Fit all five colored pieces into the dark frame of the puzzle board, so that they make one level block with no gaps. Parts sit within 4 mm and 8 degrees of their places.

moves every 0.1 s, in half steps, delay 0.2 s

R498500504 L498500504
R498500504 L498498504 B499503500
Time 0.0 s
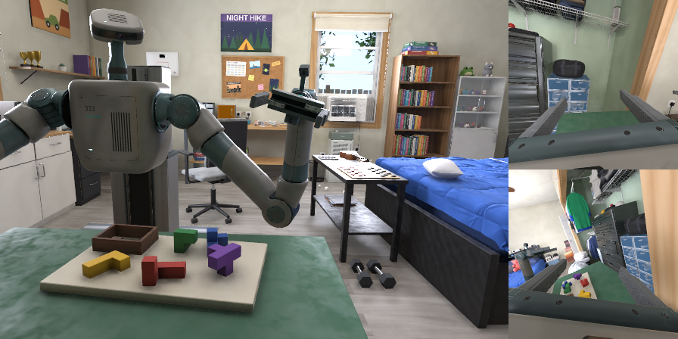C511 R365511388593508465465543417128e271564468 L516503420472508404407474525128e522579502

B498512500
B496523500
R506500502 B494535500
B492545500
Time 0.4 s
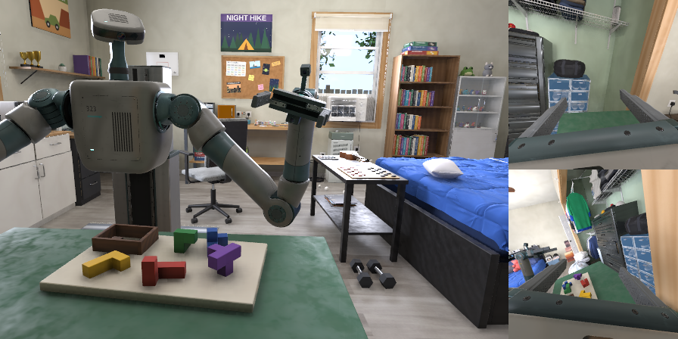C511 R368511388593507465465544417128e276564469 L519503420472508404407474525128e526579503

B490553500
B489559500
B488563500
B488565500
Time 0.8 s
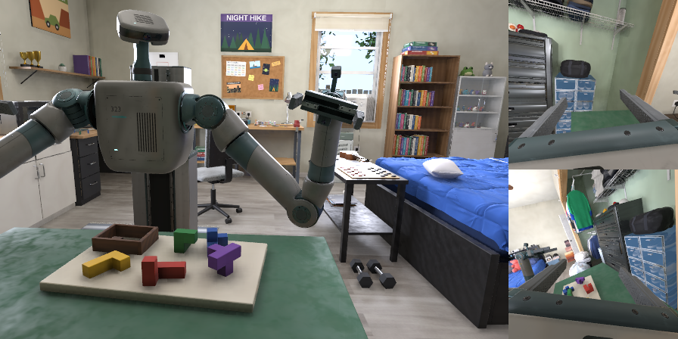C511 R392511390593508465465543417128e298564470 L543503421472507404407474525128e548579504

B488565500
B488563500
B489558500
B490551500
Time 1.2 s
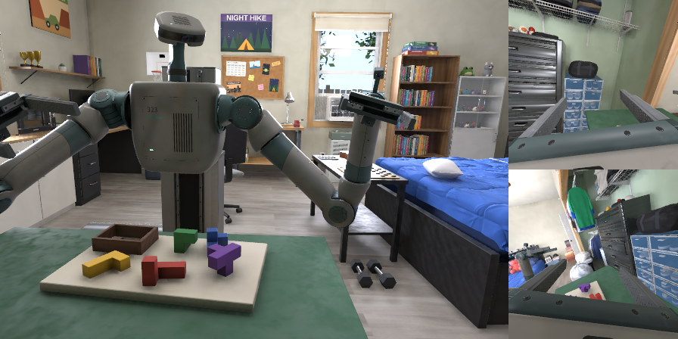C511 R420511391593508465465543417128e326564472 L571504423472507404407473525128e577579506

B492543500
B494533501
B496521501
B499510500
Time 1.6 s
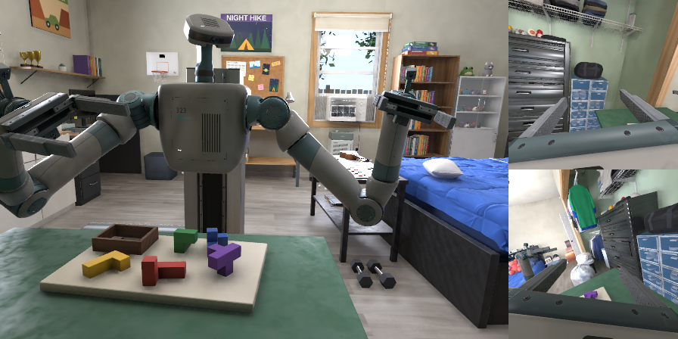C511 R437509395593507465466543416128e346564473 L588502427472507404407475526128e596579507

hold
hold
hold
hold
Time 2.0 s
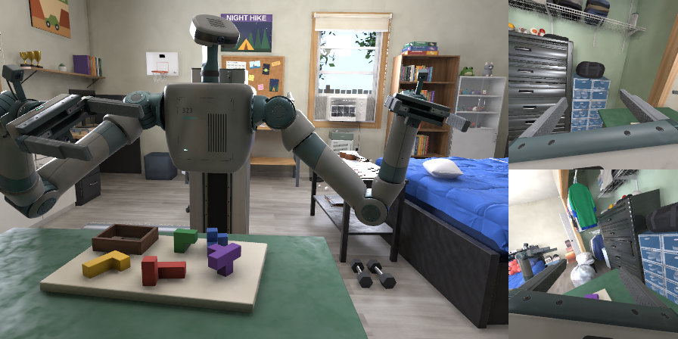C511 R441511392593507465466544417128e349564471 L592503424472508404407474525128e598580507

hold
hold
hold
hold
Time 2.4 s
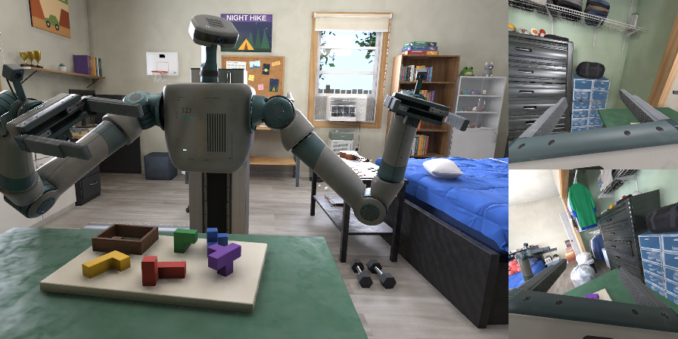C511 R441511393593508465465543417128e350564471 L593504425472507404407473525128e598580507

hold
hold
R500504502504504502500
R504516504510512507500
R514540505521528517500
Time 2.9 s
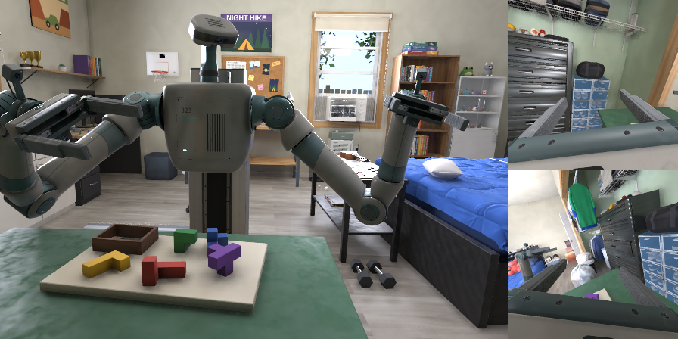C511 R441511393593508465465543417128e349564471 L592504425472507404407474525128e598580507

R522566507534544530480e474470496
R529588510545556545500e494450470
R531600510551562555477
R534614504554564567500
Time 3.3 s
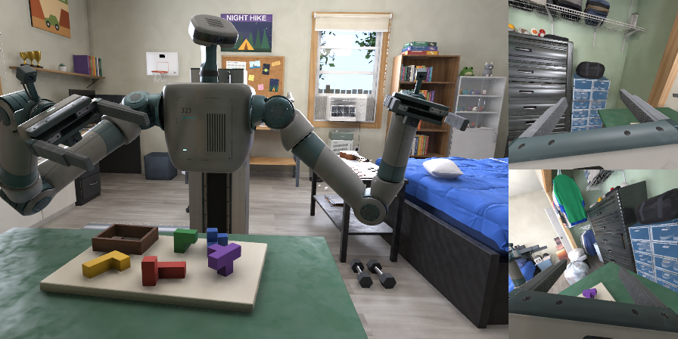C511 R444519393584524452447549431108e346560471 L592503425472507404407474525128e598580507

R532628500555564579480
R531642492551558585500
R529650484547548587480
R521628483536534572500e624426433
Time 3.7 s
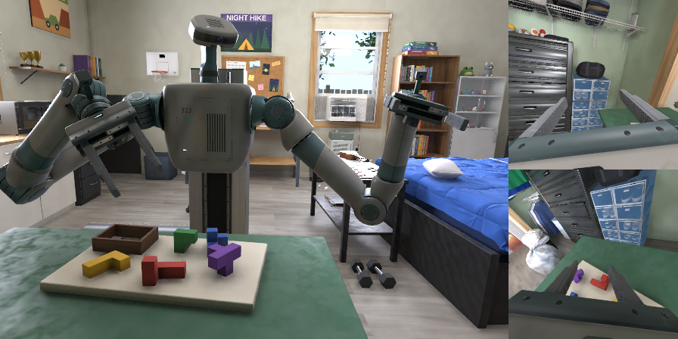C511 R451540394546568443411536471067e361545454 L592503425472507404407474525128e598580507

R513592487523520549500e581434457
R502550494512510527500e533450478
hold
hold
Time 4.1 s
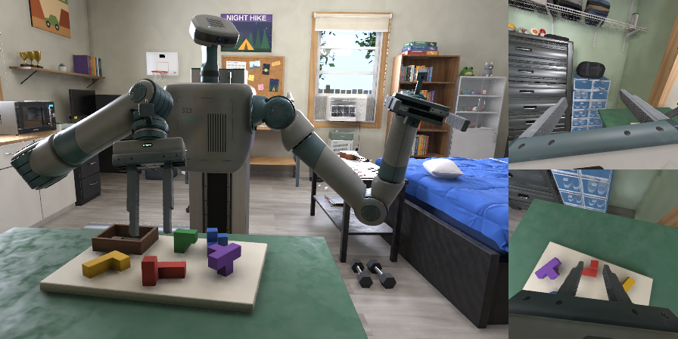C511 R455560390505588453400503494047e377533445 L593504424472507404407473525128e598580507

R500500502500500500500
hold
hold
R498510496e494492500
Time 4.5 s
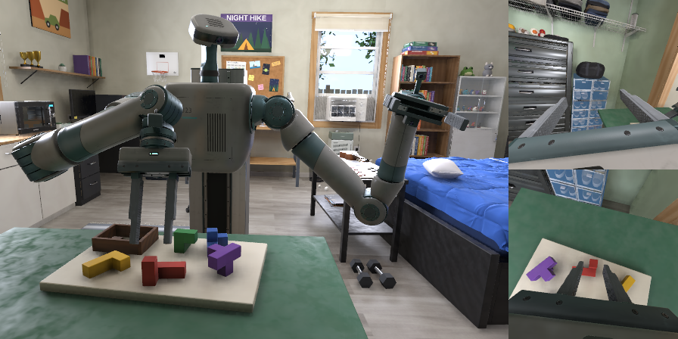C511 R455562390502589455400500495047e377532445 L592503425472507404407474525128e598580507

R499522490e488484499
R499532484
R499536482
R499530484
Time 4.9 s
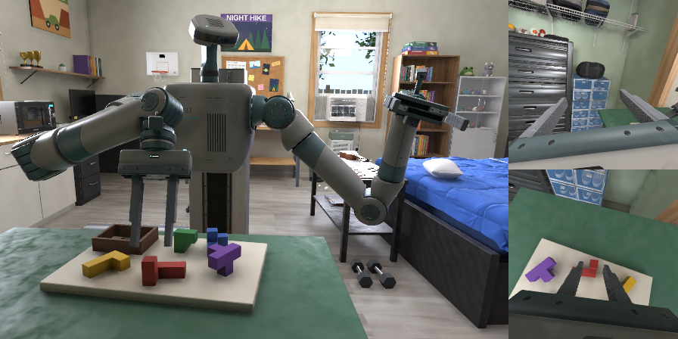C511 R455564389502589454400500495047e376530445 L592504425472507404407474525128e598580507

R499522490
R498512496
hold
hold
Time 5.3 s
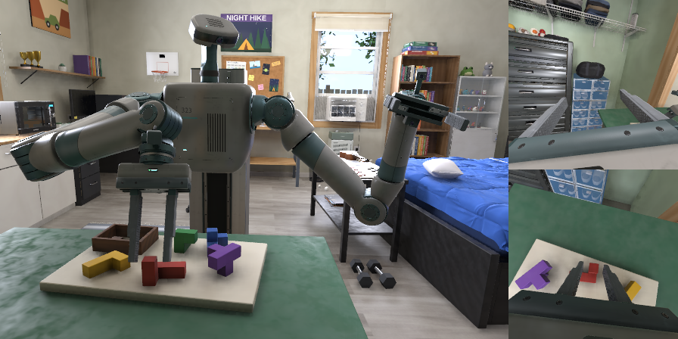C511 R455570386502589455400500495047e376532445 L592504425472507404407474525128e598580507

hold
R498498502500498500460
R498498502500498500460
R498498502500500500460
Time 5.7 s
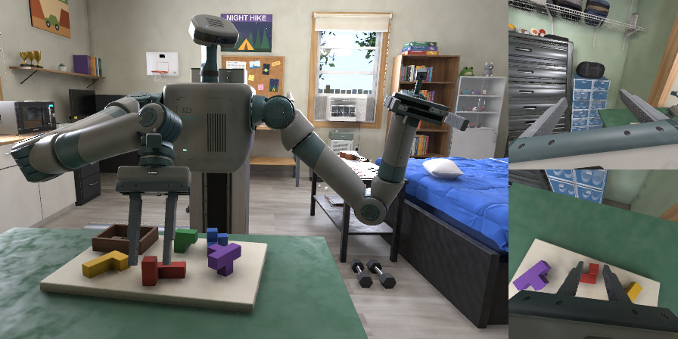C511 R455570386502589455400500495046e376533445 L592504425472507404407474525128e598580507

R500496502500500500477
hold
hold
R498498502
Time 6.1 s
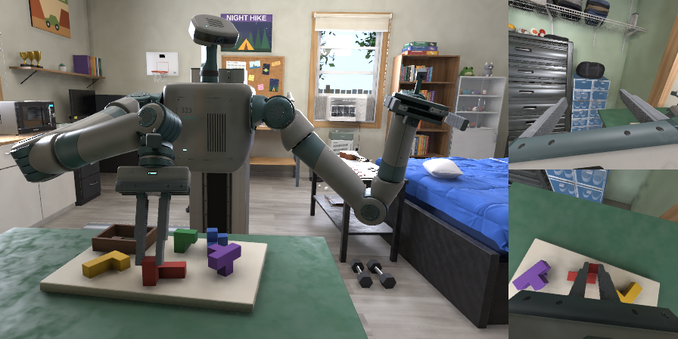C511 R455570386502589455400500494022e376532445 L592504425472507404407474525128e598580507

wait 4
R498496504
hold
hold
R498496504
hold
hold
hold
R494488508
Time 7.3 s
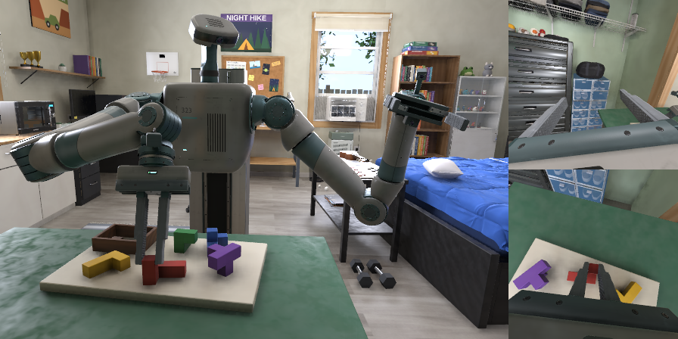C511 R455570386502589455400500494022e376532445 L592504425472507404407474525128e598580507

R485476515498502500500
R464452538498506500500e464462502
R440434561500510500500e434426506
R415434585500514500500e409398515
R398450602502518500500e394406528
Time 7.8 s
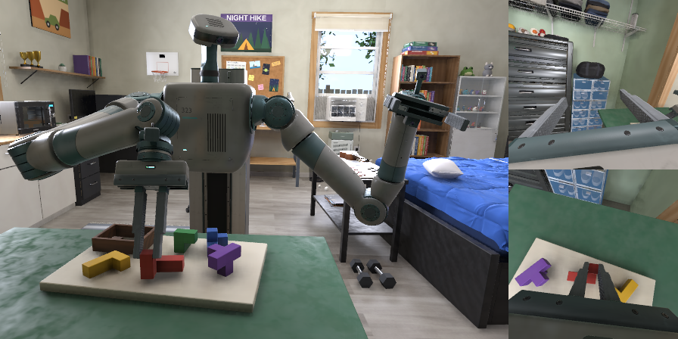C511 R451565390502589454400500496022e370527446 L592504424472507404407474525128e598580507

R387472612502520500500e392412540
R385490614504520500500e395436548
R394506604504518500500e403462550
R409518591504516500500e421468546
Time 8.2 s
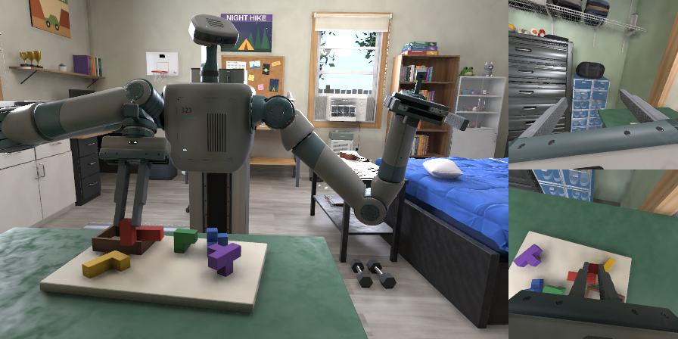C511 R435557406497588453400500506022e352512452 L592503425472507404407474525128e598580507

R434522566502512500500e446478535
R460520542e467486522
R481512521502504500500
R491506510
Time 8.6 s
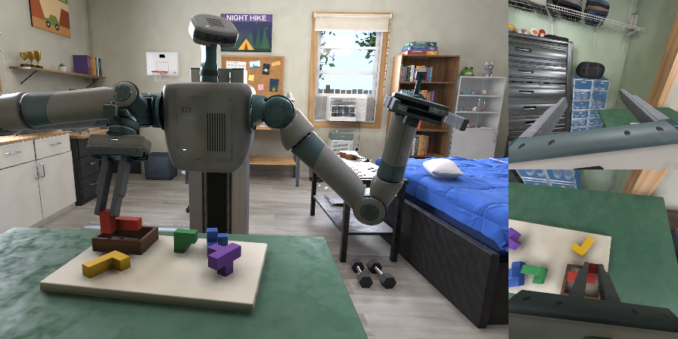C511 R421560420494589454401500514022e341508458 L592504425472507404407474525128e597580507

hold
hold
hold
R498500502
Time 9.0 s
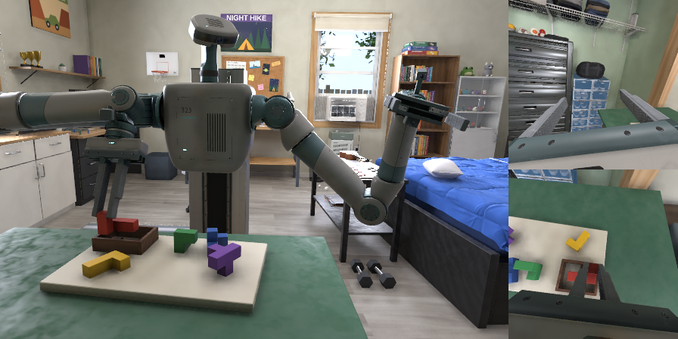C511 R420561422493589455401500515022e340508459 L592504425472507404407474525128e598580507

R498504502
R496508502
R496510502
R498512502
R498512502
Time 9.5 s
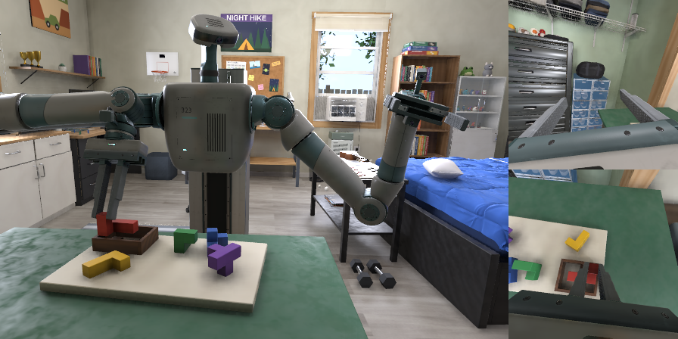C511 R419563422493589455401500515022e340509459 L592504425472507404407474525128e598580507

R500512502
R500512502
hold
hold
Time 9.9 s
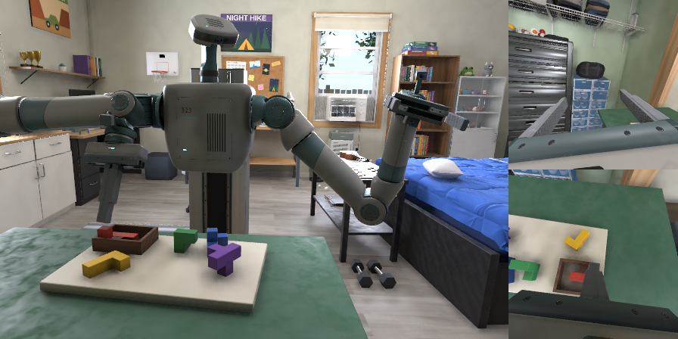C511 R419565422493589455401500515000e340511459 L592504425472507404407474525128e598580507

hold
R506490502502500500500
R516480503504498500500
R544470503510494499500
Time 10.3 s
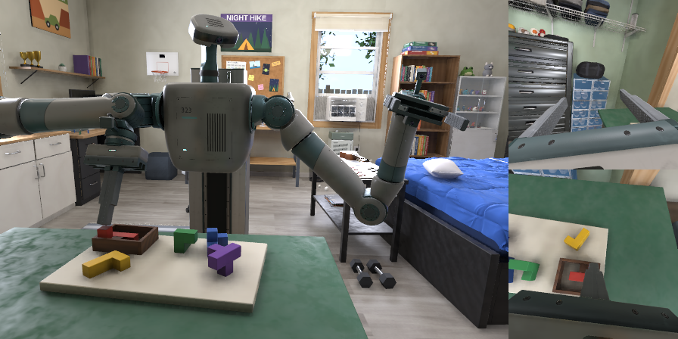C511 R420565422493589455401500515000e340511459 L592504425472507404407474525128e598580507

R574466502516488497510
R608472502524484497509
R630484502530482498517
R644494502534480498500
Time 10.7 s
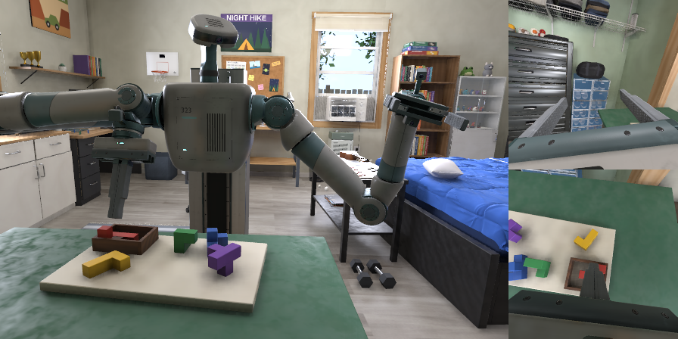C511 R430561422496593462400500510009e349507453 L592503425472507404407474525128e598580507

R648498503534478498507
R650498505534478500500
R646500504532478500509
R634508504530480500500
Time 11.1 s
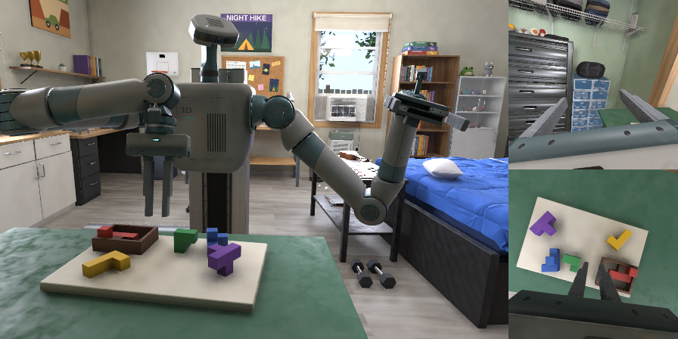C511 R455560421500598482400499498024e372507443 L592504425472508404407474525128e598580507

R614516505526484500500
R580520503518490501500
R548518503510494501500
hold
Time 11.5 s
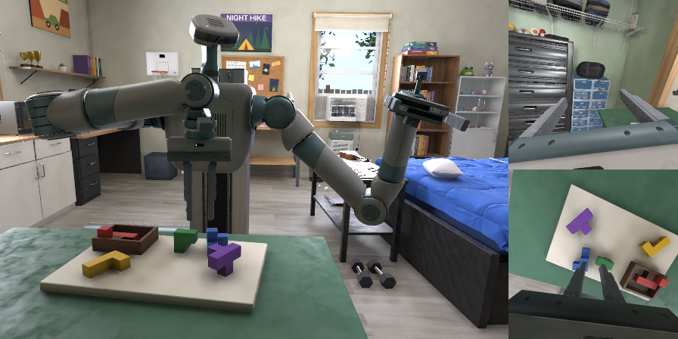C511 R476562421499600499401499488033e394508439 L592504425472508404407474525128e598580507

R506504502
hold
hold
hold
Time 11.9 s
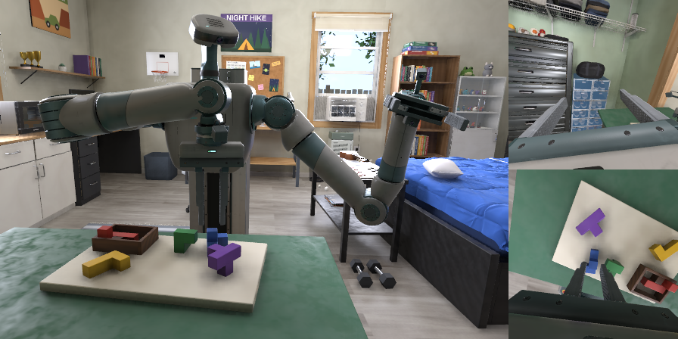C511 R478564421499600500401500487033e397509439 L592503425472507404407474525128e598580507

R498510502
R498522502498498498500
R498532502
R498534502
R498528502
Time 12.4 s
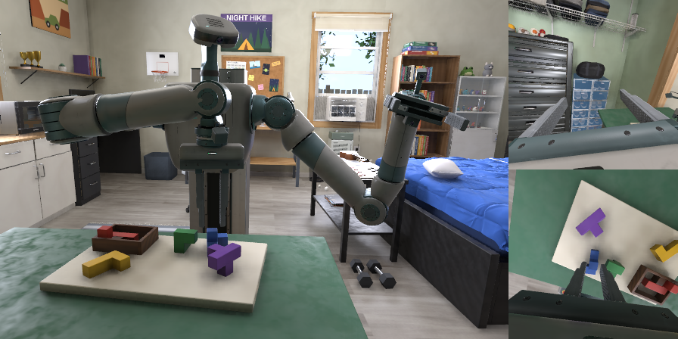C511 R479566421500600500401500486033e396511439 L592504425472507404407474525128e598580507

R500520500
R500510502
R498504502
hold
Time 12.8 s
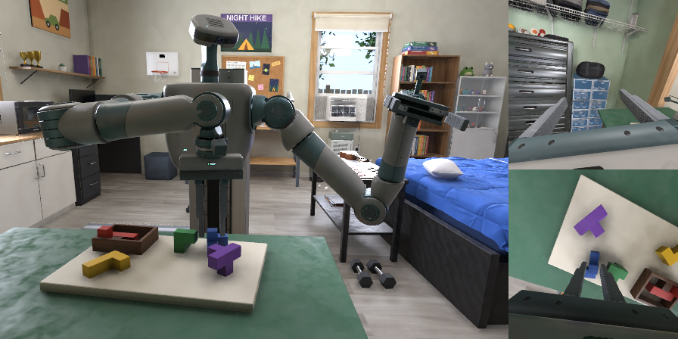C511 R479571421500600500401500486033e396514439 L592504425472507404407474525128e598580507

hold
R498498502500500500467
hold
hold
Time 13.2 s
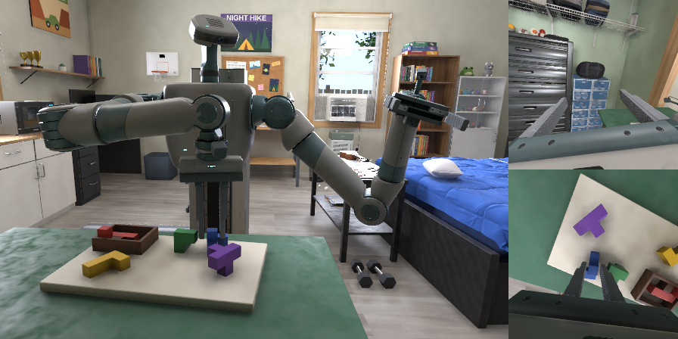C511 R478571421500600500401500486031e396514439 L592504425472507404407474525128e598580507

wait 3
R500488502
R500476502
R498450502500498500500
R494428504500492500500
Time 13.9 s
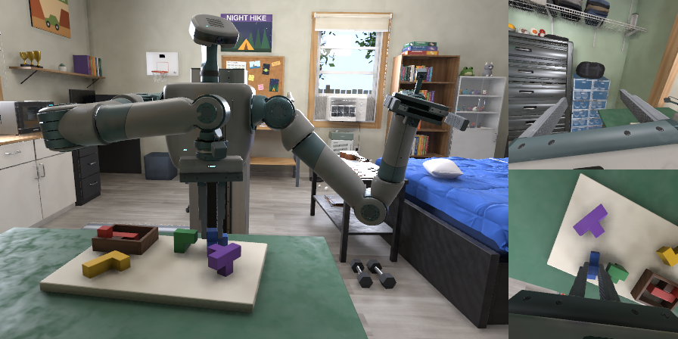C511 R479571421500600500401500486022e396513439 L592504425472507404407474525128e598580507

R486416503500476500500e496438500
R476420503500454500500e484422503
R466442502500428500500e472440504
R456468503500406500500e462468506
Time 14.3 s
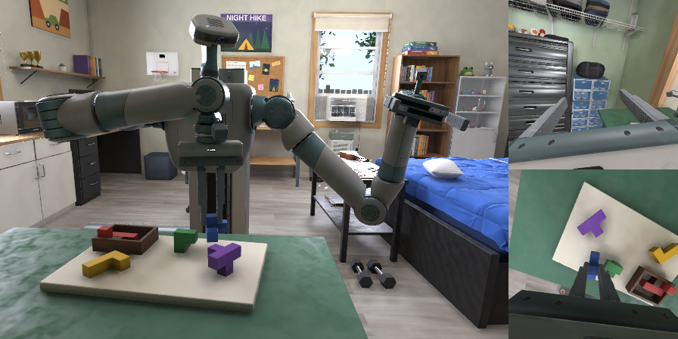C511 R477560421500600500402500478022e394504439 L592503425472507404407474525128e597580507

R450486503500394500500
R446496505500388500500
R446498505500386500500
R446498507500386502500
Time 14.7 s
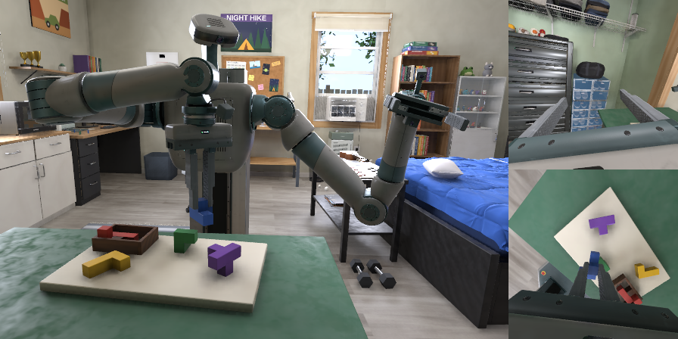C511 R470554421500600499428500431022e387500440 L592504425472507404407474525128e598580507

R445498509500386502500e455488509
R445498511500386502500e453480511
R445496511502386500500e449484513
R443498511502386500500
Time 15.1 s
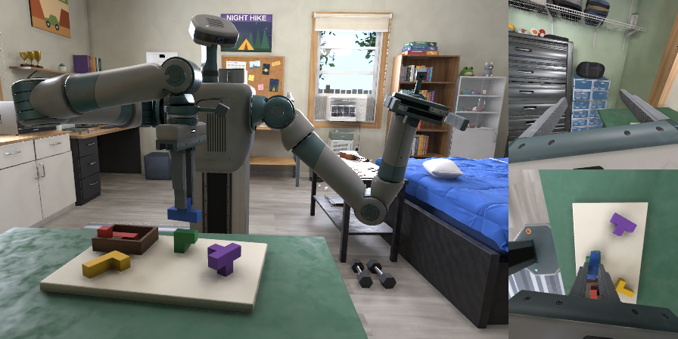C511 R462554422500600499486499401022e378499442 L592504425472507404407474525128e598580507

R441498511502386500500
R439498510500384500500
R439502510500384500500
R439510512500388502500
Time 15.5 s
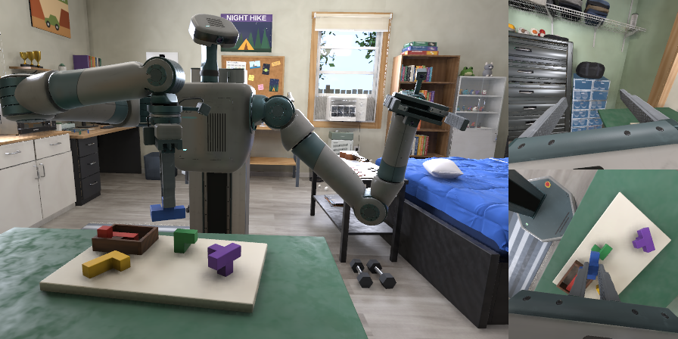C511 R452554424500600500551500414022e369500445 L592504425472507404407474525128e597580507

R443526511500396502500
R449540509500410502500
R462542506500434500500
R476534505500460500500
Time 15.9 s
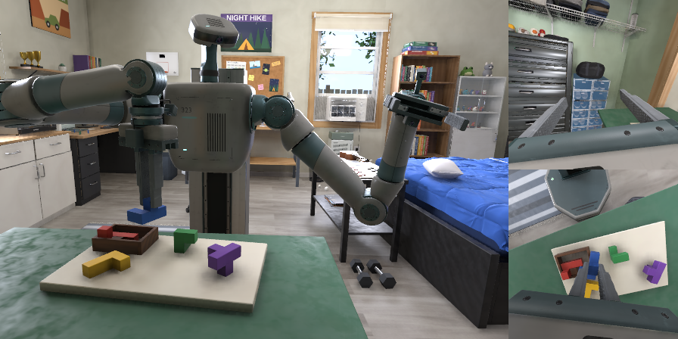C511 R442557426500600500592500461022e360504448 L592504425472507404407474525128e597580507

R488518503
R496508504
R498502502500498500500
hold
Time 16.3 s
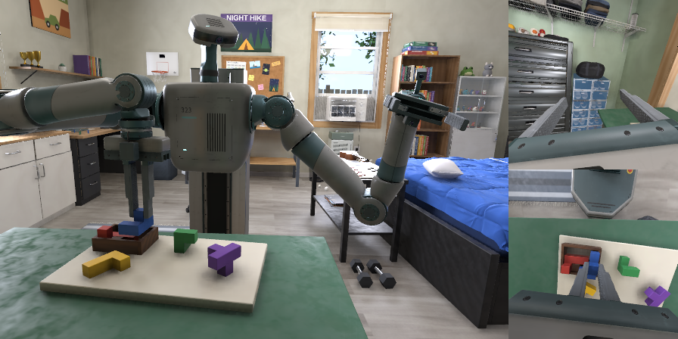C511 R439562426500600500599500484022e358508449 L592504425472507404407474525128e597580507

R498498502
hold
hold
R498498498498500500500
R498502498
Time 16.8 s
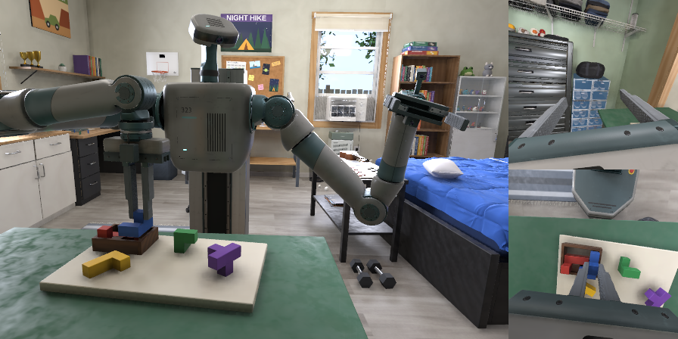C511 R438563426500600500599500485022e358508449 L592504425472507404407474525128e597580507

R498506498
R498510500
R498512502
R498512502
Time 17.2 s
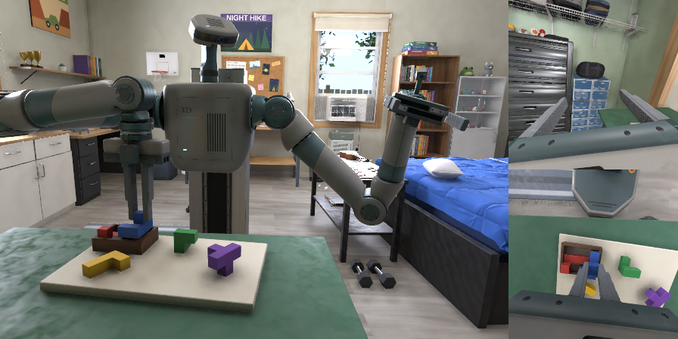C511 R438564425500600499599500485022e358508449 L592504425472507404407474525128e597580507

R498512502
R498514502
R498518500
R498520500
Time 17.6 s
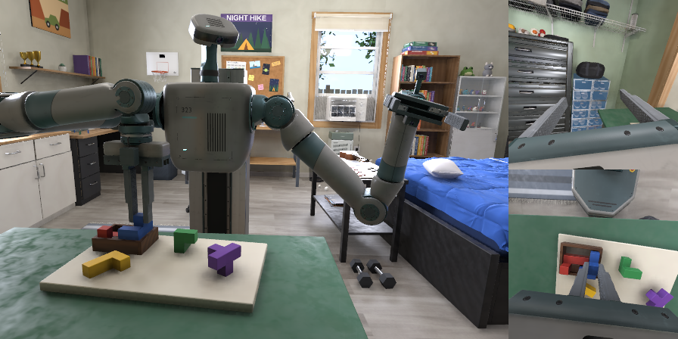C511 R438565426500600499599500485022e357509449 L592503425472507404407474525128e597580507

R498498498
hold
hold
hold
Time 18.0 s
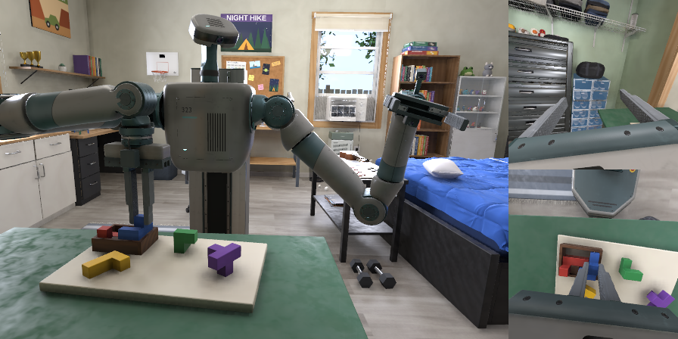C511 R438565426500600500599500485022e357510449 L592504425472507404407474525128e597580507

hold
R498498502
R498498502502500498500
R498498502510498497500
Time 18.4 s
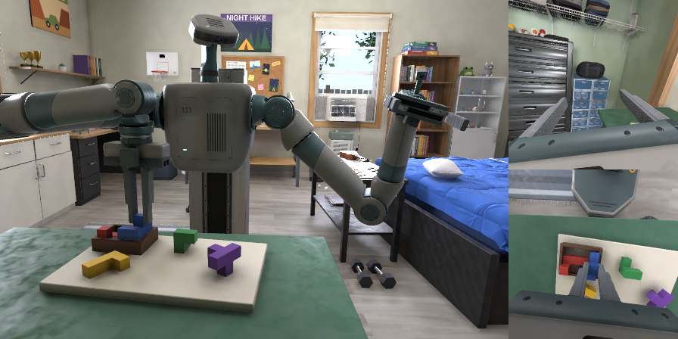C511 R438565425500600499599500485022e358509449 L592503425472507404407474525128e597580507

R498500504514498495500
R498506504
R498510502
R498514502
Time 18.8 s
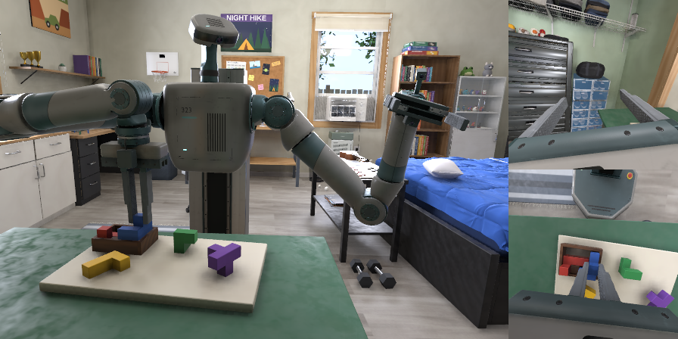C511 R438565426502600506599499485022e357510449 L592503425472507404407474525128e597580507

R498514502
R498512502500500500500
R498512502
R498512502
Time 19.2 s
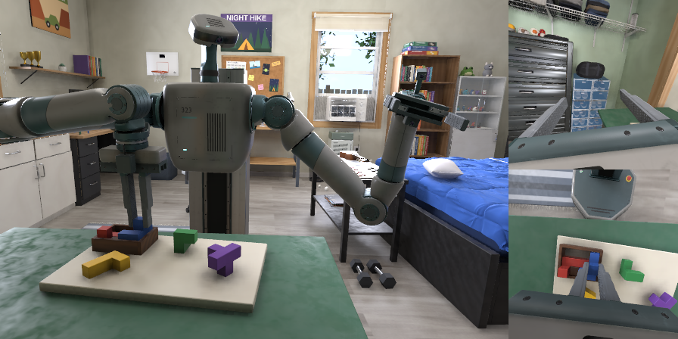C511 R438568426502600506599499485022e357512449 L592504425472507404407474525128e597580507

R500512502
R500512502
R498512502
R498508502
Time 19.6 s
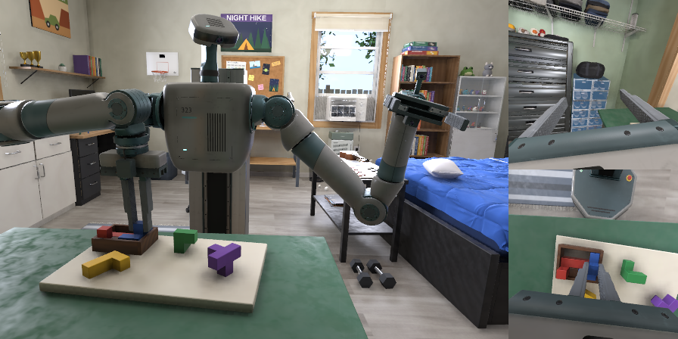C511 R438570426502600506599499485022e357513449 L592504425472507404407474525128e597580507

R498504502
hold
hold
hold
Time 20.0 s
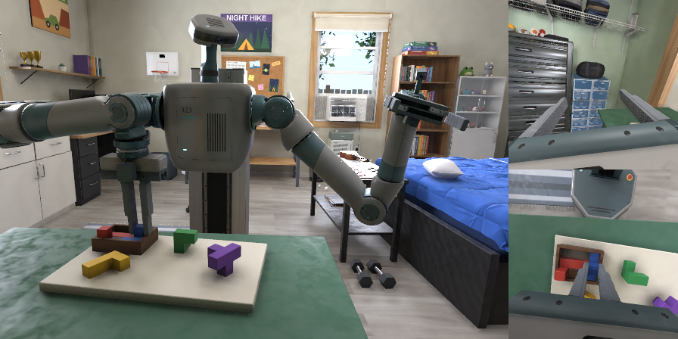C511 R438571426502600506599499485022e357514449 L592504425472507404407474525128e597580507

R498498502500500500510
R498498502500500500509
hold
hold
R500494502
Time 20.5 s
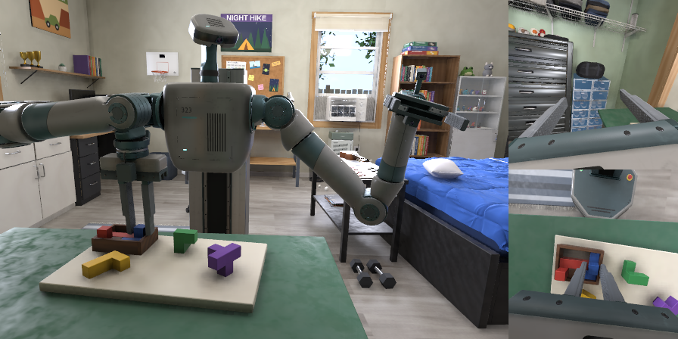C511 R438571426502600507599499485031e357514449 L592504425472507404407474525128e597580507

R500486502
R500468502
R500442502500504500500
R504424500502516498500
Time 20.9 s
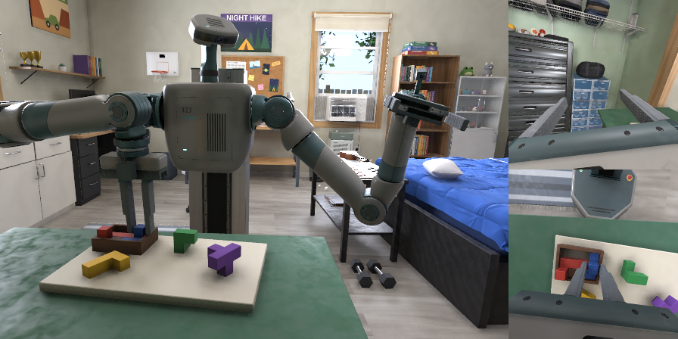C511 R438570426502600507599499485031e357513449 L592504425472507404407474525128e597580507

R516424497508538496500
R526440494514564495504
R539466490521588491500
R545484489523602487505
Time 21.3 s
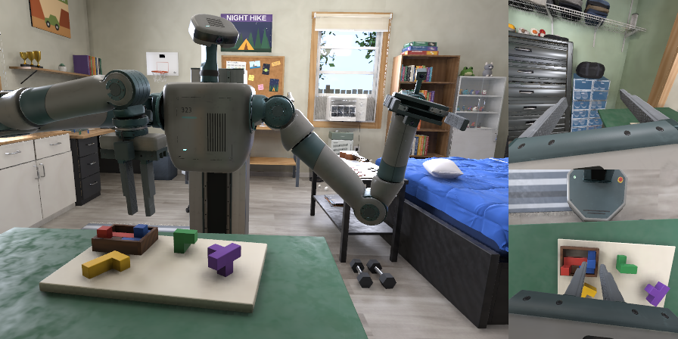C511 R441558425505599510595498467034e359507448 L592503425472507404407474525128e597580507

R547494489521610483500
R549498489519614479504e475516511
R551498487513616475500e465520516 Le500500498
R553506487512612473504
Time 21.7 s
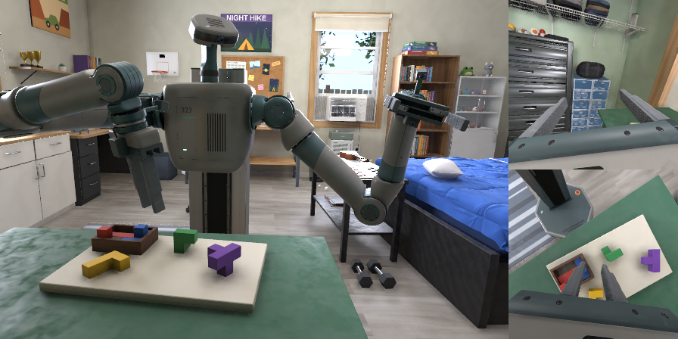C511 R449556423521597514558499418043e359509448 L592504425472507404407474525128e598580507

R555518487507602474500
R551528489503584478500
R541530492501558484500
R526522498499536490500
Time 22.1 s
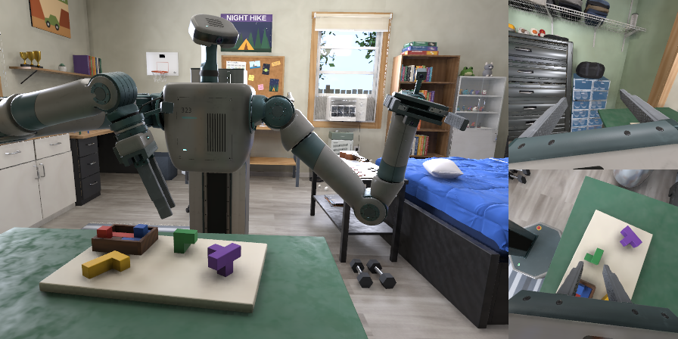C511 R458559420539592500501500400047e354513451 L592503425472507404407474525128e598580507

R512512501
R504504502
hold
hold
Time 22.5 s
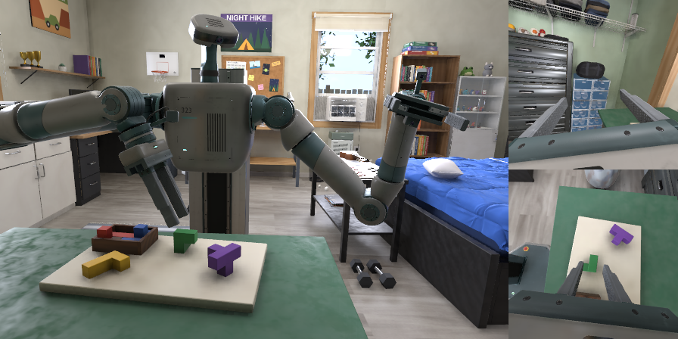C511 R461562419542590493485499401047e354516451 L592504425472507404407474525128e598580507

R504512502
R508524500
R514536501
R516536499500500498500
R514530501
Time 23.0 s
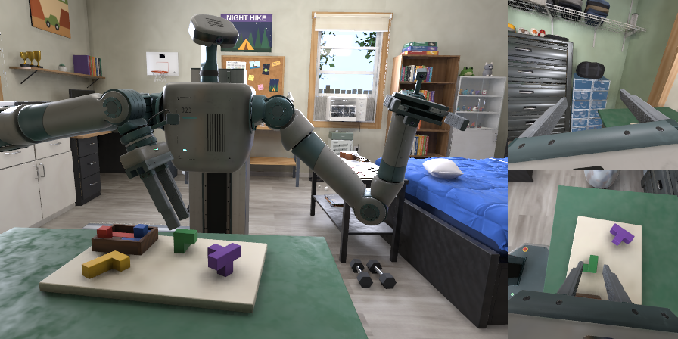C511 R462565419542590493485499401047e355518451 L592504425472507404407474525128e598580507

R510522501
R504512500500500500500
hold
R500500502
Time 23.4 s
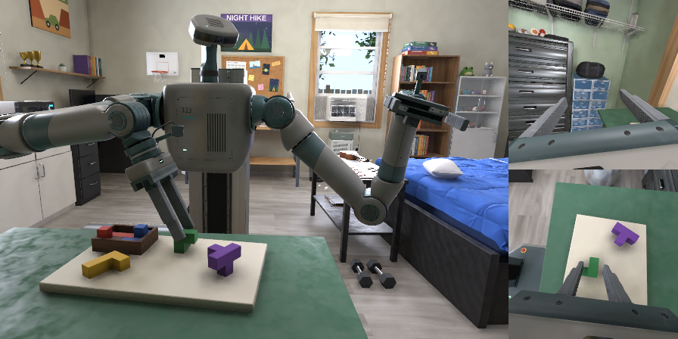C511 R465570419543590493485500401047e356521450 L592504425472507404407474525128e598580507

hold
R500498502500500500460
R498498502500500500460
R498498502500500500464
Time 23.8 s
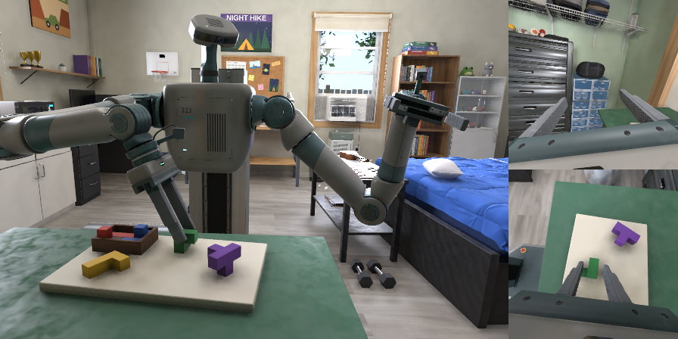C511 R465570419543590493485500401036e356521450 L592504425472507404407474525128e598580507

hold
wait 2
R498488502
R498476504
R496450504500502500500
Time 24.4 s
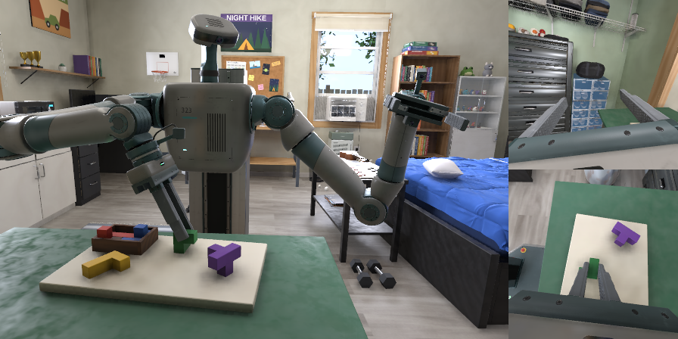C511 R465570419543590494485500401022e356521450 L592504425472507404407474525128e598580507

R492428506500508500500
R476416507500526500500
R453420511500546500500
R427444518500572500500
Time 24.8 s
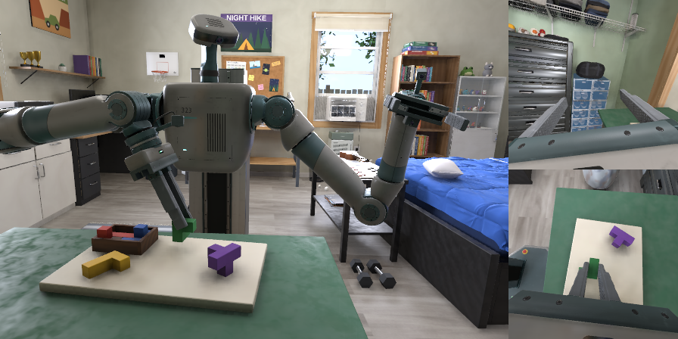C511 R464560419542590491480500402022e355515450 L592504425472507404407474525128e598580507

R405468523500594500500
R392486526500606500500
R388494528500612500500e452470529
R388498530500614500500e471468520
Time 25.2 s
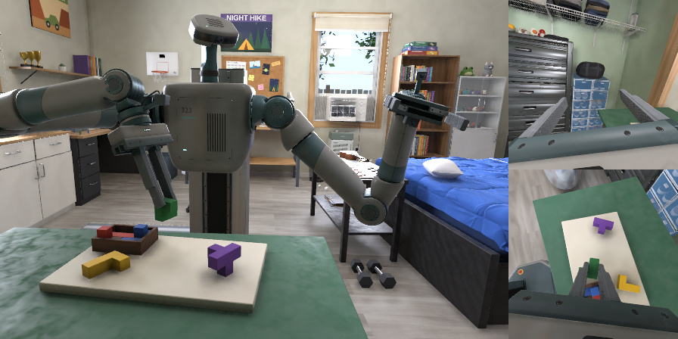C511 R450553422533590472436500423022e345508456 L592503425472507404407474525128e598580507

R388500532500614500500
R392504532500610500500
R402508530500600502500
R425526524500576502500
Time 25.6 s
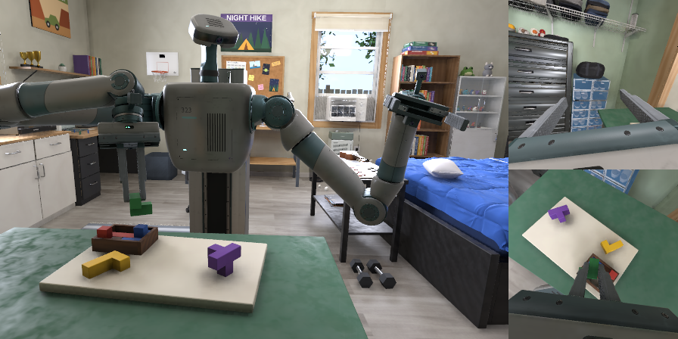C511 R431553427510590457403501478022e340504459 L592504425472507404407474525128e597580507

R451542517502550502500
R473546510502526502500
R488536505
R496520502500504500500
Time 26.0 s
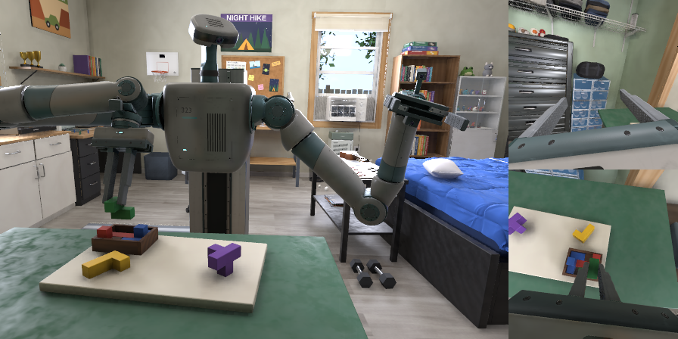C511 R421559430494590457401500513022e341507458 L592504425472507404407474525128e598580507

hold
R500500502
hold
hold
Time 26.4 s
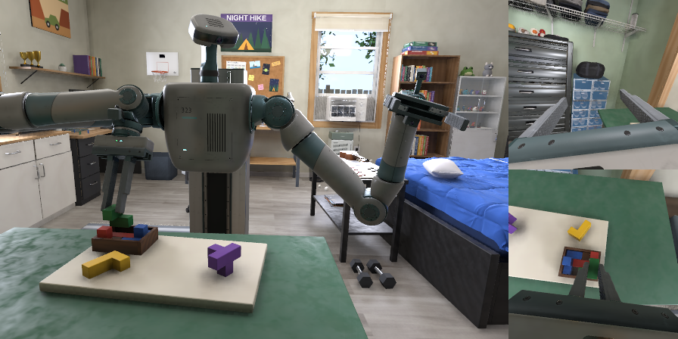C511 R421561430493590457401500515022e341509458 L592504425472507404407474525128e598580507

R498500502
R498504502
R498508502
R498510502e502500500
R498512502
R498512502
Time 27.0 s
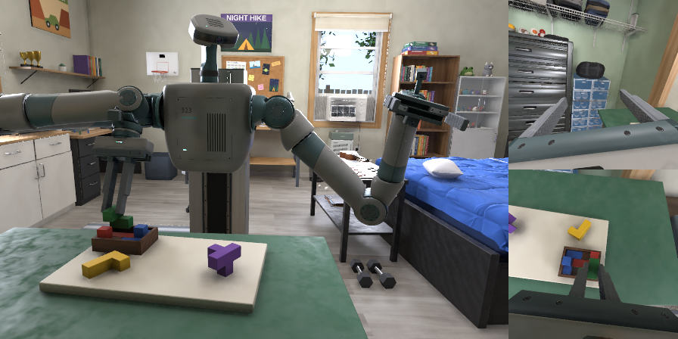C511 R421563430493590457401500515022e341509458 L592504425472507404407474525128e598580507

R498510502
R498510502
R498510502
R498512502
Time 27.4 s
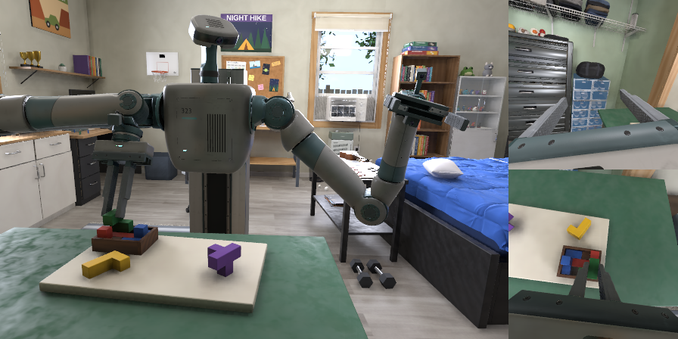C511 R421565430493590457401500515022e341510459 L592504425472507404407474525128e598580507

R498512502
R498512502
R500510502
R500510502
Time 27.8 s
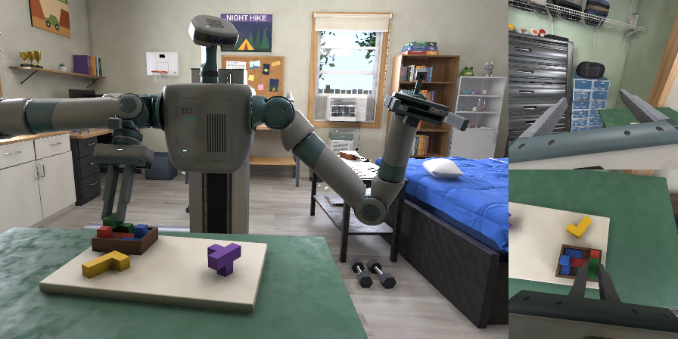C511 R421567430493590457401500515022e341512459 L592504425472507404407474525128e598580507

R500510502
R498510502
R498510502
hold
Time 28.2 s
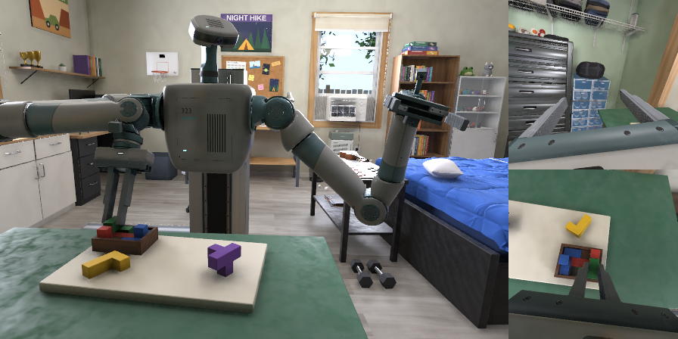C511 R421569430493590457401500515022e341513459 L592504425472507404407474525128e598580507

R498504502
hold
hold
hold
hold
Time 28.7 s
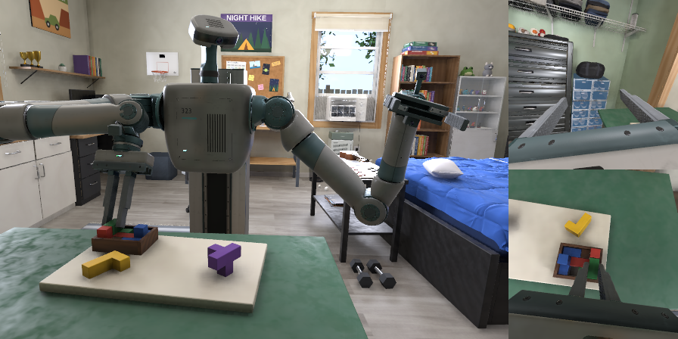C511 R421570430494590457401500515022e340514459 L592504425472507404407474525128e598580507

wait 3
R500500502500500500510
R500500502500500500509
R500500502
hold
R498494502
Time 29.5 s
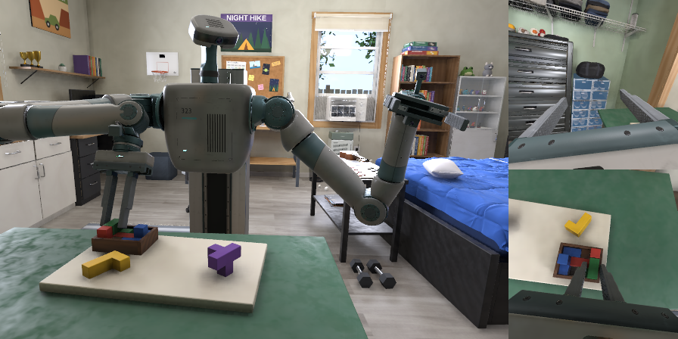C511 R421570430493590457401500515031e341514459 L592504425472507404407474525128e598580507

R498484502
R498464502
R500440502
R506434494500504500500e515440491
R517444479500512500500e529432482
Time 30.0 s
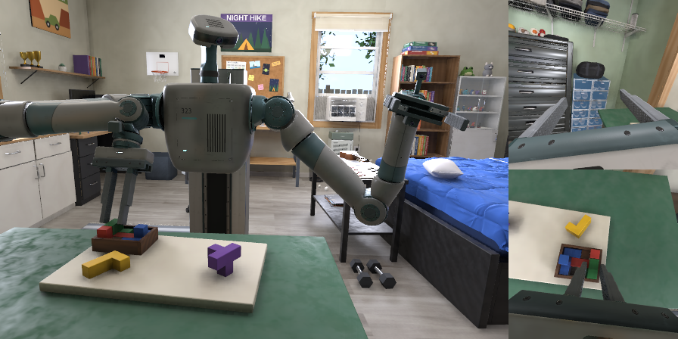C511 R421566430494590457401500515031e341511459 L592504425472507404407474525128e598580507

R535466454500526500513e560430465
R556484425500542502500e597432448
R568498406498552502513e626454439
R570512398498554502500e631464444
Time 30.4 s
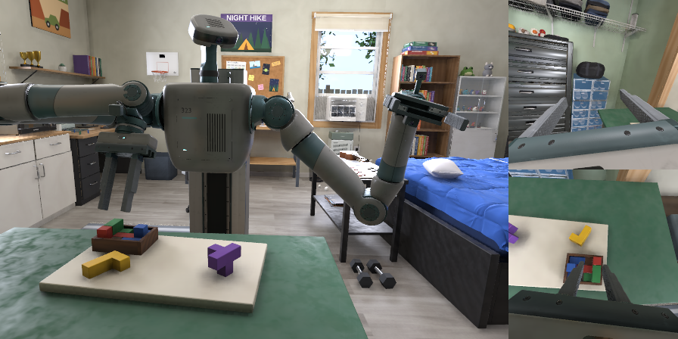C511 R426559423488590459404500527044e349500453 L592503425472507404407474525128e598580507

R555520411496546500513e606472460
R536518436496532500500e578482474
R516514465496518500500e543496486
R505508484
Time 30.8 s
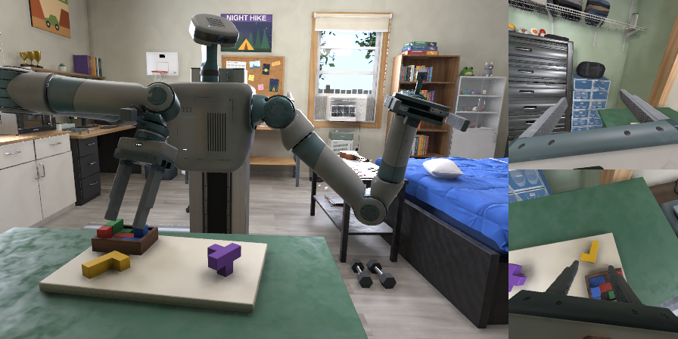C511 R436561408476590463415499553070e368494445 L592504424472508404407473525128e597580507

hold
R498500500
hold
hold
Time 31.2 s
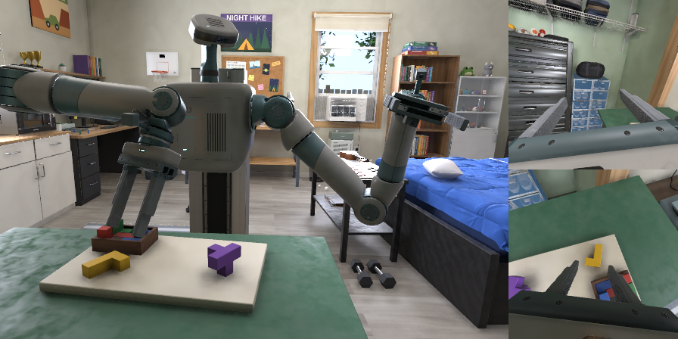C511 R437563406475589463417499556070e371494445 L592504425472507404407474525128e597580507

R494512496500500498500
R491526489
R487542483
R485548481
R485550481
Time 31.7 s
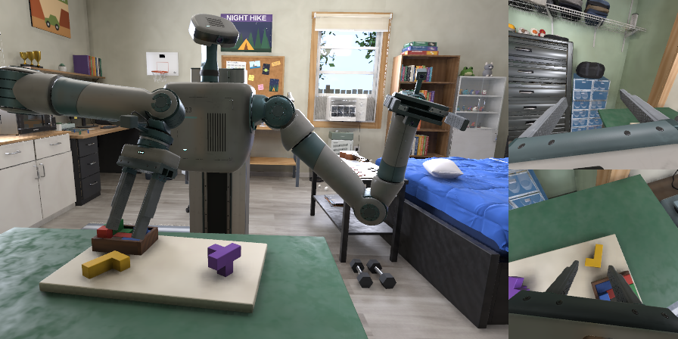C511 R436565404475590463417500556070e369497445 L592504425472507404407474525128e597580507

R485544481
R489534487
R490522491
R496512498
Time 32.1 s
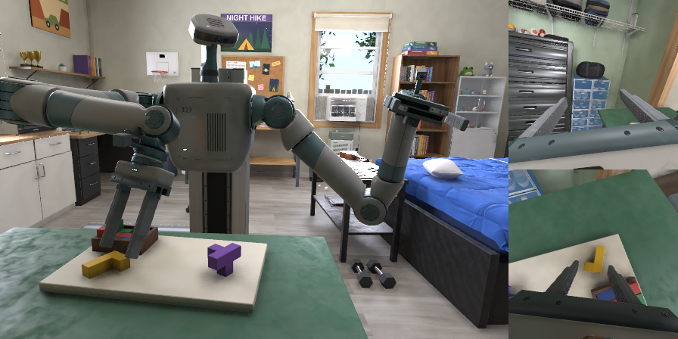C511 R434574401475590464417500556070e368502445 L592504425472507404407474525128e597580507

hold
R498500500
hold
R498498500500500498460
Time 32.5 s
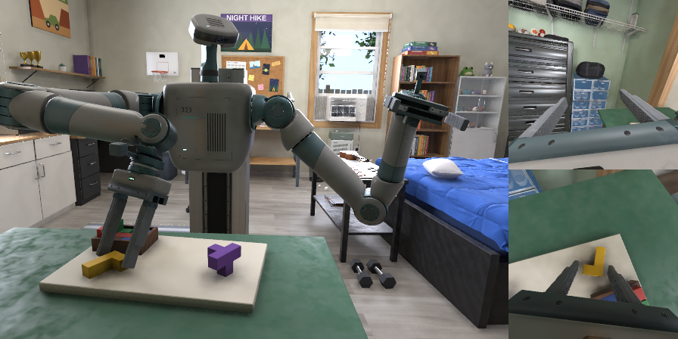C511 R433576400475590463417500555070e368503445 L592504425472507404407474525128e597580507

R498498502500500498460
R498498502500500500460
hold
hold
R500498502
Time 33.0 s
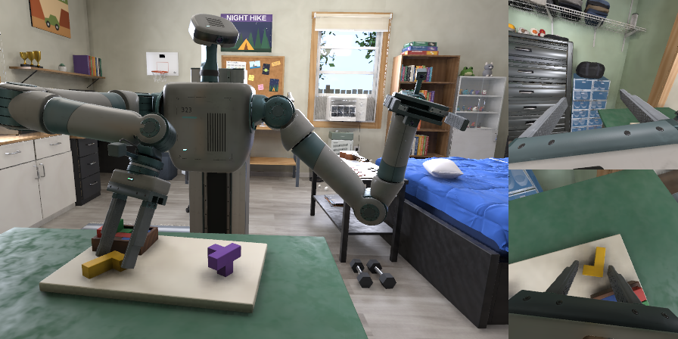C511 R433576400476590464417500555070e368503445 L592504425472507404407474525128e597580507

R500498502498500500460
R500498502498500500490
R498498502500500500490
R498498502500500498490
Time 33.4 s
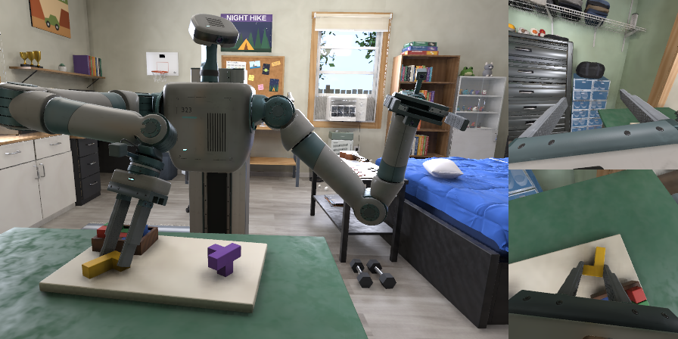C511 R433576400475590463417500556046e368503445 L592504425472507404407474525128e597580507

hold
hold
hold
hold
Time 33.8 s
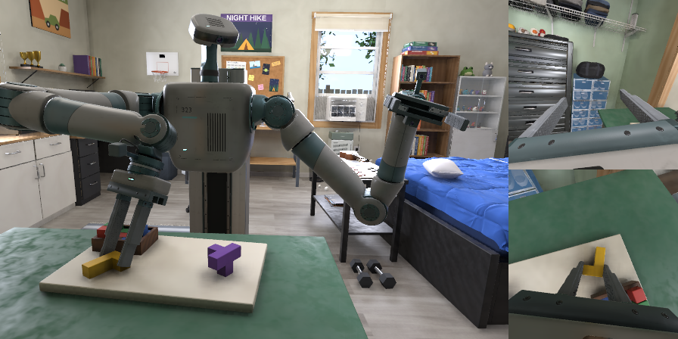C511 R433576400476590463417501555046e367503445 L592504425472507404407474525128e597580507

hold
R498490502
R500478502
R500454504500498500500
R500432506500494500500e500456504
R497420514500480500500e479446513
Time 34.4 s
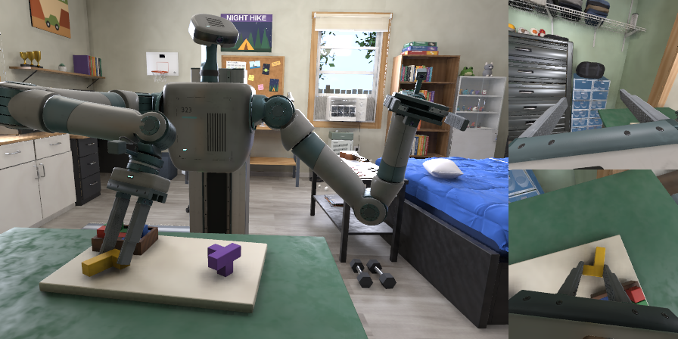C511 R433573400476590463417501555046e367502445 L592504425472507404407474525128e597580507

R495420522500462500500
R494442534500436500500
R492464542500416500500
R491484548500402500500
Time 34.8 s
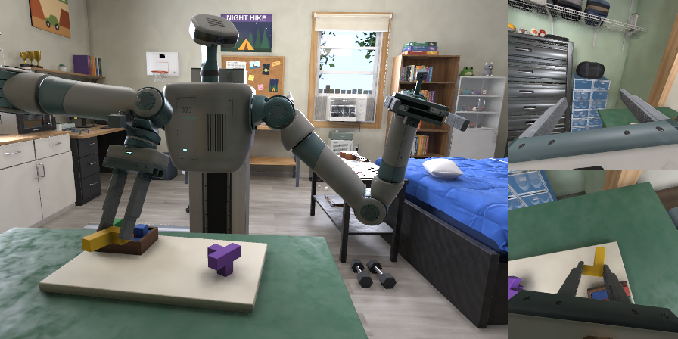C511 R433561403483590459408500538046e361493448 L592504425472507404407474525128e597580507

R489492549502396500500e390508560
R489498551502392500500e392512566
R489498549502392500500e398514568
R489500547500392500500e406524567
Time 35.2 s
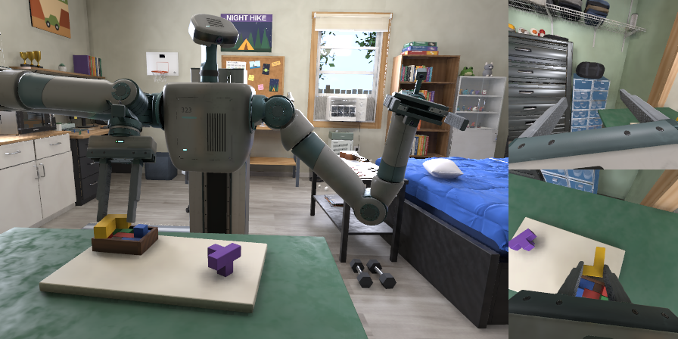C511 R431559410508590457402499480046e343494458 L592503425472507404407474525128e597580507

R487498545500394498500e422522562
R488498541500396498500
R488498539500398498500
R492506536500404498500
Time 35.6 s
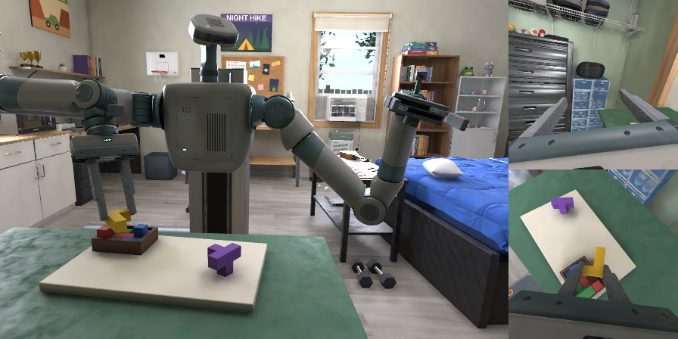C511 R430559418531590470432500427046e329497469 L592504425472507404407474525128e597580507

R492516532500414498500
R495520524500436500500
R495520516500460500500
R498512508498480500500
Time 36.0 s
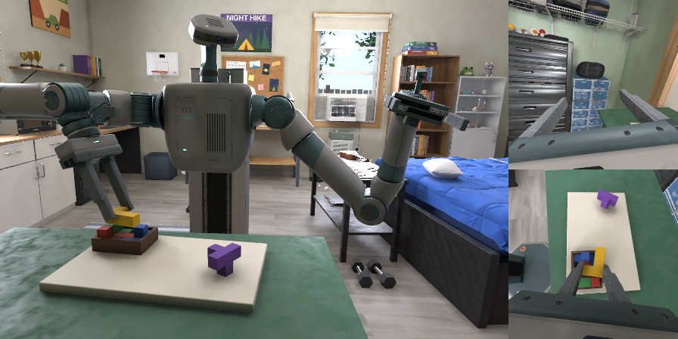C511 R428561423543590490476500403046e326502472 L592504425472507404407474525128e597580507

hold
hold
hold
hold
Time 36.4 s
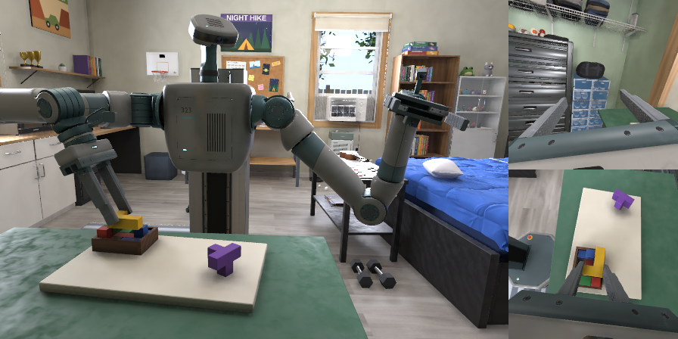C511 R428563424543590493485500401046e326504471 L592503425472507404407474525128e597580507

R498502502
R498506502
R498510502
R498512502
R498514502
R498514502
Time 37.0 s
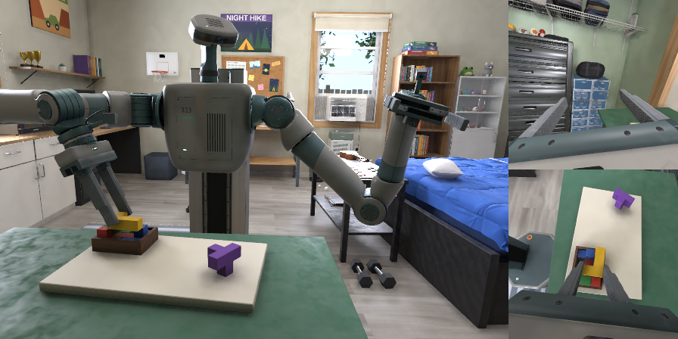C511 R428564424543590493485500401046e326505471 L592504425472507404407474525128e597580507

R498512502
R498512502
R498512502
R498512502
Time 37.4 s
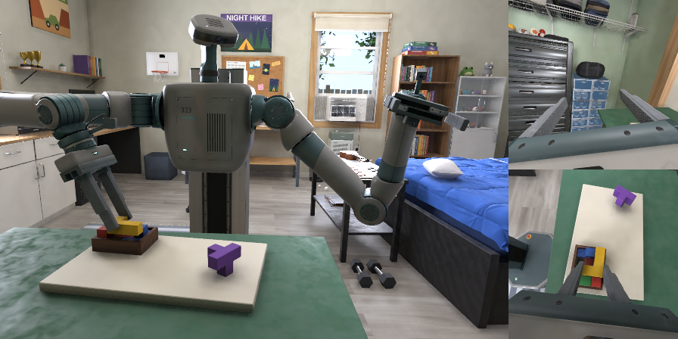C511 R428567424543590493485500401046e325506472 L592504425472507404407474525128e597580507

R498512502
R500512502
R500510502
R500506504
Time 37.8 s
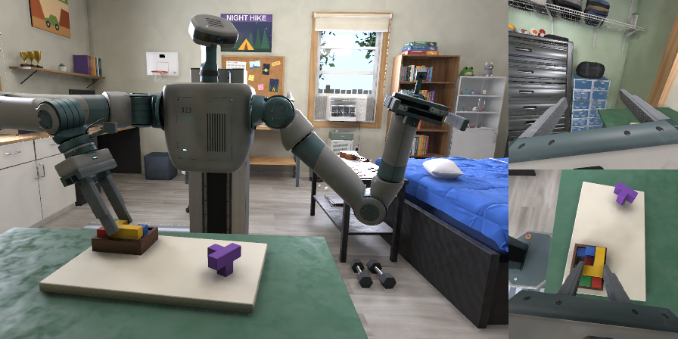C511 R428569424543590493485500401046e325507472 L592504425472507404407474525128e597580507

hold
hold
R498500502500498500510
R498500502500498500509
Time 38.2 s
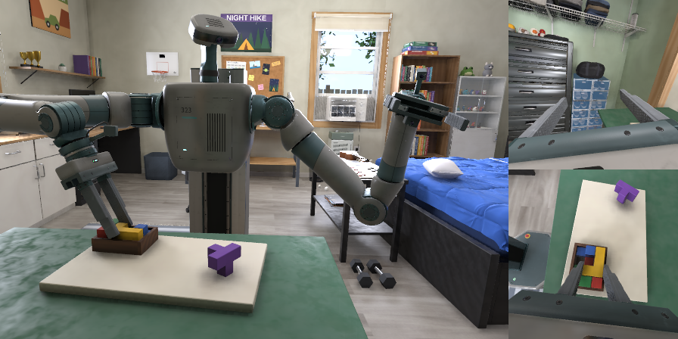C511 R428570424543590493485500401046e325508472 L592504425472507404407474525128e597580507

Re504496498
hold
R500494502
R500486502
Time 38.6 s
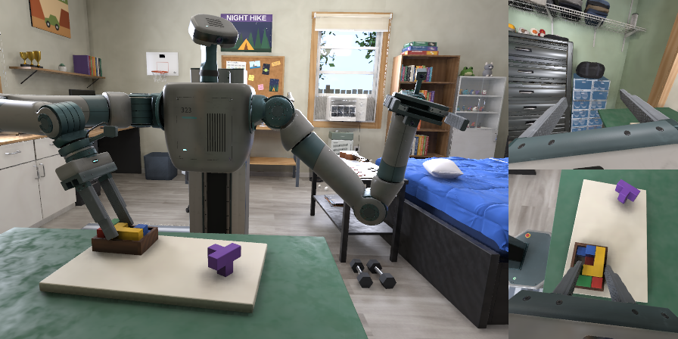C511 R428570424543590493486500401056e325508472 L592504425472507404407474525128e597580507

R502468500
R508444498500502502500
R525430489500506506500
R555438477501514512500
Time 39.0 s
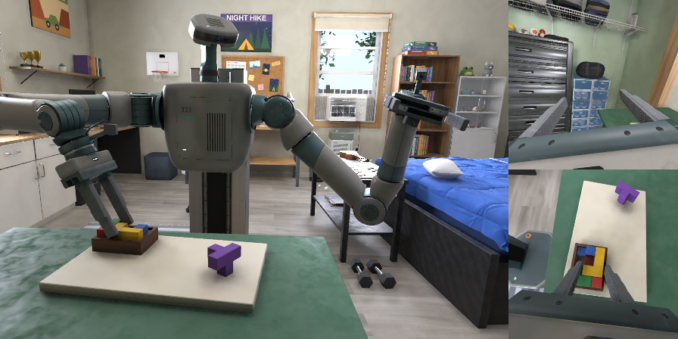C511 R428567424543590493485500401055e326505471 L592504425472507404407474525128e597580507

R588458463505522518510e607436418
R617478449507528524500
R636490442508532529509
R644496438508534531500
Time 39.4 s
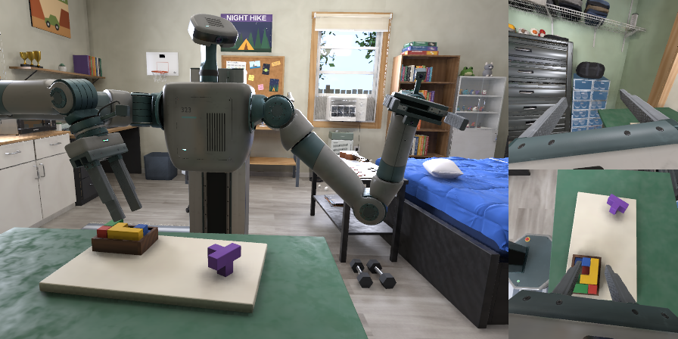C511 R438558419536593492477500403065e341495459 L592503425472507404407474525128e597580507

R646498436508534531510
R646498436510534531500
R642504438512534529510
R631518444511532525500
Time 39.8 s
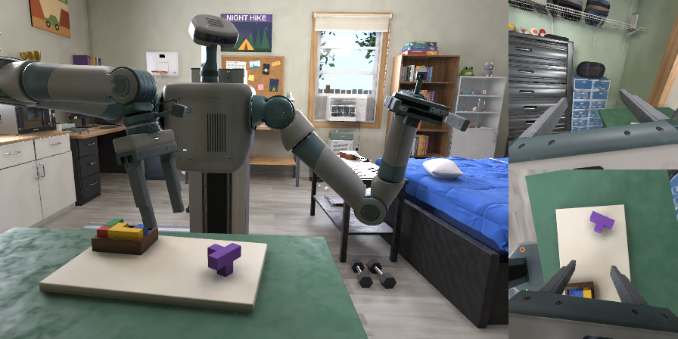C511 R462558408517598493459501409084e377488444 L592504424472508404407474525128e598580507

R609528454509526521500
R574532470505518512500
R541524484502510506500
R514514493500504502500
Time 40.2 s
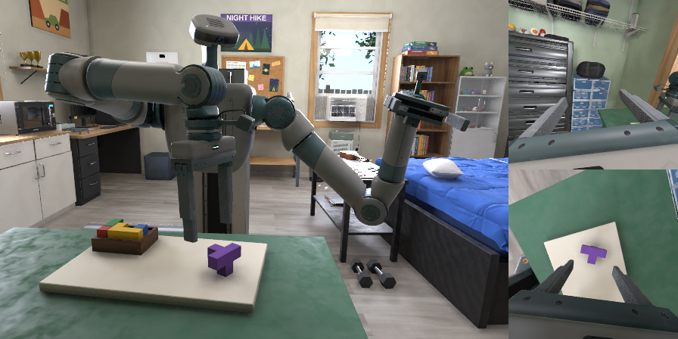C511 R484561398502600499444500417094e410490441 L593504425472508404407473525128e598580507

hold
hold
hold
R498506500
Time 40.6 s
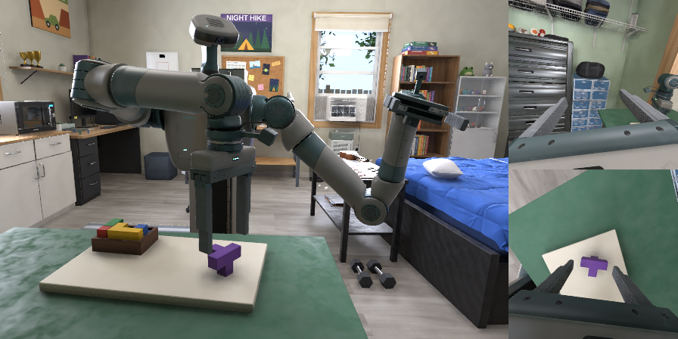C511 R487563397500600500441500419094e414491441 L592503425472507404407474525128e598580507

R498514498498500500500
R496522498
R498522498
R498518500
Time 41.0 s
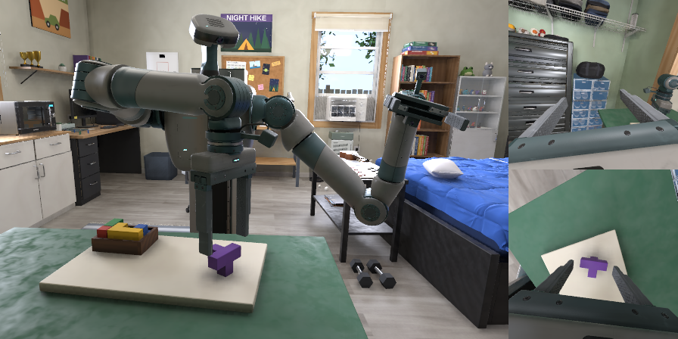C511 R487565396500600499441499419094e414492441 L592504425472507404407474525128e598580507

R498512502
R498506502
R498502502
hold
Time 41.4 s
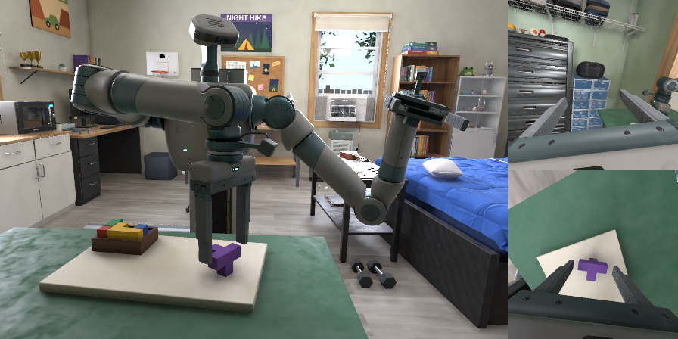C511 R487568396500600499441499419094e414494440 L592504425472507404407474525128e598580507

R498498502500502500460
R498498502500502500460
R498498502500500500460
R498498504500500500490
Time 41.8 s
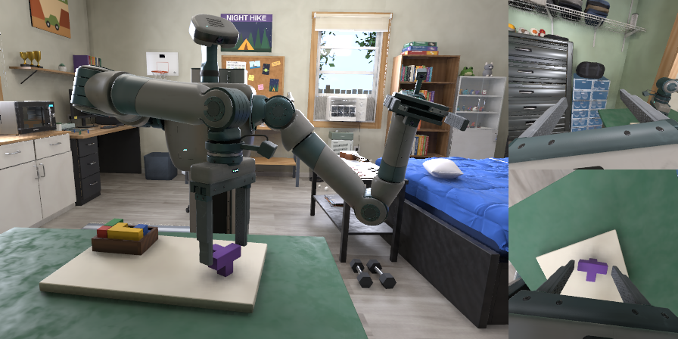C511 R487569396500600499441499419070e414494440 L592504425472507404407474525128e598580507

R498498504500500500490
R498498504500500500490
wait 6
R498496502
hold
hold
R500488504
R498476504
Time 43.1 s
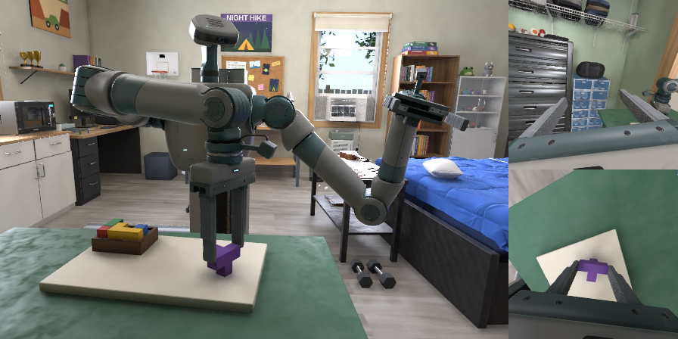C511 R487569396500600500441499419070e414494440 L592504425472507404407474525128e598580507

R498452504498498500500
R494432506500494500500
R479418517500478500500
R462420530500460500500
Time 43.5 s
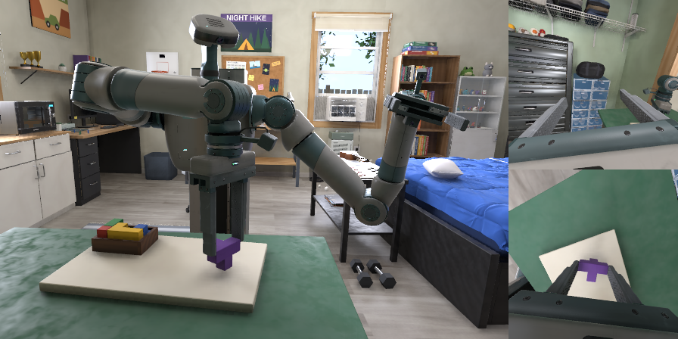C511 R487562396500600499442499419070e414491441 L592504425472507404407474525128e598580507

R437440544500434500500
R421464557502414500500e404476502
R406484565502400502500
R400494568502392502500
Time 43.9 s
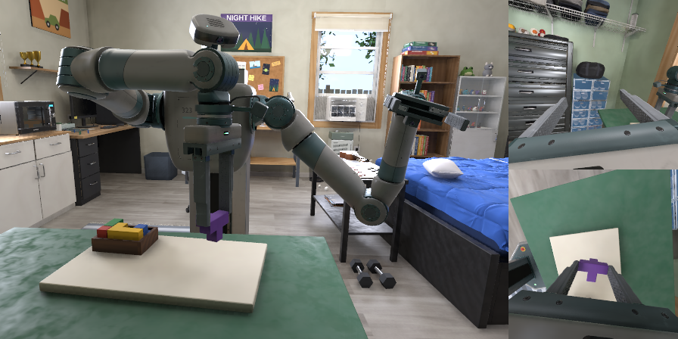C511 R479552402500600498471498404070e402484442 L592504425472507404407474525128e598580507

R398498570502390502500
R396500572504388502500
R396500572504390502500
R396500572502390502500
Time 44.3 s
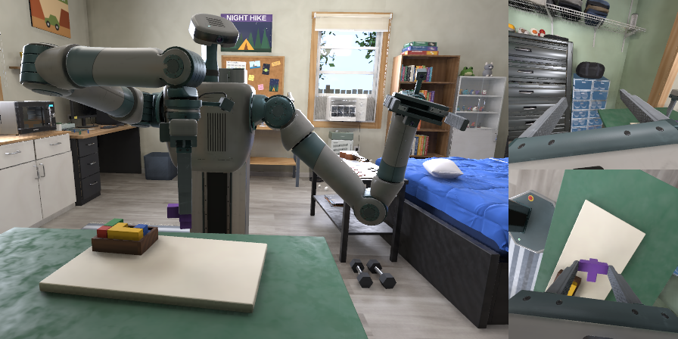C511 R462551414500600498533498406070e382484444 L592504425472507404407474525128e597580507

R396502570502390502500
R396502568502390502500e396520534
R404510563502400502500e406522535
R417518553502414502500e422524532
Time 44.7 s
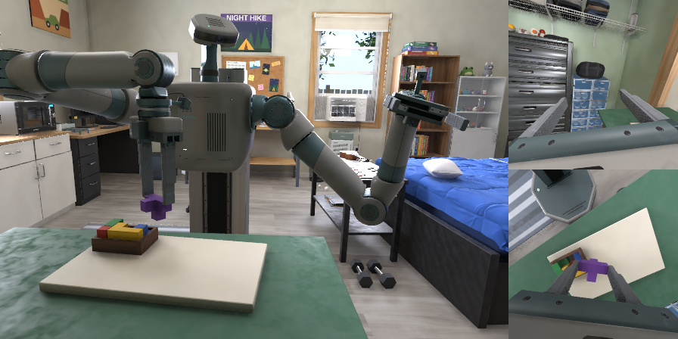C511 R445551425500600498583499445070e363487449 L592504425472507404407474525128e597580507

R440522539502440502500e445524523
R463520524502462502500
R483512513
hold
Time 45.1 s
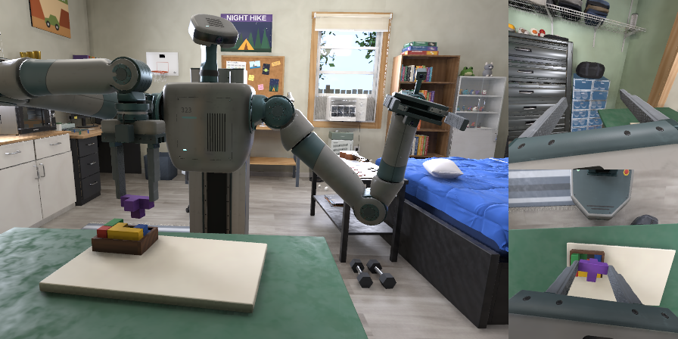C511 R434554432500600499598500482070e351490453 L592503425472507404407474525128e597580507

hold
hold
R496500502
R496504500
R498508500500500498500
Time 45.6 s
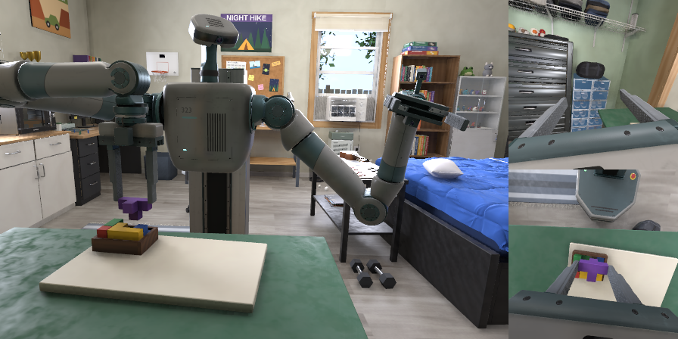C511 R433555433500600499599500485070e351491454 L592504425472507404407474525128e597580507

R498510500
R498512502
R498512502
R500512502
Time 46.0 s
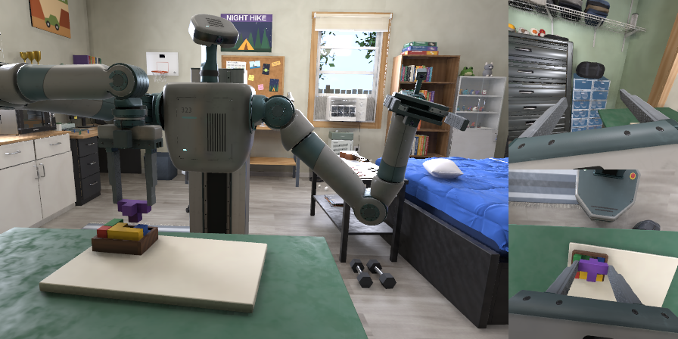C511 R433557432500600499599500485070e350492454 L592504425472507404407474525128e597580507

R500512502
R500512502
R498512502
R498512502
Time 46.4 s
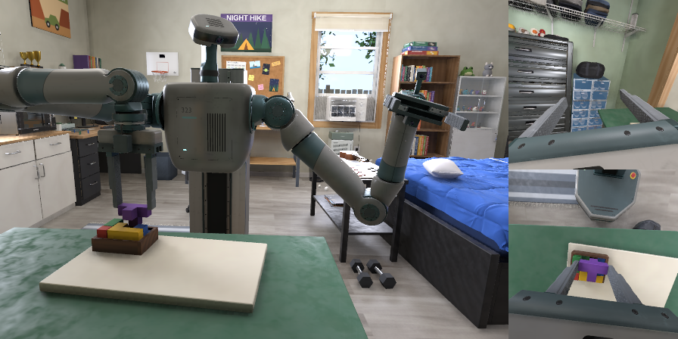C511 R433560432500600500599500485070e350494453 L592504425472507404407474525128e597580507

R498512502
R500512502
R500512502
R500512502
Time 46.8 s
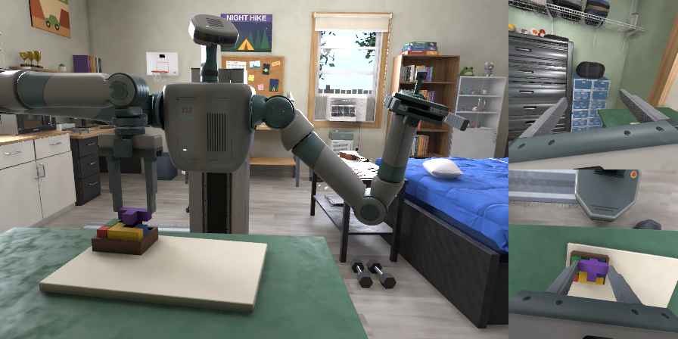C511 R433562432500600499599499485070e350496453 L592504425472507404407474525128e597580507

R498512502
R498512502
R498512502
R498512504
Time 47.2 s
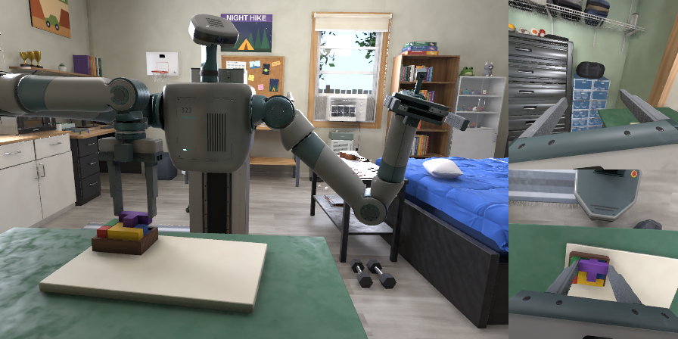C511 R433564432500600499599499485070e350497453 L592504425472507404407474525128e597580507

R498512504
R498512502
R498510502
hold
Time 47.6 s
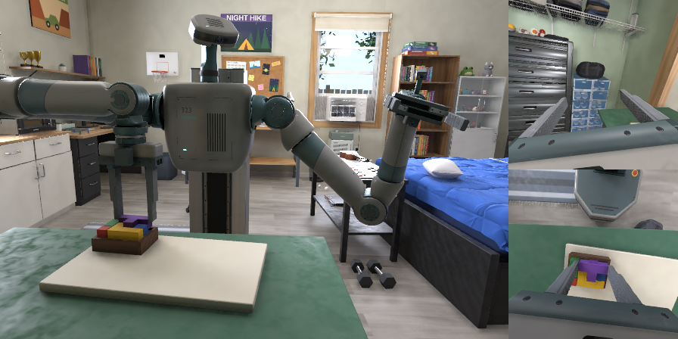C511 R433567433500600499599500485070e350499453 L592504425472507404407474525128e597580507

R500502502
hold
hold
R500502502500500498510
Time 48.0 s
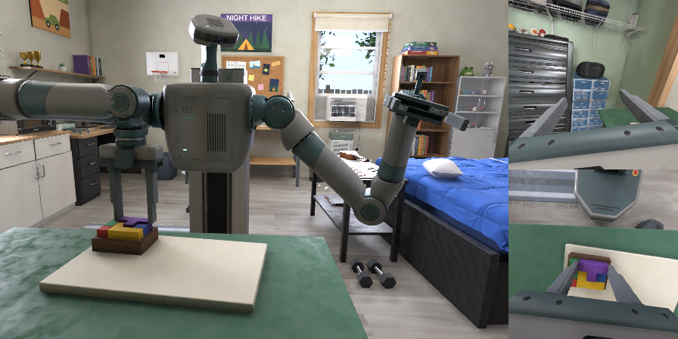C511 R433567432500600500599500485070e350499453 L592504425472507404407474525128e597580507

R500502502500500498509
R498502502
hold
R498498502
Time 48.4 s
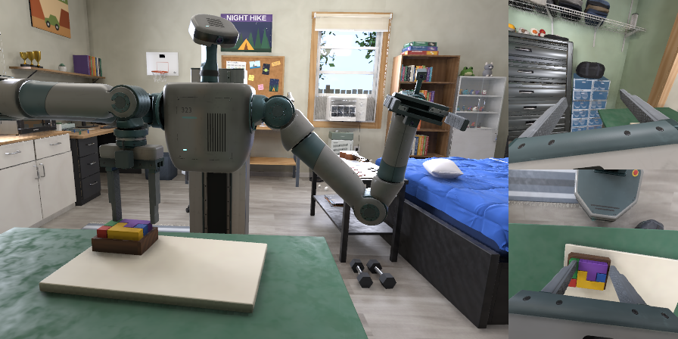C511 R433567433500600500599500485079e351499453 L592504425472507404407474525128e597580507

R498490502
R498472502
R498446502
R498426502e500452506
R496414502500502500500
R488410503500514500512
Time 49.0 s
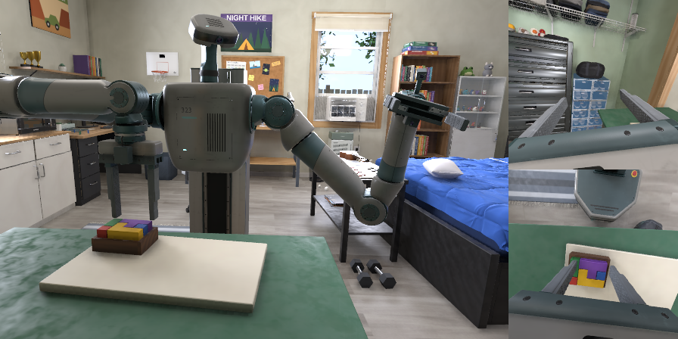C511 R433562432501600500599499485079e350495453 L592504425472507404407474525128e597580507

R472410504500530500500
R452410507502552500517
R435410508502572500500
R427424510502580500512e449448549
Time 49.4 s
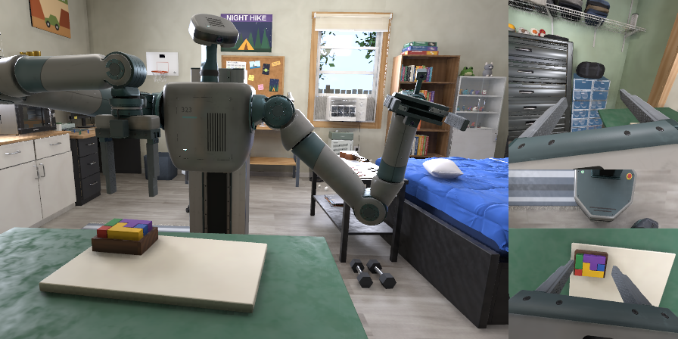C511 R431547433501600499597499475103e348485457 L592504425472507404407474525128e597580507

R429446510500578500500
R443474509500564500512
R461494508500542500500
R480504505500524500500
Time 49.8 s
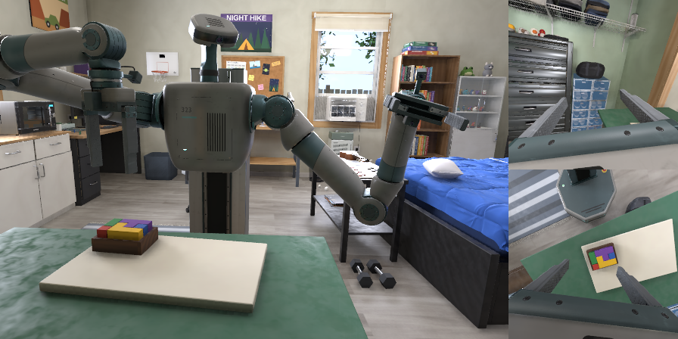C511 R419536434501600500577499436127e339478465 L592503425472507404407474525128e597580507

R490504501
R496502502
hold
hold
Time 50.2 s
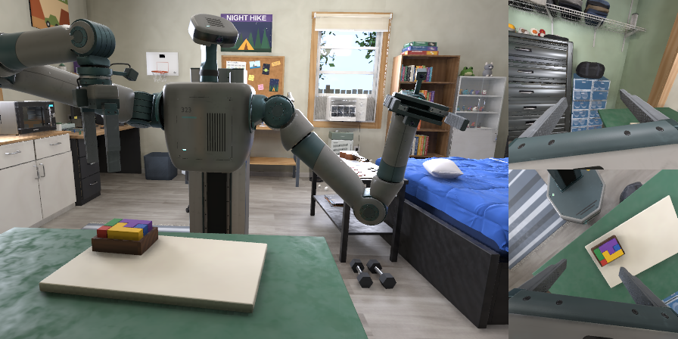C511 R416536434501600500566499425128e337478467 L592504425472507404407474525128e597580507

hold
hold
hold
hold
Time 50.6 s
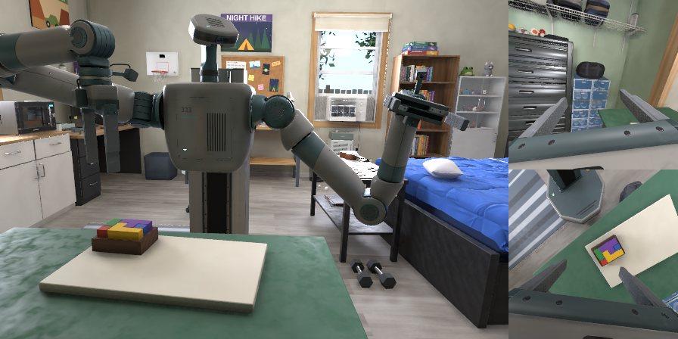C511 R416536434501600500566499425128e337478467 L592504425472507404407474525128e597580507

hold
hold
hold
hold
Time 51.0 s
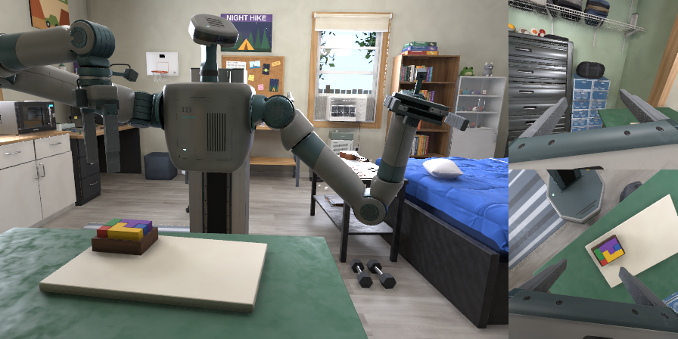C511 R416536434501600500566499425128e337478467 L592504425472507404407474525128e597580507

done
